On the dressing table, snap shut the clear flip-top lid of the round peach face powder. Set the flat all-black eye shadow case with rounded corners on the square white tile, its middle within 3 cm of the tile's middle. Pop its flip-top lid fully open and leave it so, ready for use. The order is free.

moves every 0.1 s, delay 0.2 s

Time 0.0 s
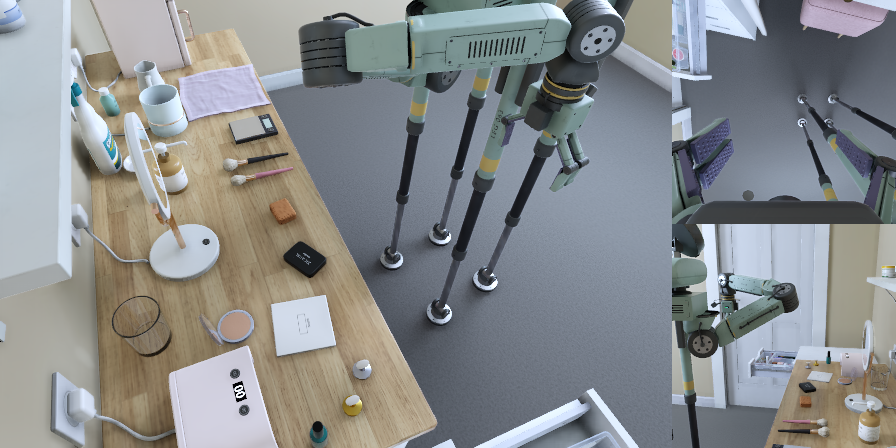C549 R586632397500600500446500584120e497586408

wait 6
R498501499500500500461
R486503495
R471506490499499501500
R458509485498499502500
R450511482498499503500
R445512481498499503500
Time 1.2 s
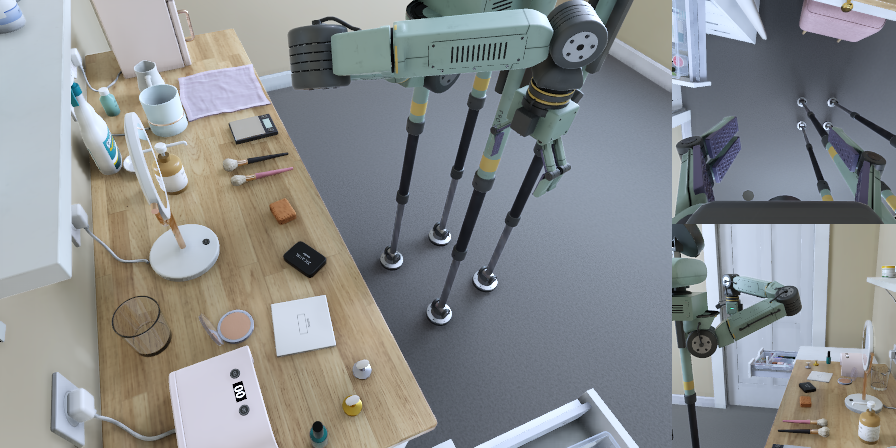C549 R578634394499600499446500584103e493589410

R445512481498498503500e469506538
R445512481498498504500e473502539
R446511480498498504500e476505536
R447511481498498503500e481501536
R445511480498499503500e484499535
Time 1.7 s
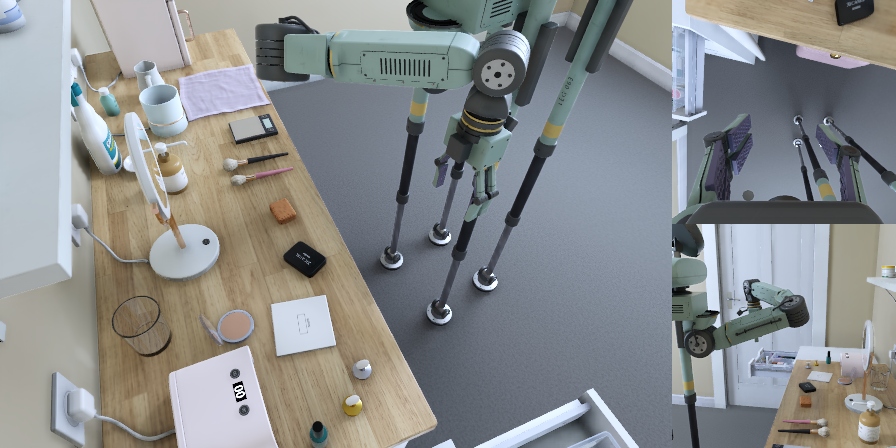C549 R550640384494600496444500583081e476595427

R445511481498499503500
R445512480498499503500
R445512480497498503500
R445511480497498504500
R446511481498499504500
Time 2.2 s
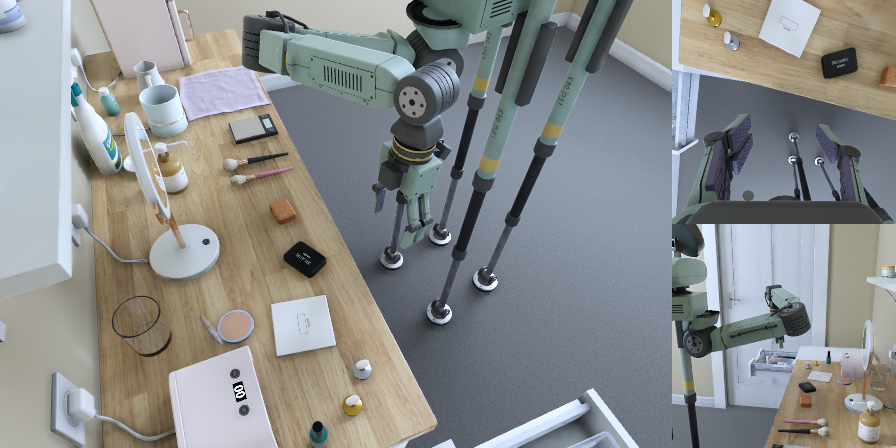C549 R522646374491599493442500581081e468599443

R446512480498499503500
R447512481497499503500
R445512480497498503500
R445511480497498503500
R447511479497499503500
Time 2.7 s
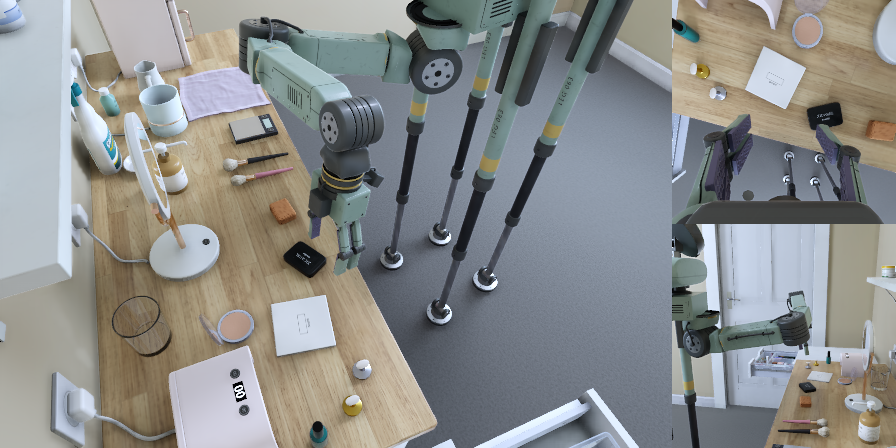C549 R493652364486598489439500580081e464605451

R446511480497499504500
R447512480498498504500
R455510483498498503500
R465507486498499502500e500509495
R481503491
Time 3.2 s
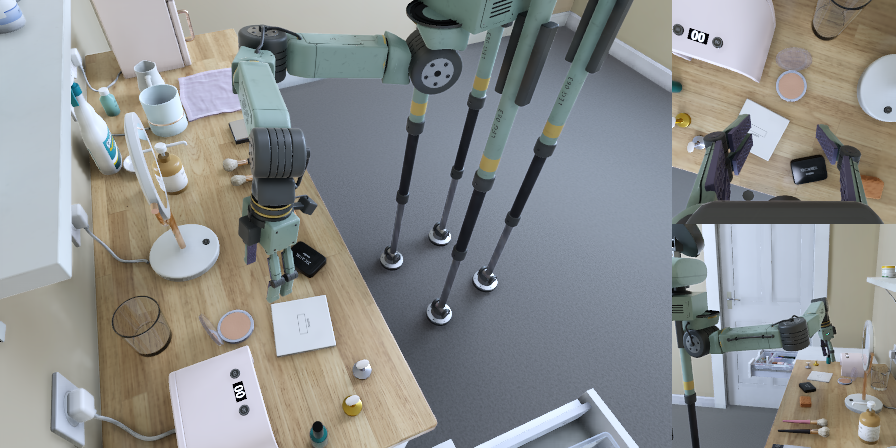C549 R465658355482597485437500578081e463610453

R492502495
hold
R500500499
hold
hold
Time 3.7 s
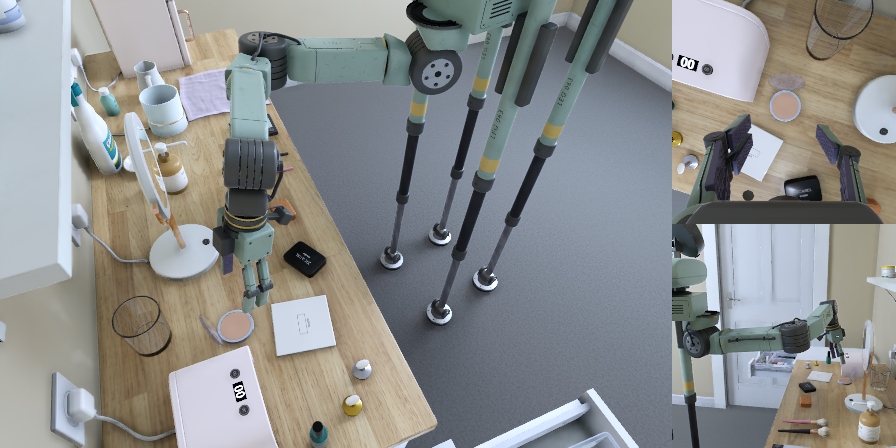C549 R458660352481597484436500577081e463612451

hold
hold
hold
hold
hold
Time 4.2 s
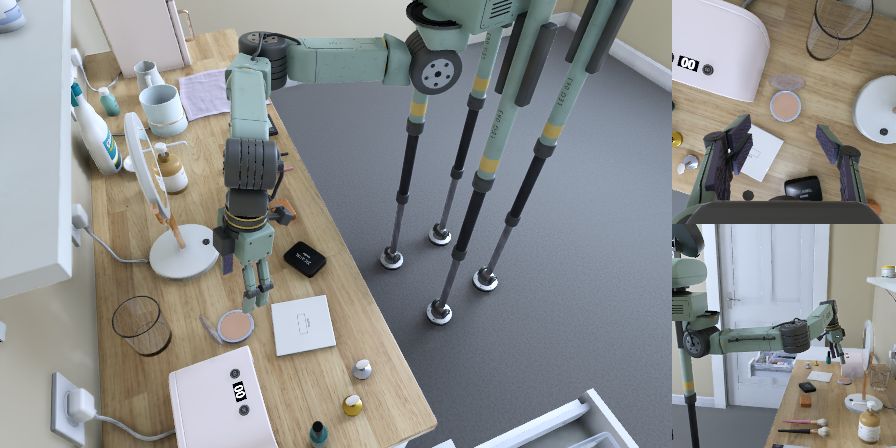C549 R458660352480597484436500577081e463612451

hold
hold
hold
hold
hold
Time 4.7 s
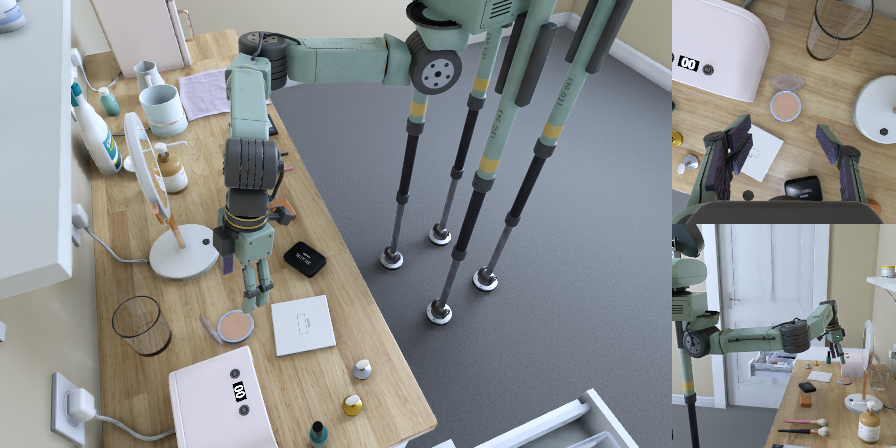C549 R458660352480597484436500577081e463612451

hold
hold
hold
hold
hold
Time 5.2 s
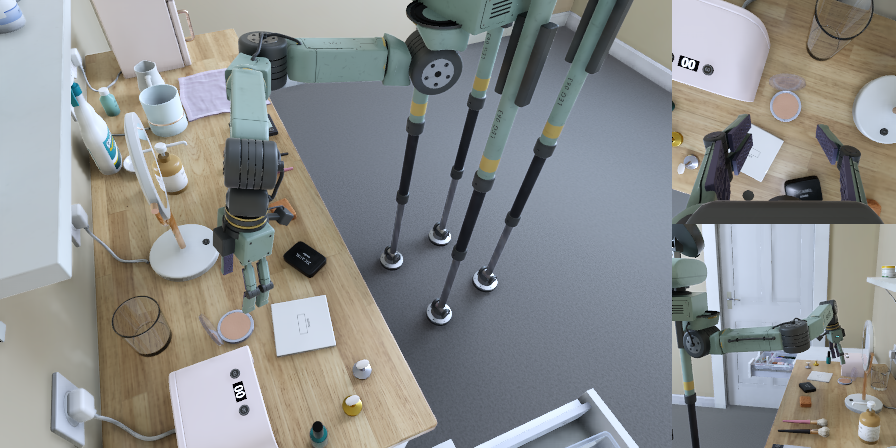C549 R458660352480597484436500577081e463612451

hold
hold
hold
hold
hold
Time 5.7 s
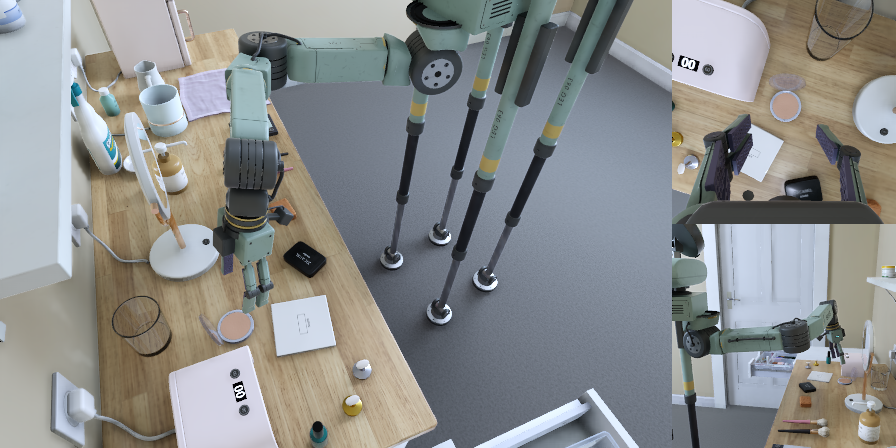C549 R458660352480597484436500577081e463612451

hold
hold
hold
hold
hold
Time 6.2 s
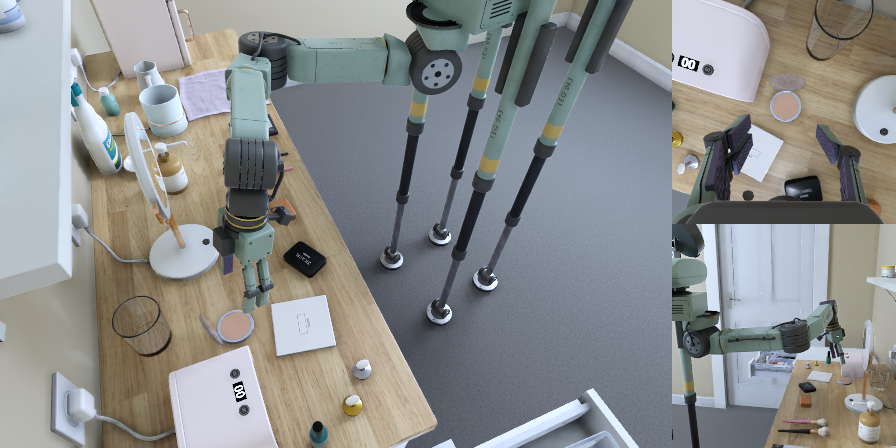C549 R458660352480597484436500577081e463612451

hold
hold
hold
hold
hold
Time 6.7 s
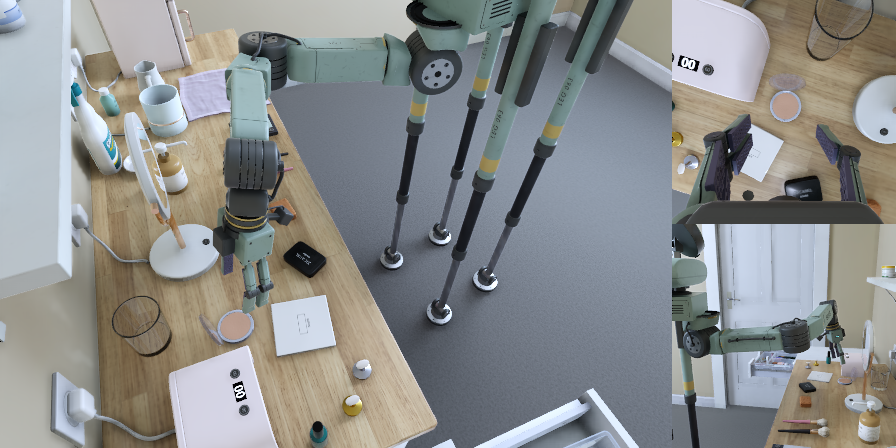C549 R458660352480597484436500577081e463612451

hold
hold
hold
hold
hold
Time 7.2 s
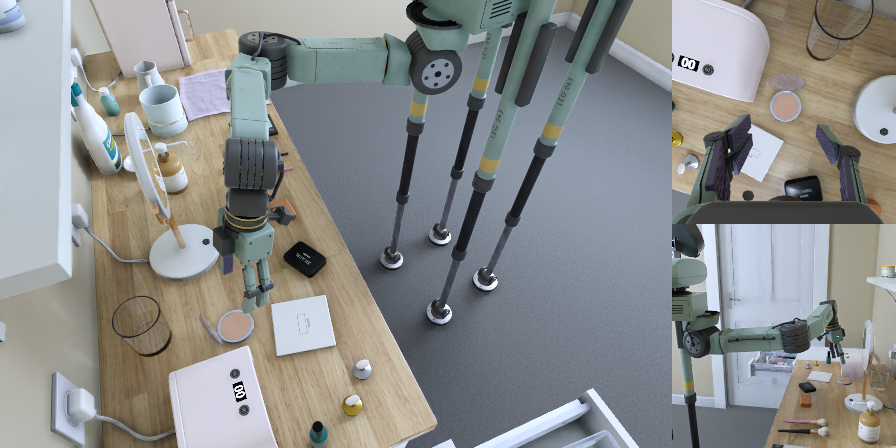C549 R458660352480597484436500577081e463612451

hold
hold
hold
hold
hold
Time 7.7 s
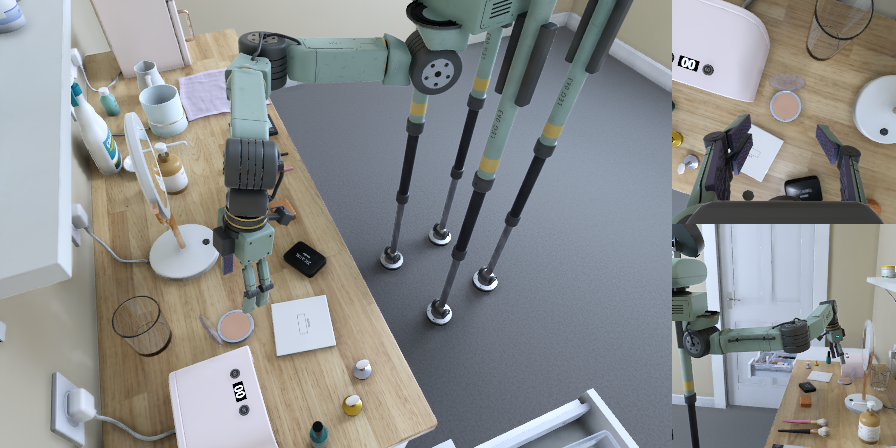C549 R458660352480597484436500577081e463612451

hold
hold
hold
hold
hold
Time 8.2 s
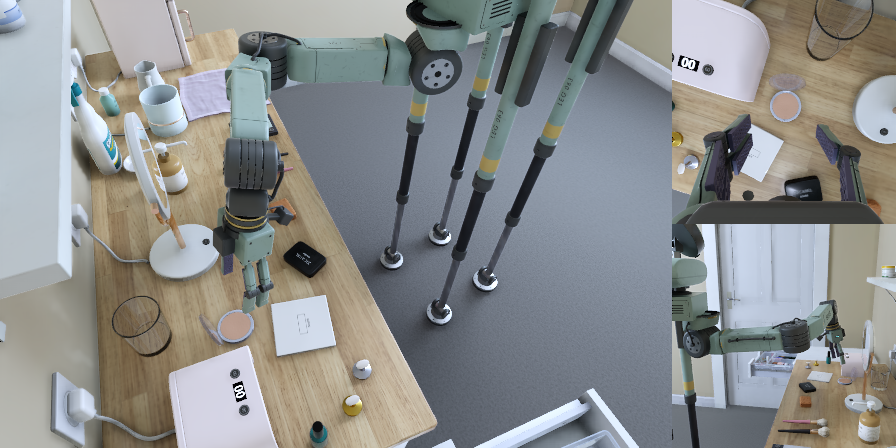C549 R458660352480597484436500577081e463612451

R492508494501501499494
R484516488501502498500
R476525483502503498500
R472529481502503498500
R474530482502502498500
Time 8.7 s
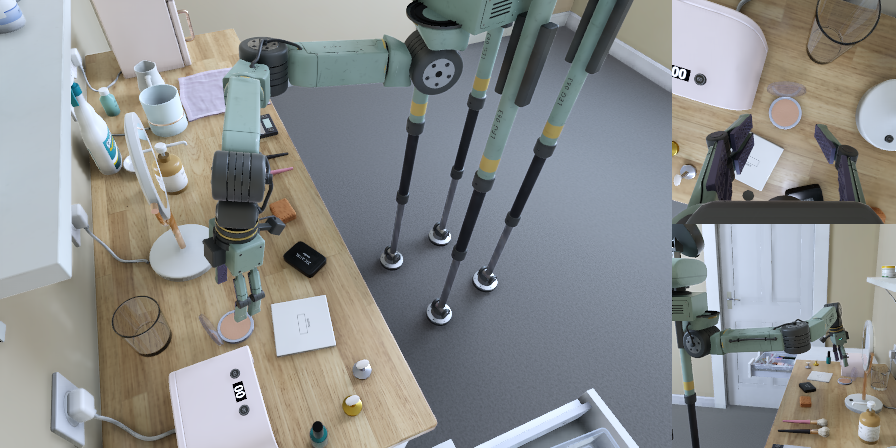C549 R454664349482597485438500578075e464614448

R479528485501502498500
R488523491
R493517495
R498509498500500500500
hold
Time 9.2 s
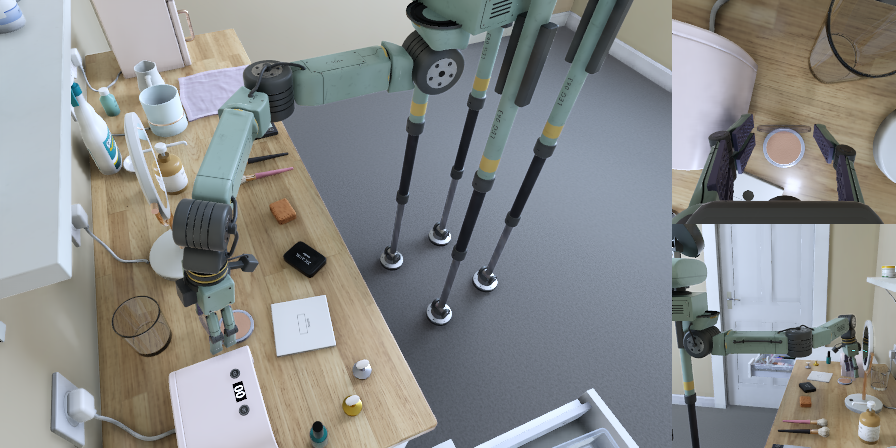C549 R443678341485598489441500581075e466621438

hold
hold
hold
hold
hold
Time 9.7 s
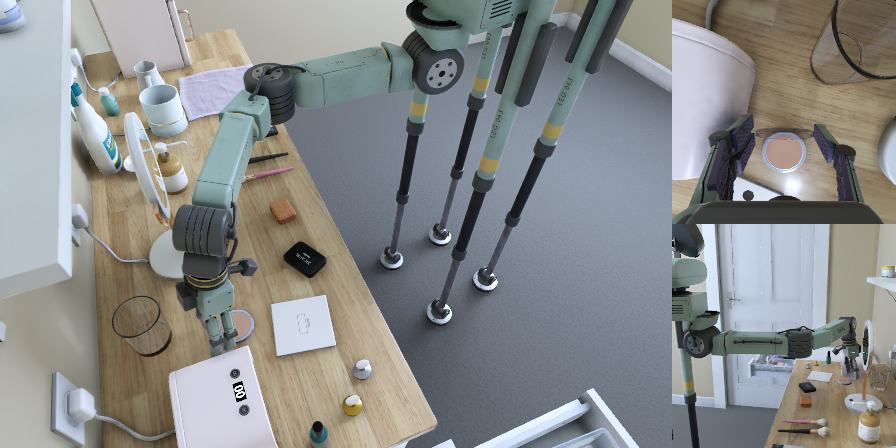C549 R443679341485598489441500581075e467622437

hold
R500500500500500500487
hold
hold
hold
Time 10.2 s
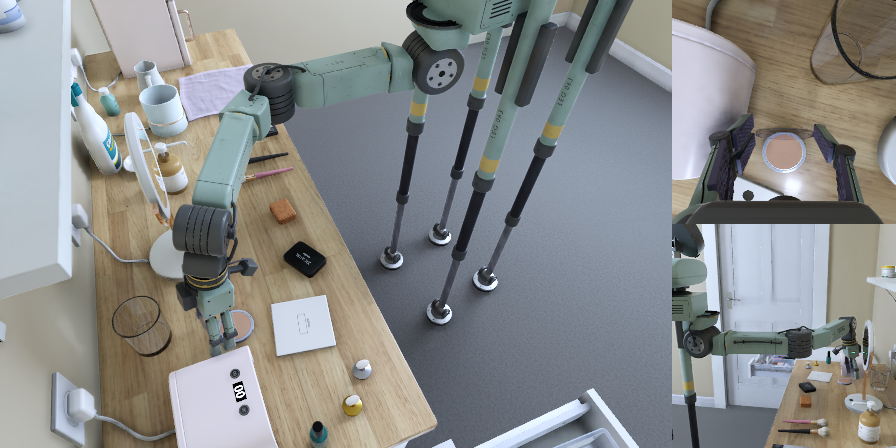C549 R443679341485598489441500581073e467622437

hold
hold
R500500500500500501495
R501500501497500504500
R502500502493500509500
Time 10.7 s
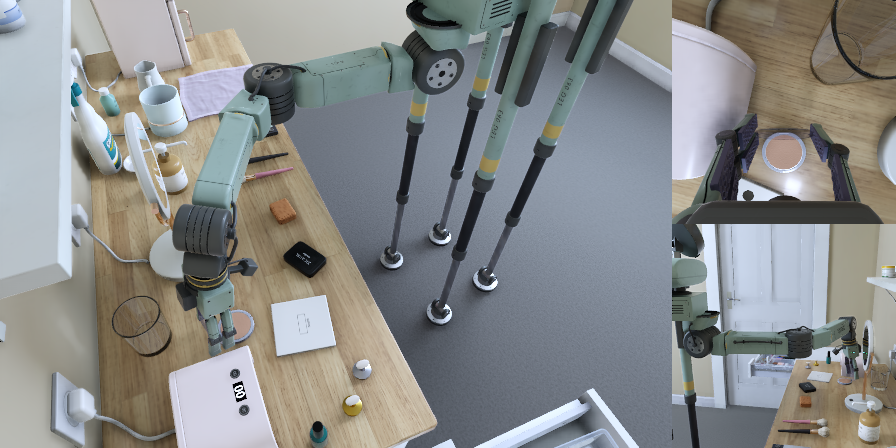C549 R443679341485598489441500581066e467622437

R504500504491500512500
R505500504490500514500
R505501504489500515500
R505501504489500515500
R505501503490500514500e495507519
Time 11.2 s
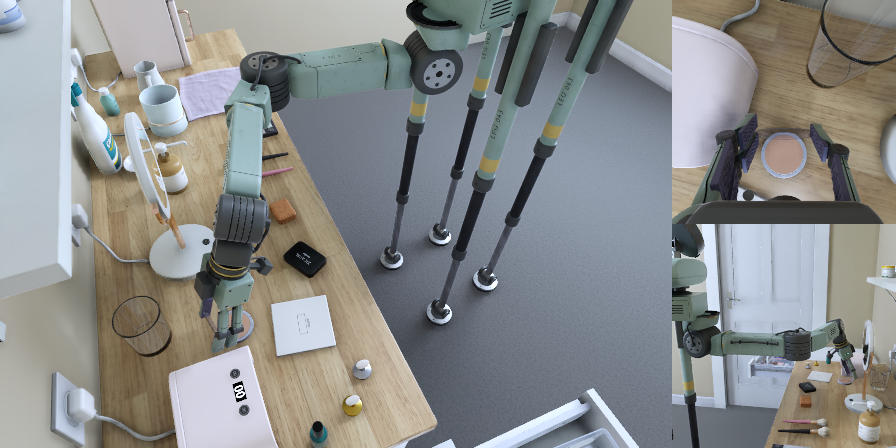C549 R445679342466591475441500581066e464621446

R505501503490500514500e496509516
R504502503490500513500e497506513
R504502503491499512510
R503501502495500507509
R502500501498500503500
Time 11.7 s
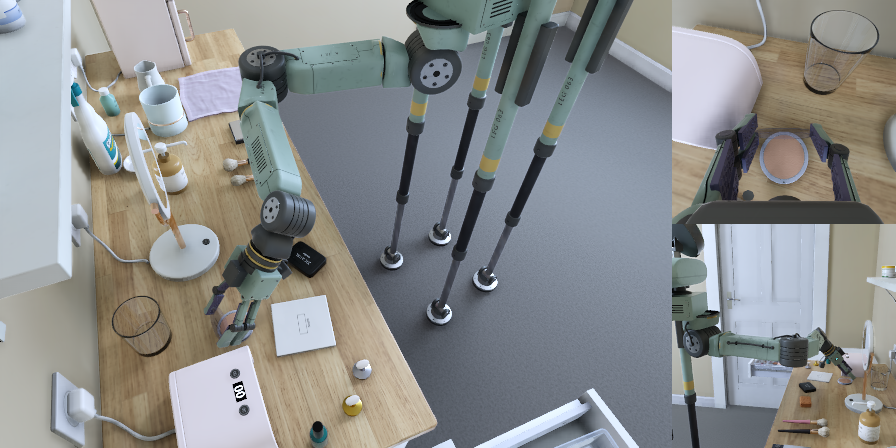C549 R447680344445573460441500581066e461623456

hold
R499499500
R497490498501500498500
R495480496502500496500
R492473496504500495500
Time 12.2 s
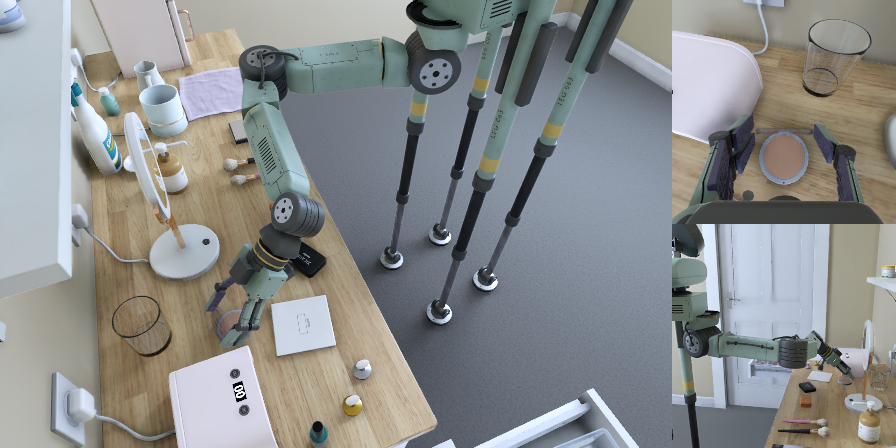C549 R447679345442570457441500580075e461624458

R491474499505500495460
R491482506505500494460
R492493513505500493460
R502503516506500491460
R514510514507500490460e499505503
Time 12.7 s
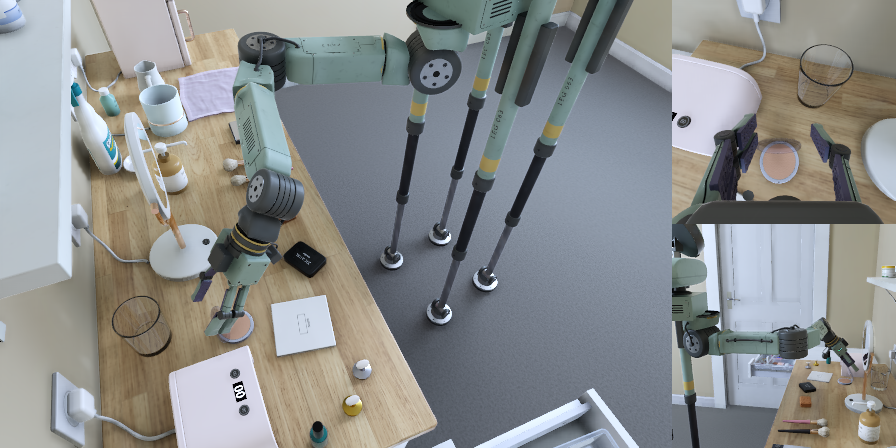C549 R443668345449578463441500581064e462616457

R521516509508500490460
R522521505508500490460
R517523504507500492466
R511521503504500494500
R505516502502500497500
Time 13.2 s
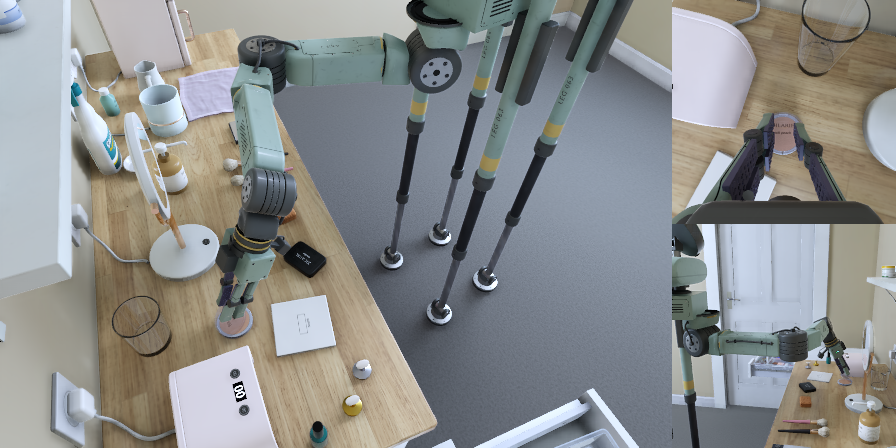C549 R451675350464589473440500580020e461618457

R502512501
R500506500
hold
hold
hold
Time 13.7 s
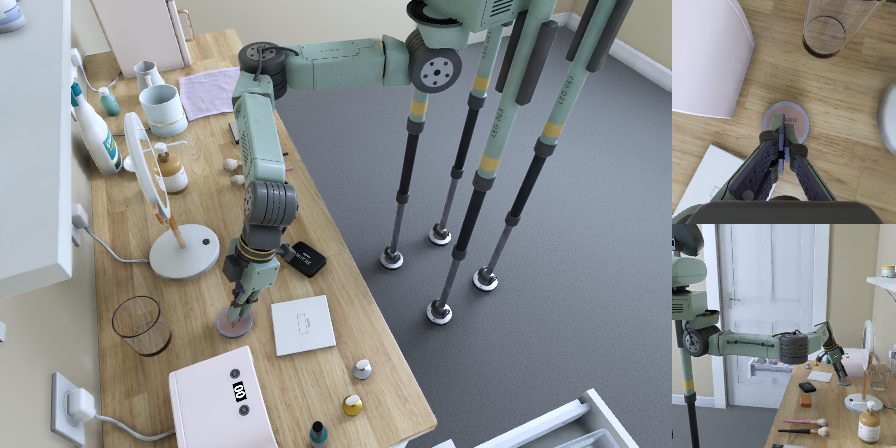C549 R453681351467591476440500580000e462621456

hold
hold
hold
hold
hold
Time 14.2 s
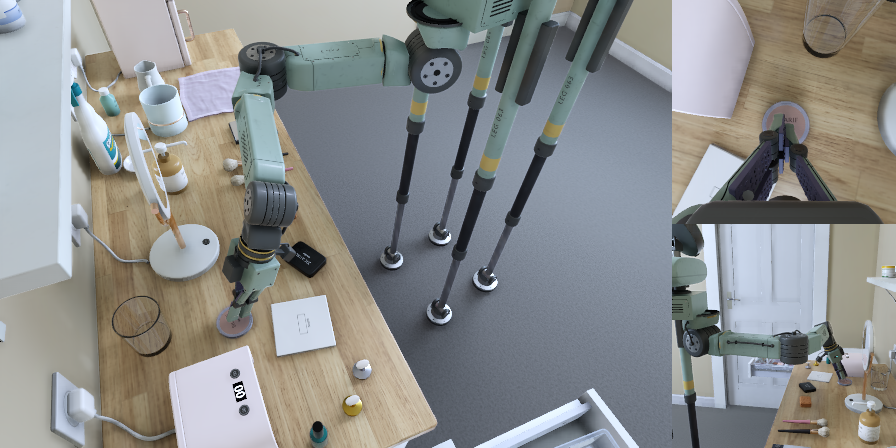C549 R453681351467591476440500580000e462621456

hold
R500506500
R500510500
R500513500
R500516500
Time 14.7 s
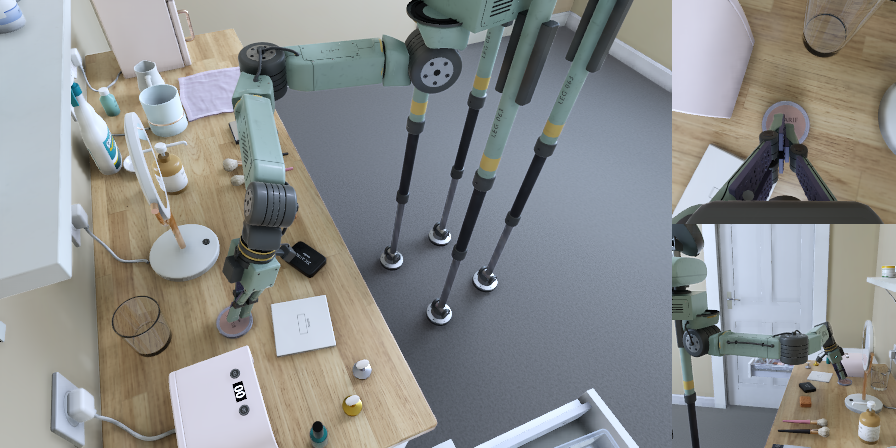C549 R453681351467591476440500580000e462621456

R500517500
hold
hold
hold
hold
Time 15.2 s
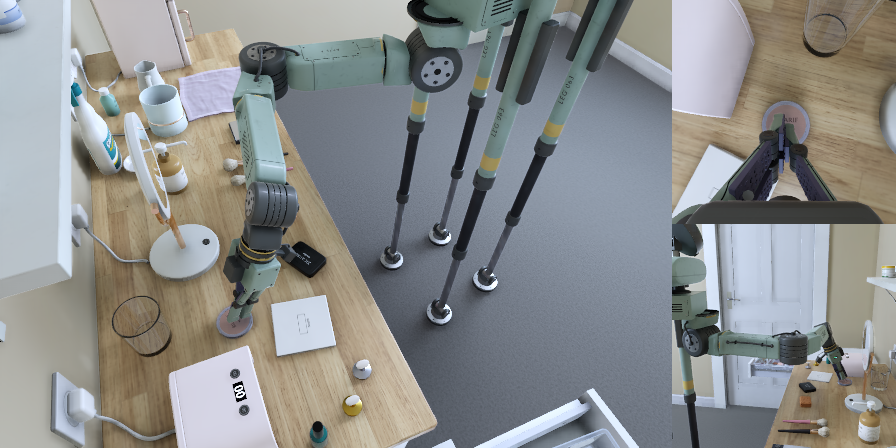C549 R453682351467591475440500580000e461621456

hold
hold
hold
hold
hold
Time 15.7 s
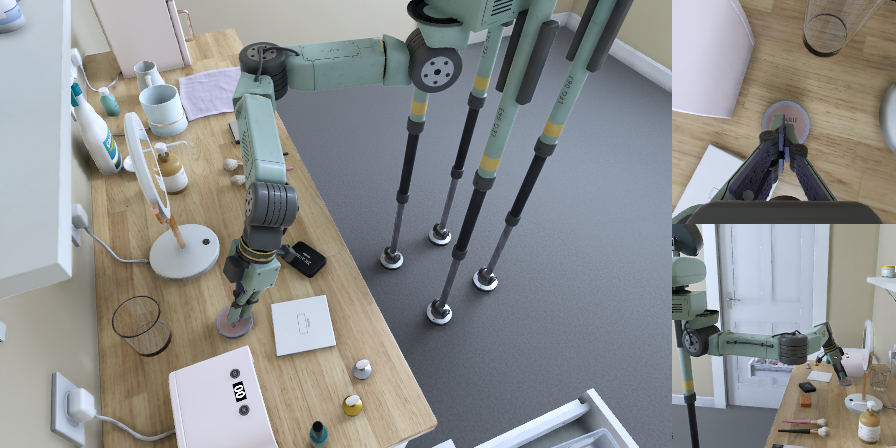C549 R453682351467591475440500580000e462621456

hold
hold
R500506501
R502495502502500499540
R507486509503498497540
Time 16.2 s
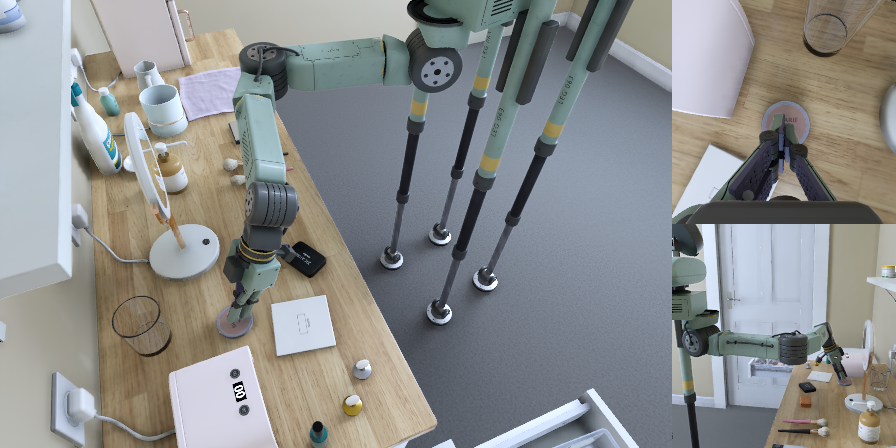C549 R453682351467591475440500580000e462621456

R515480518505496495540
R524486530507494492540e498493517
R530496536509492491540e498498520
R533502540510492490540e498501521
R534502541510492490540e498502522
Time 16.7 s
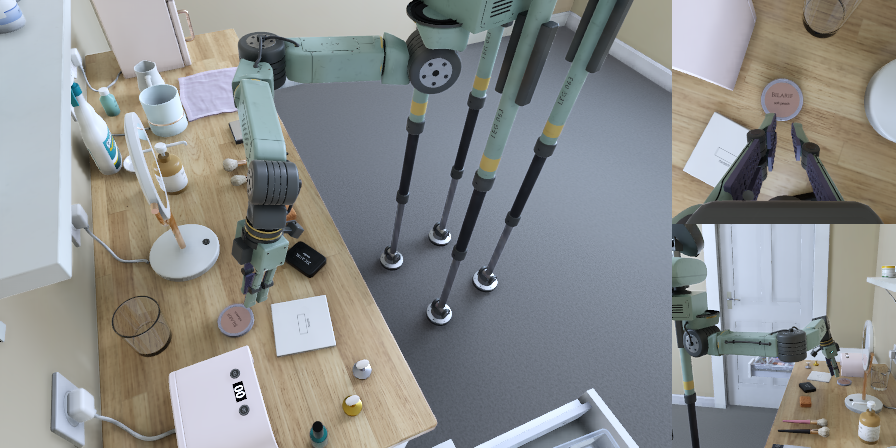C549 R461676360477596481435499576024e461617460

R535503542510493490540
R534504541509493490540
R529503535508494491538
R522502527507495493500
R513502516
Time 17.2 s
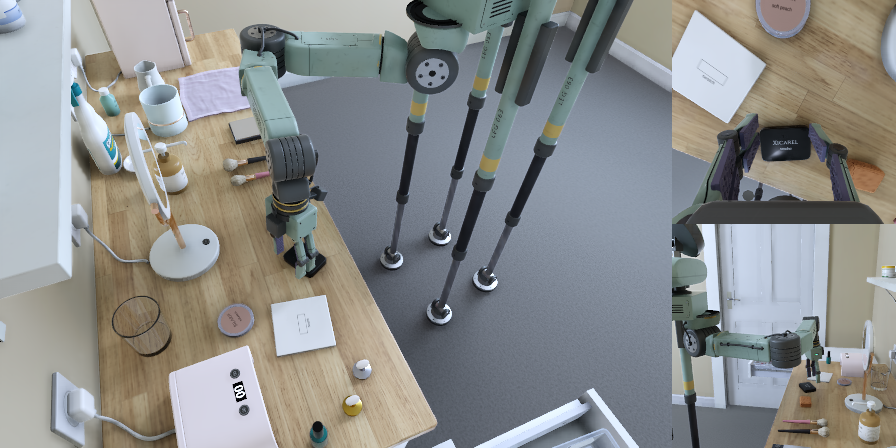C549 R478677381495600495425500567068e460618471

R506501507502499498500
R502500503
hold
hold
hold
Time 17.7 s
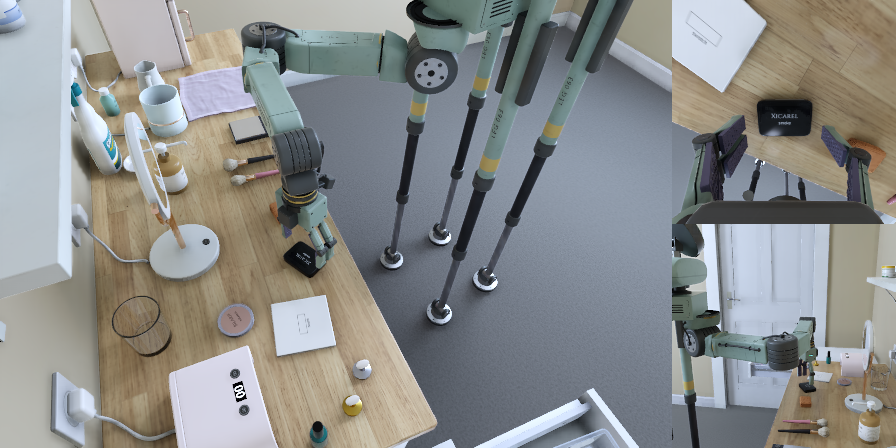C549 R483677387500600500423500564093e460619475

hold
hold
hold
hold
hold
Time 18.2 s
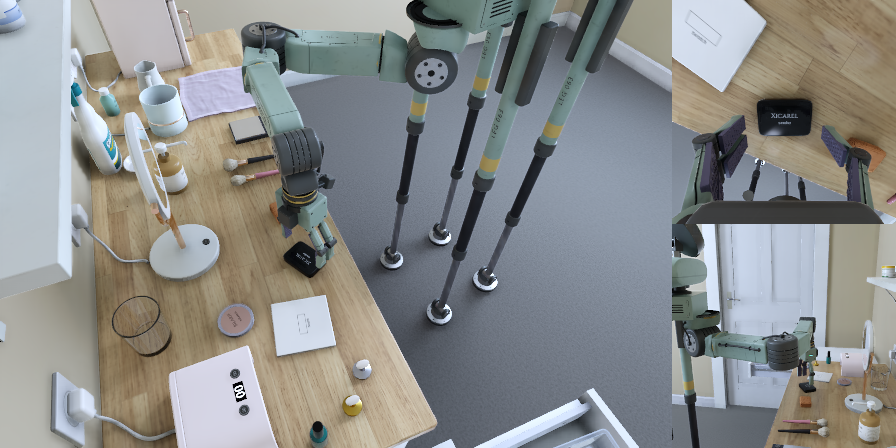C549 R483677387500600500423500564093e460619475

hold
hold
R500506500
R500512501
R501516501
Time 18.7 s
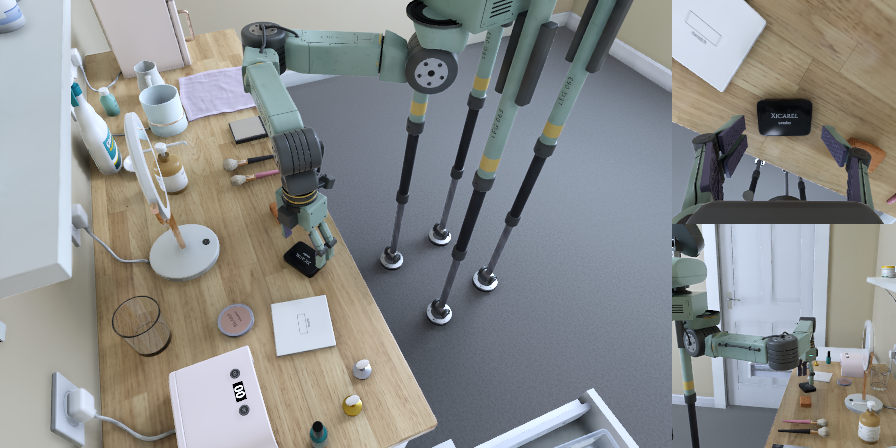C549 R483677387500600500423500564093e460619474

R500516501
R500513501
R500509500
R500505500
hold
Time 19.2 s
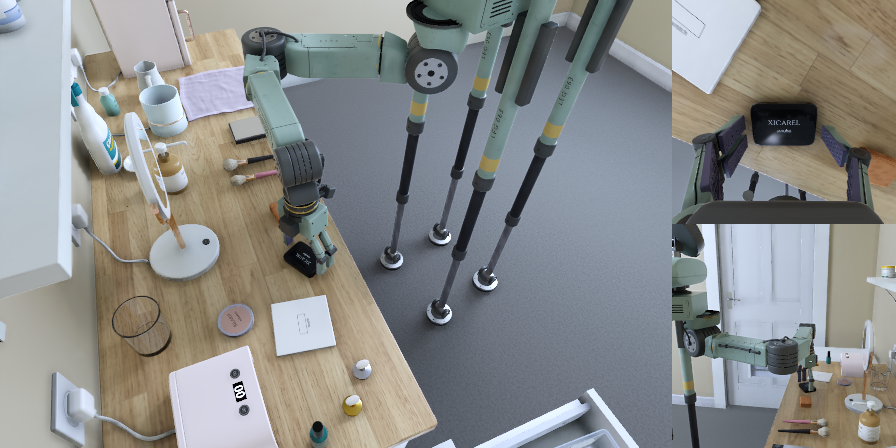C549 R483685387500600500423500564093e460622475

R500500500
hold
hold
hold
hold
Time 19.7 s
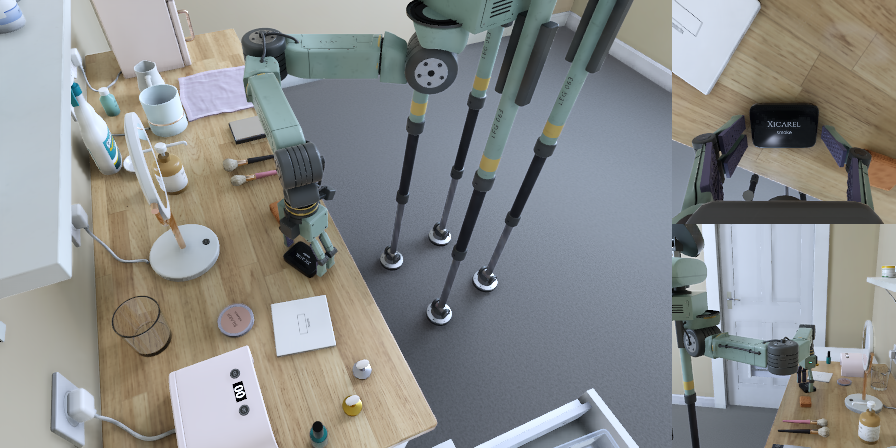C549 R483686387500600500423500564093e460623475

hold
hold
R500500500500499500474
hold
hold
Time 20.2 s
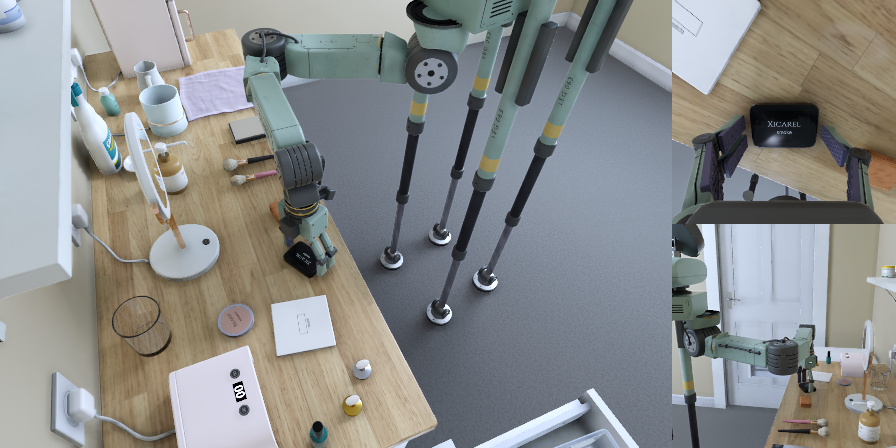C549 R483685387500600500423500564093e460623475

hold
hold
hold
hold
hold
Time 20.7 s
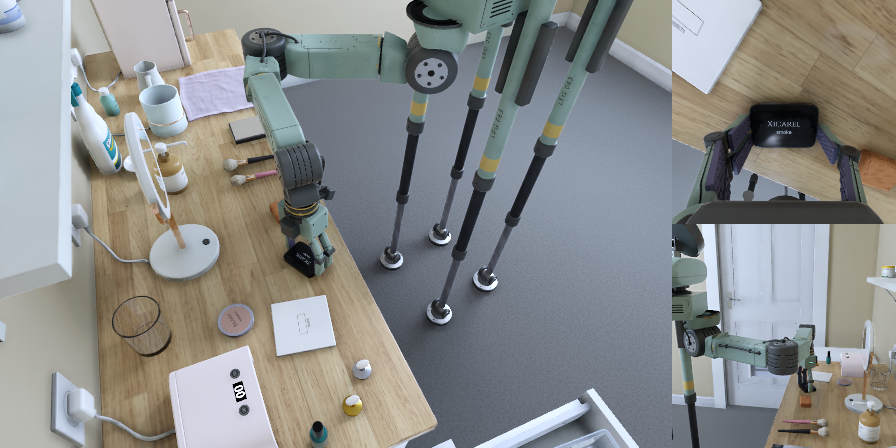C549 R483685387500600500423500563081e460623475

hold
hold
hold
hold
hold
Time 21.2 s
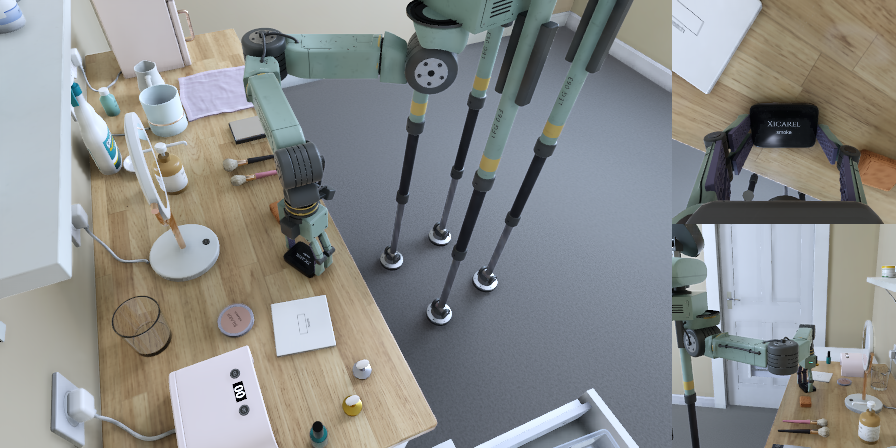C549 R483685387500600500423500563080e460623475

hold
hold
hold
hold
R501495500500503500500
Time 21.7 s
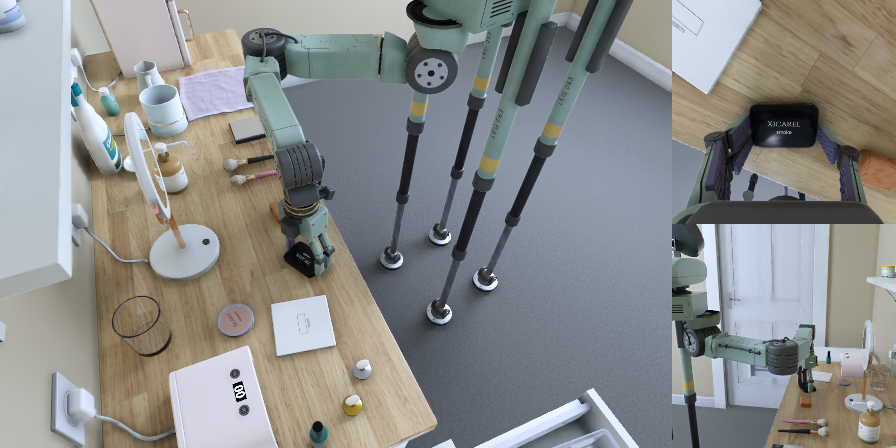C549 R483685387500600500423500563080e460623475

R502489500500508500500
R505484499500520500500
R508483498500532500500
R512486497500541500500
R515491496500546499500
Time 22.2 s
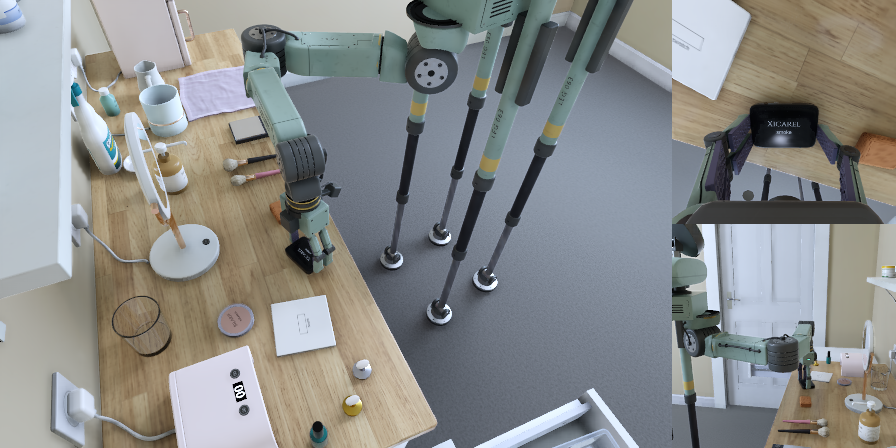C549 R485681387500600500437500578080e460620475

R518496496500548499500e500499490
R519499496500549499500
R520500495500550500500
R519500495500550500500
R519500495500550500500
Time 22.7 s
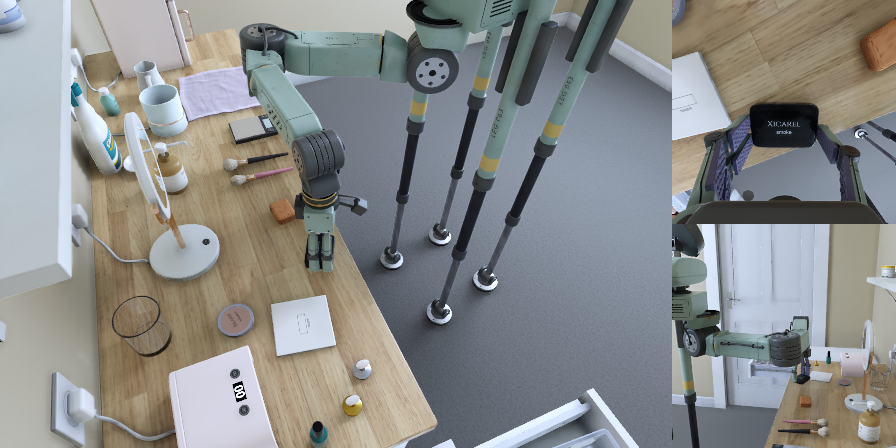C549 R493678385500600500515500599080e460618470

R519500496500549499500
R520501496500549499500
R521502495500550499500
R520503495500549500500
R520502495500549500500
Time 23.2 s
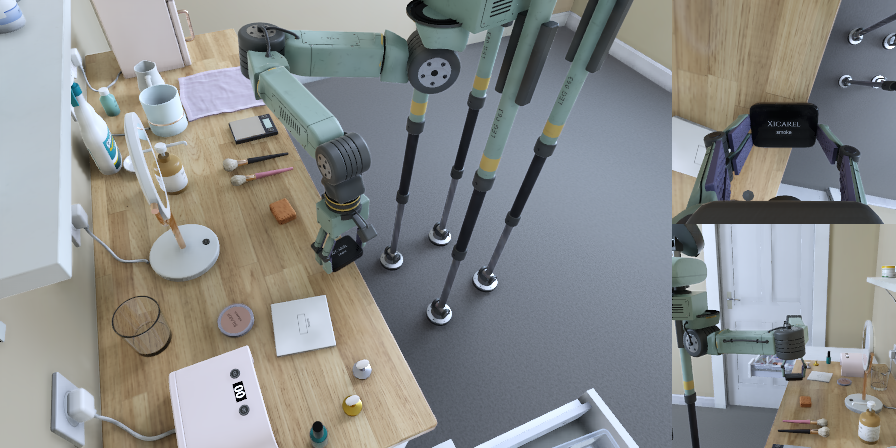C549 R503678382500600500586500551080e461614463

R521502495500549500500
R521503496500549500500e503498484
R520504496500549500500
R518504496500548499500
R515506496500546499500
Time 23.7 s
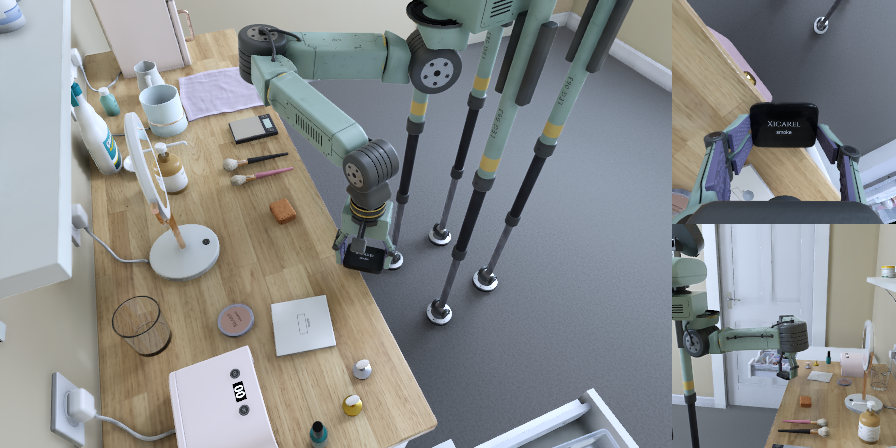C549 R514679380500600500594500466080e462611455

R511509497500543500500
R508510498500536500500
R505508499500526500500
R502504500500516500500
R501502500500507500500
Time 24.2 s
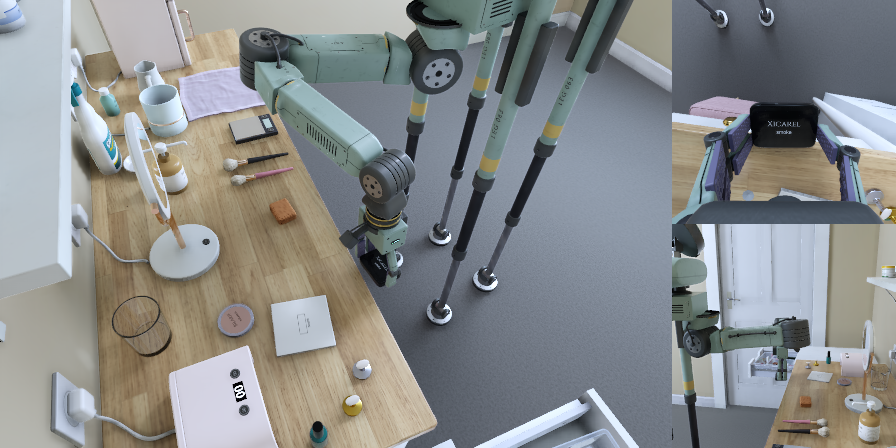C549 R520683378500600500547500412080e464610449

R500501500500502500500
hold
hold
hold
R498504499499500502500
R497509498498501503500
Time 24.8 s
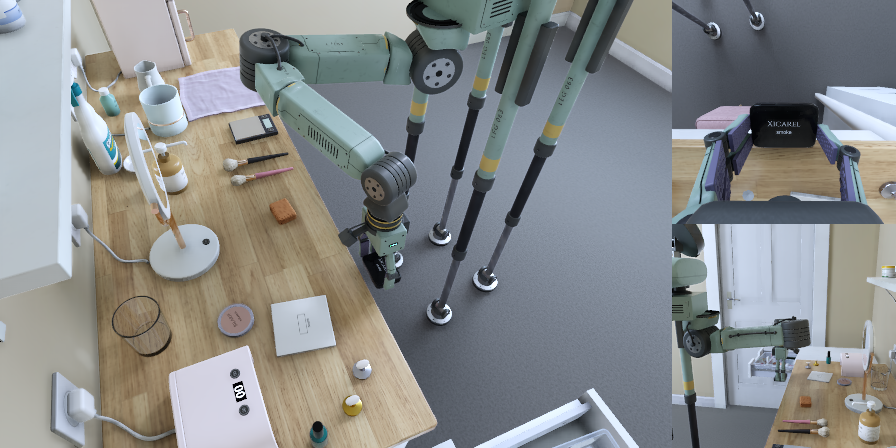C549 R521684378500600500537500407080e464610448

R496508498
R495504498500500501500
R494500498
R495500498
R496499499
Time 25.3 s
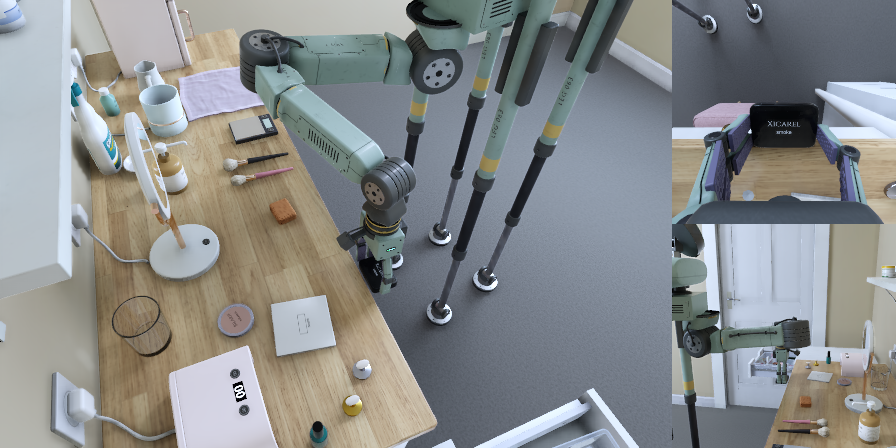C549 R519687377497600499537500407080e464611447

hold
R496498499
R497497499
R497496499
R500497500
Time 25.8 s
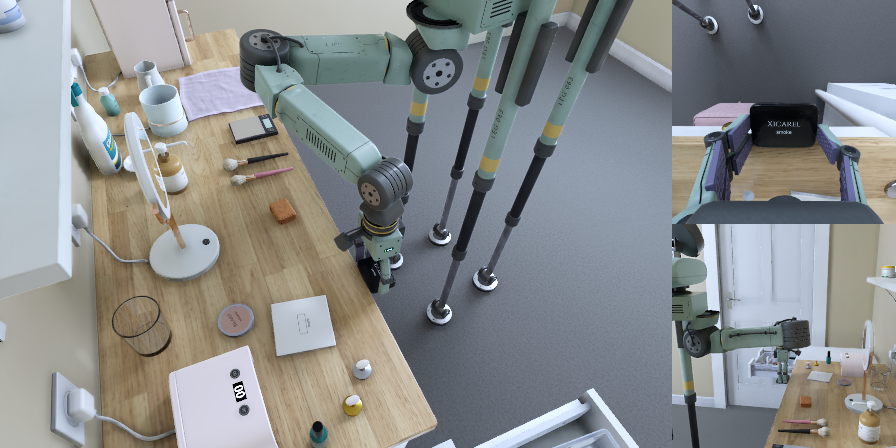C549 R518687377498600499537500407080e464611448

R504497502
R506497502
R504497501
hold
hold
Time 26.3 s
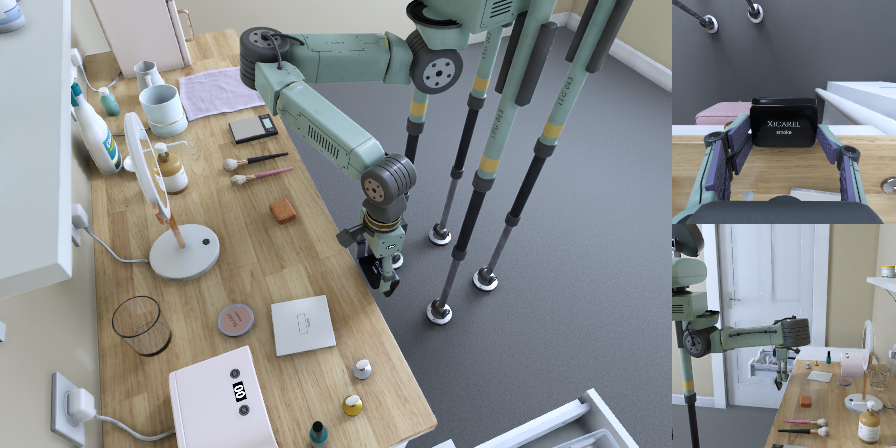C549 R519685378497600499537500407080e464609448

hold
R498489498498500505500
R496477497496500510500e505482495
R494465495494500514500e508470495
R492461493494500516500e511465493
R489463490493500518500e512470490
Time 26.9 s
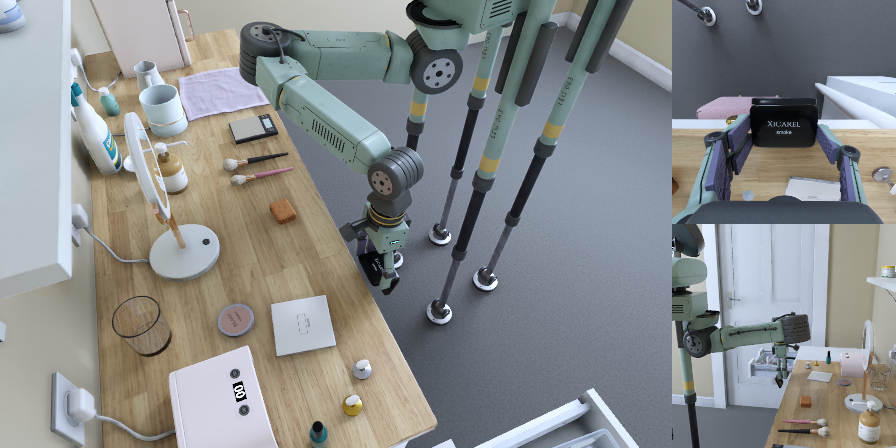C549 R518680377490599496537500407080e465605447

R484469486493500518500e508486489
R476481481493500518500e506494489
R470491476493500518500
R467495474493500519500
R467496474492500518500
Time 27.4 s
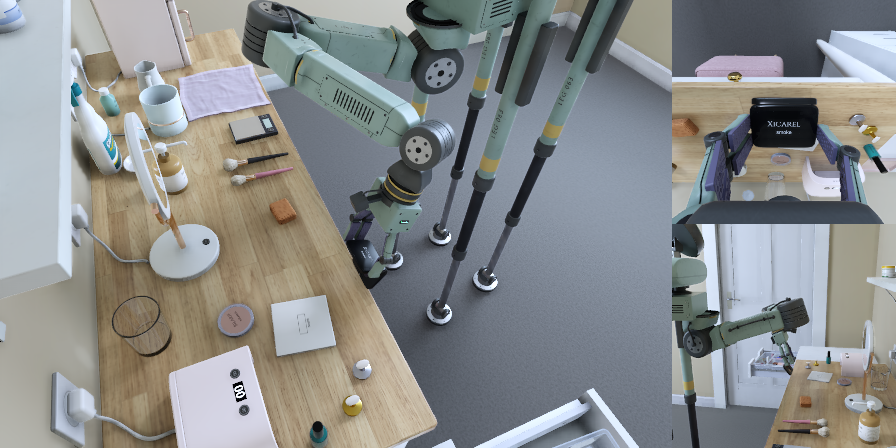C549 R511664371461591485537500407080e470594442

R466497474492500518500
R467498474493500518500
R469499475493500518500
R471502477492500518500
R477508481493500517500
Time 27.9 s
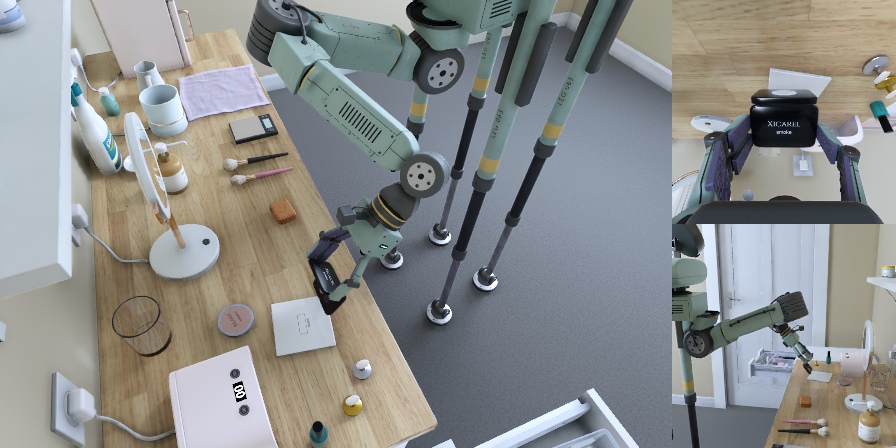C549 R494662357435571474537500407080e474590435

R486514487494500515500
R497519494496500510500
R505521501498499505500
R509521504
R509520504500500501500
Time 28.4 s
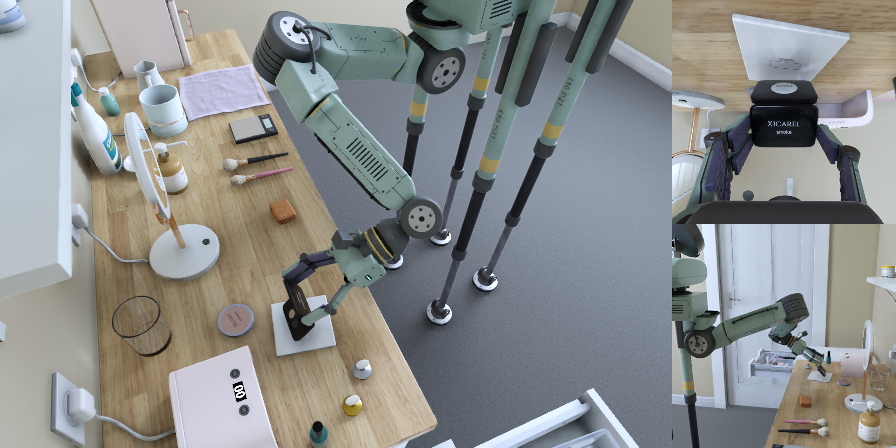C549 R484667349418548468536500407080e478594425

R508517502e505507489
R505514502e507501490
R503511502e504500494
R501509501
hold
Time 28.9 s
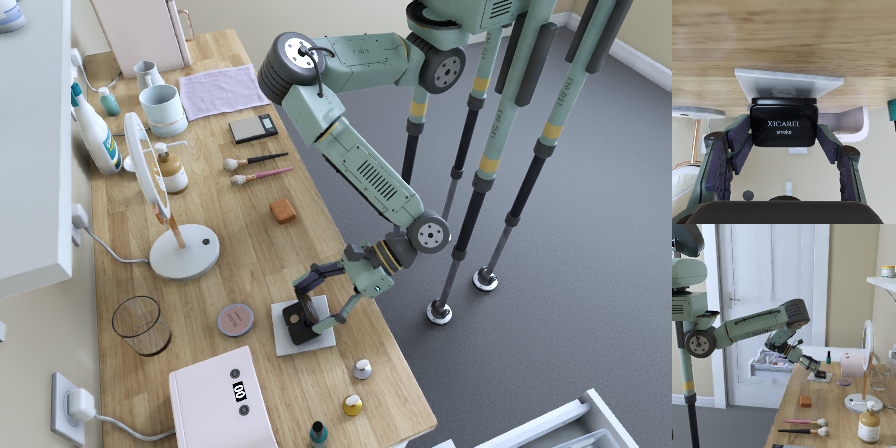C549 R488676350417546467537500407080e480599419

hold
R501502500500500499500
hold
R500502500500500499510
hold
hold
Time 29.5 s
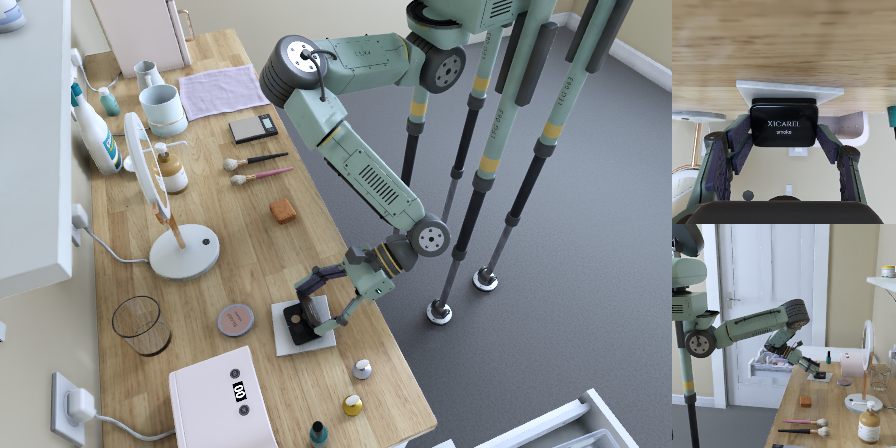C549 R489678351417546468537500407080e481600418

hold
R500499500500500499500
R499500500502500494500
R498500500505500489500
R498499500506500485500
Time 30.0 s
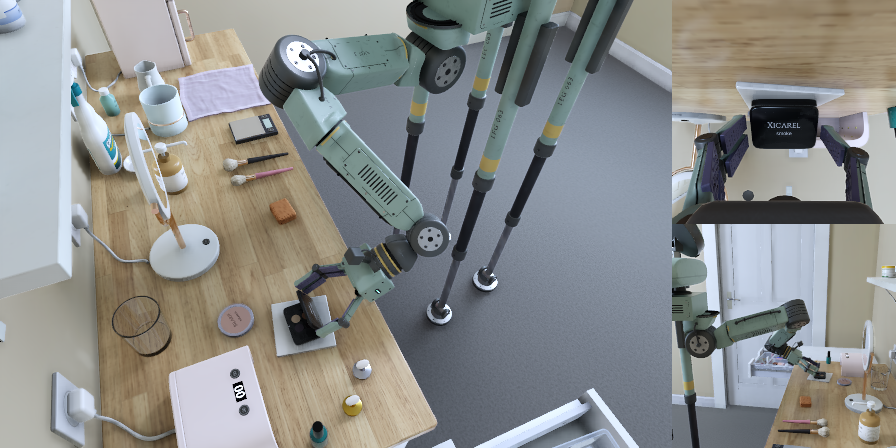C549 R488678351418548468537500407091e481600419

R498499499507500483500
R498500499507500482500
R497500499507500482500
R498500499507500482500
R498500499507500482500
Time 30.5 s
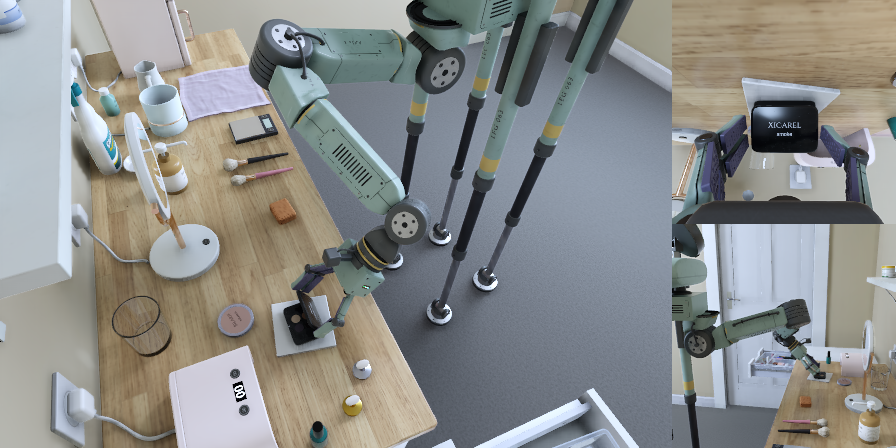C549 R488678350435572475536500407091e475598428

R498501499507499482500
R498501499507500482500
R498502499507500483500
R499502499506500483500
R499501500506500484500
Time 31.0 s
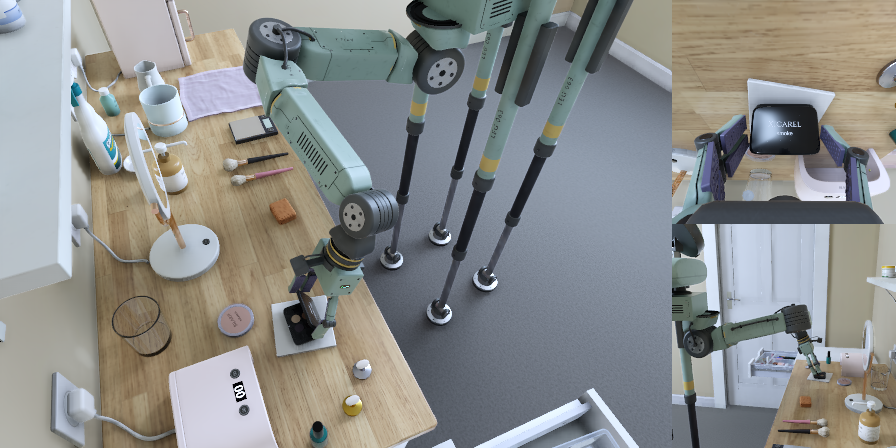C549 R487678350462591486536500407091e470601437

R499501500505500485500
R500500500503500491500
R500501500
hold
R500500500500500500486
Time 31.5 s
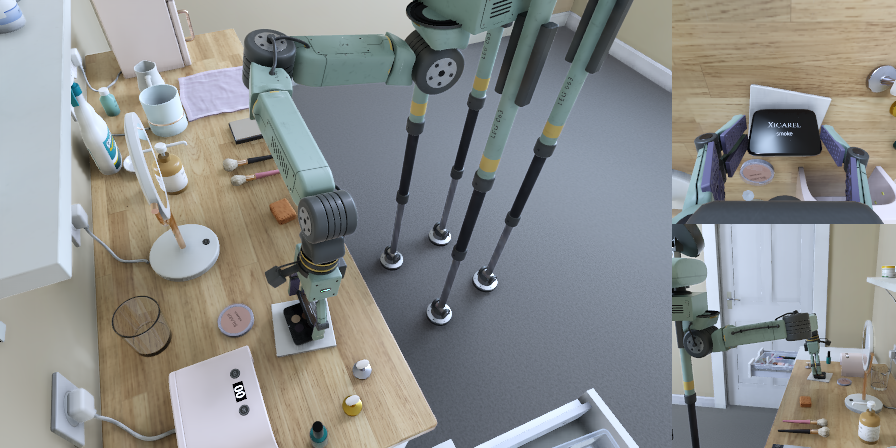C549 R486679350484598493536500407091e468606439

hold
hold
hold
hold
hold
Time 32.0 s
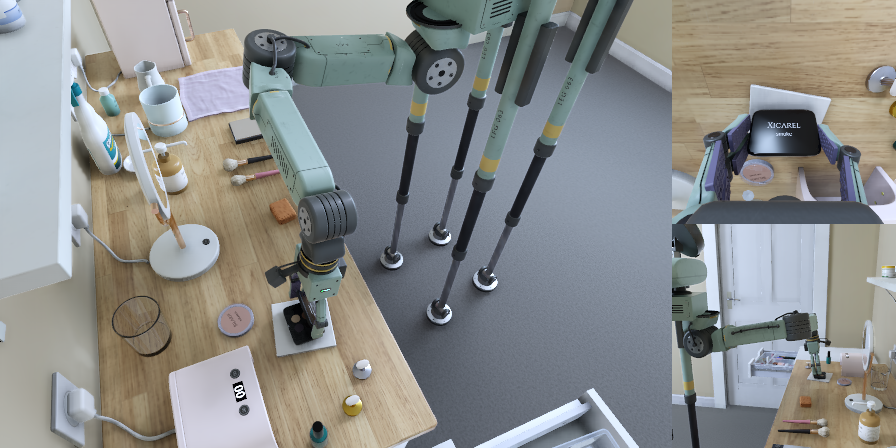C549 R486679350484599493536500407081e468606439

R500500500500500501495
R501500501498500506500
R503499501496500511500
R505499502494500515500
R506499502493500517500
R506500502493500519500
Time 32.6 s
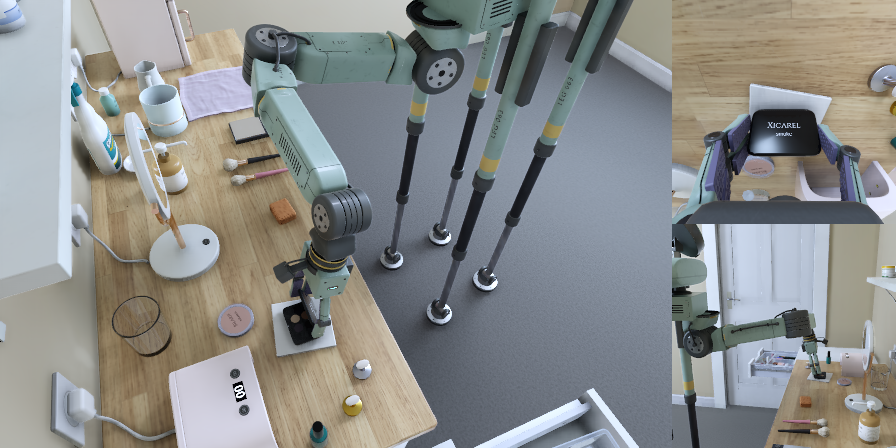C549 R487679350474596489536500407081e468604439

R506500502493500519500
R506501503493500518500
R505501503494500518500
R506502502493500518500e514494477
R506502502493500518500
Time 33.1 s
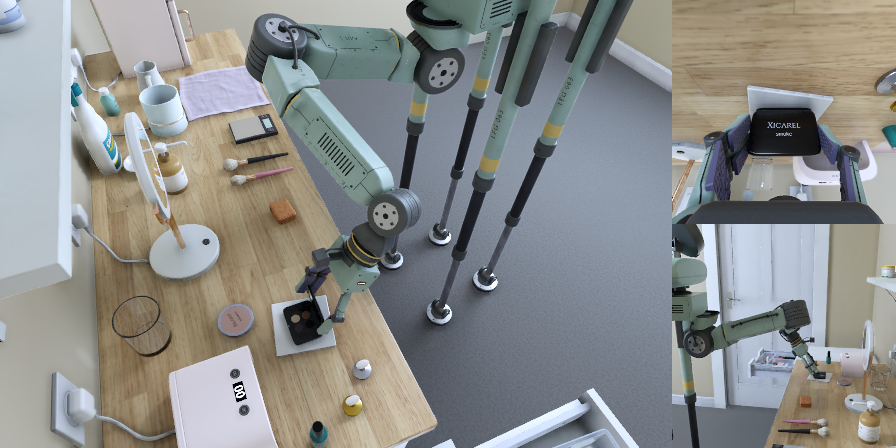C549 R490678351444580478537499407081e472597433

R506503502493500518500
R505503502493501518500
R504504502494501516500
R503503501495500513500
R502502501498500507500
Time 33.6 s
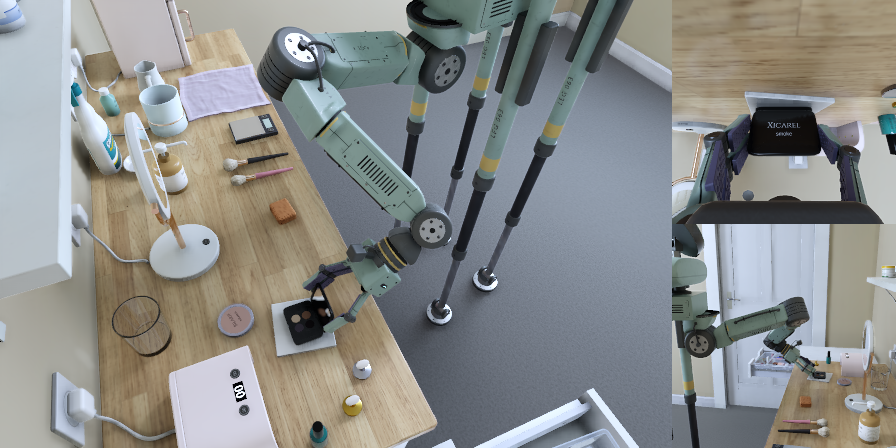C549 R493679352422553469537499407081e480597420

hold
hold
R499501500500500500510
hold
R500501500
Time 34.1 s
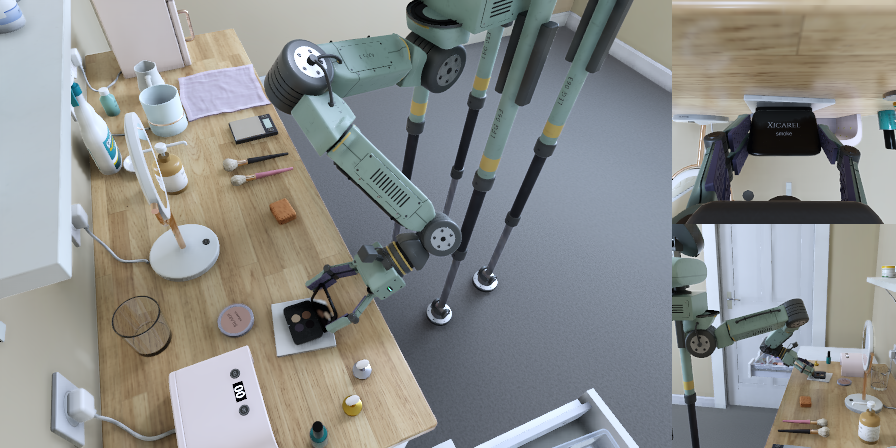C549 R494679353417545467537500407081e483600415

hold
R501499501
R503494501
R506486502
R509477504
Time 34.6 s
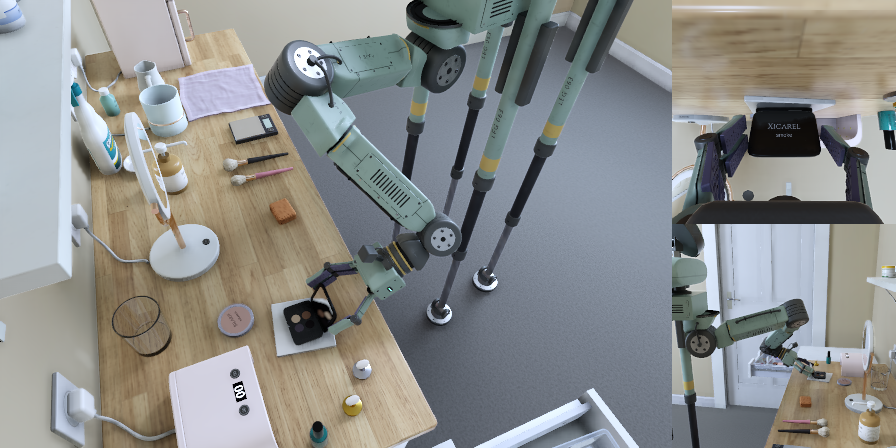C549 R494679353417545467537500407091e484600415

R511470505500500500529e505479505
R511462504
R510458503
R508463503
R505472503
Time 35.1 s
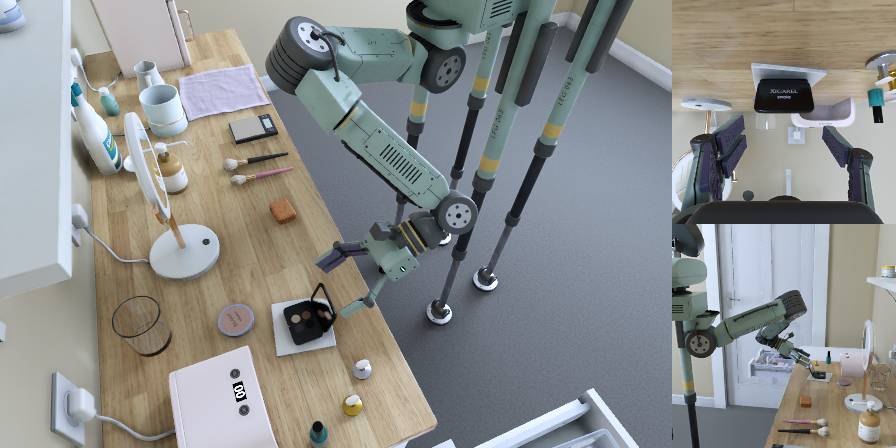C549 R499664355417545467537499407098e485592417

R503484501
hold
R500500500
hold
hold
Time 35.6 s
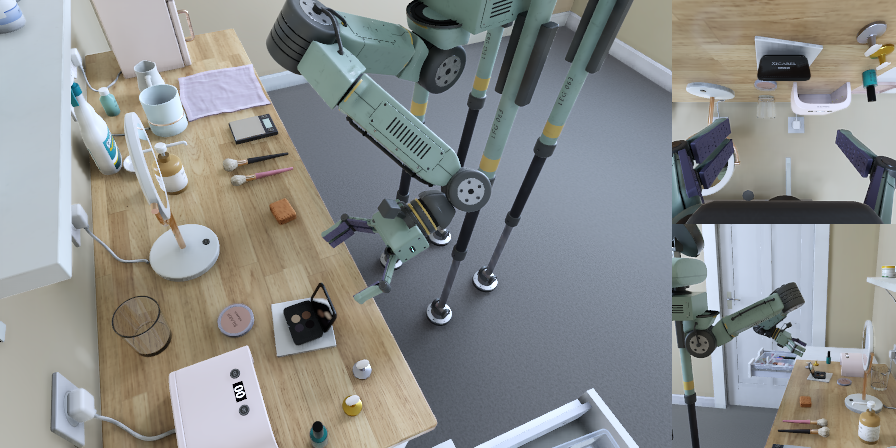C549 R501655356417545467537500407120e486584421

hold
hold
hold
hold
hold
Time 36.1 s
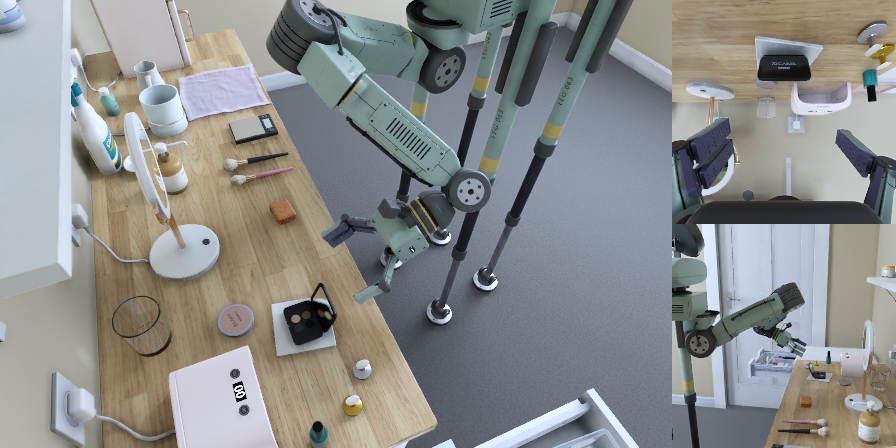C549 R501655356417545467537500407120e486584421

hold
hold
hold
hold
hold
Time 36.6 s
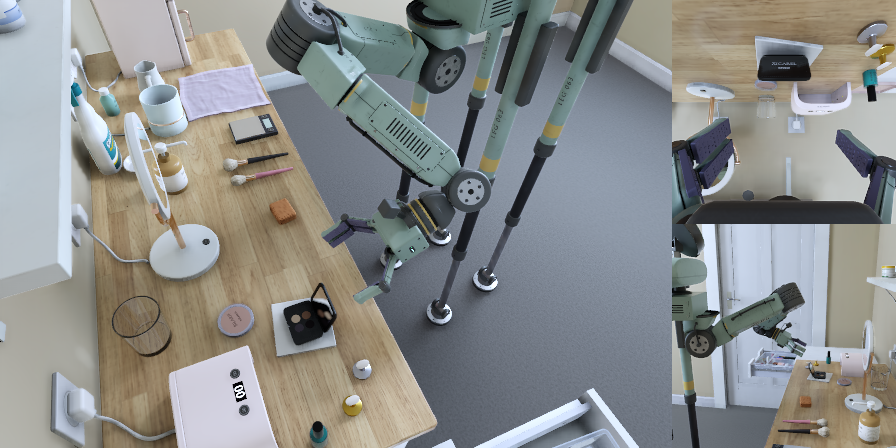C549 R501655356417545467537500407120e486584421

done
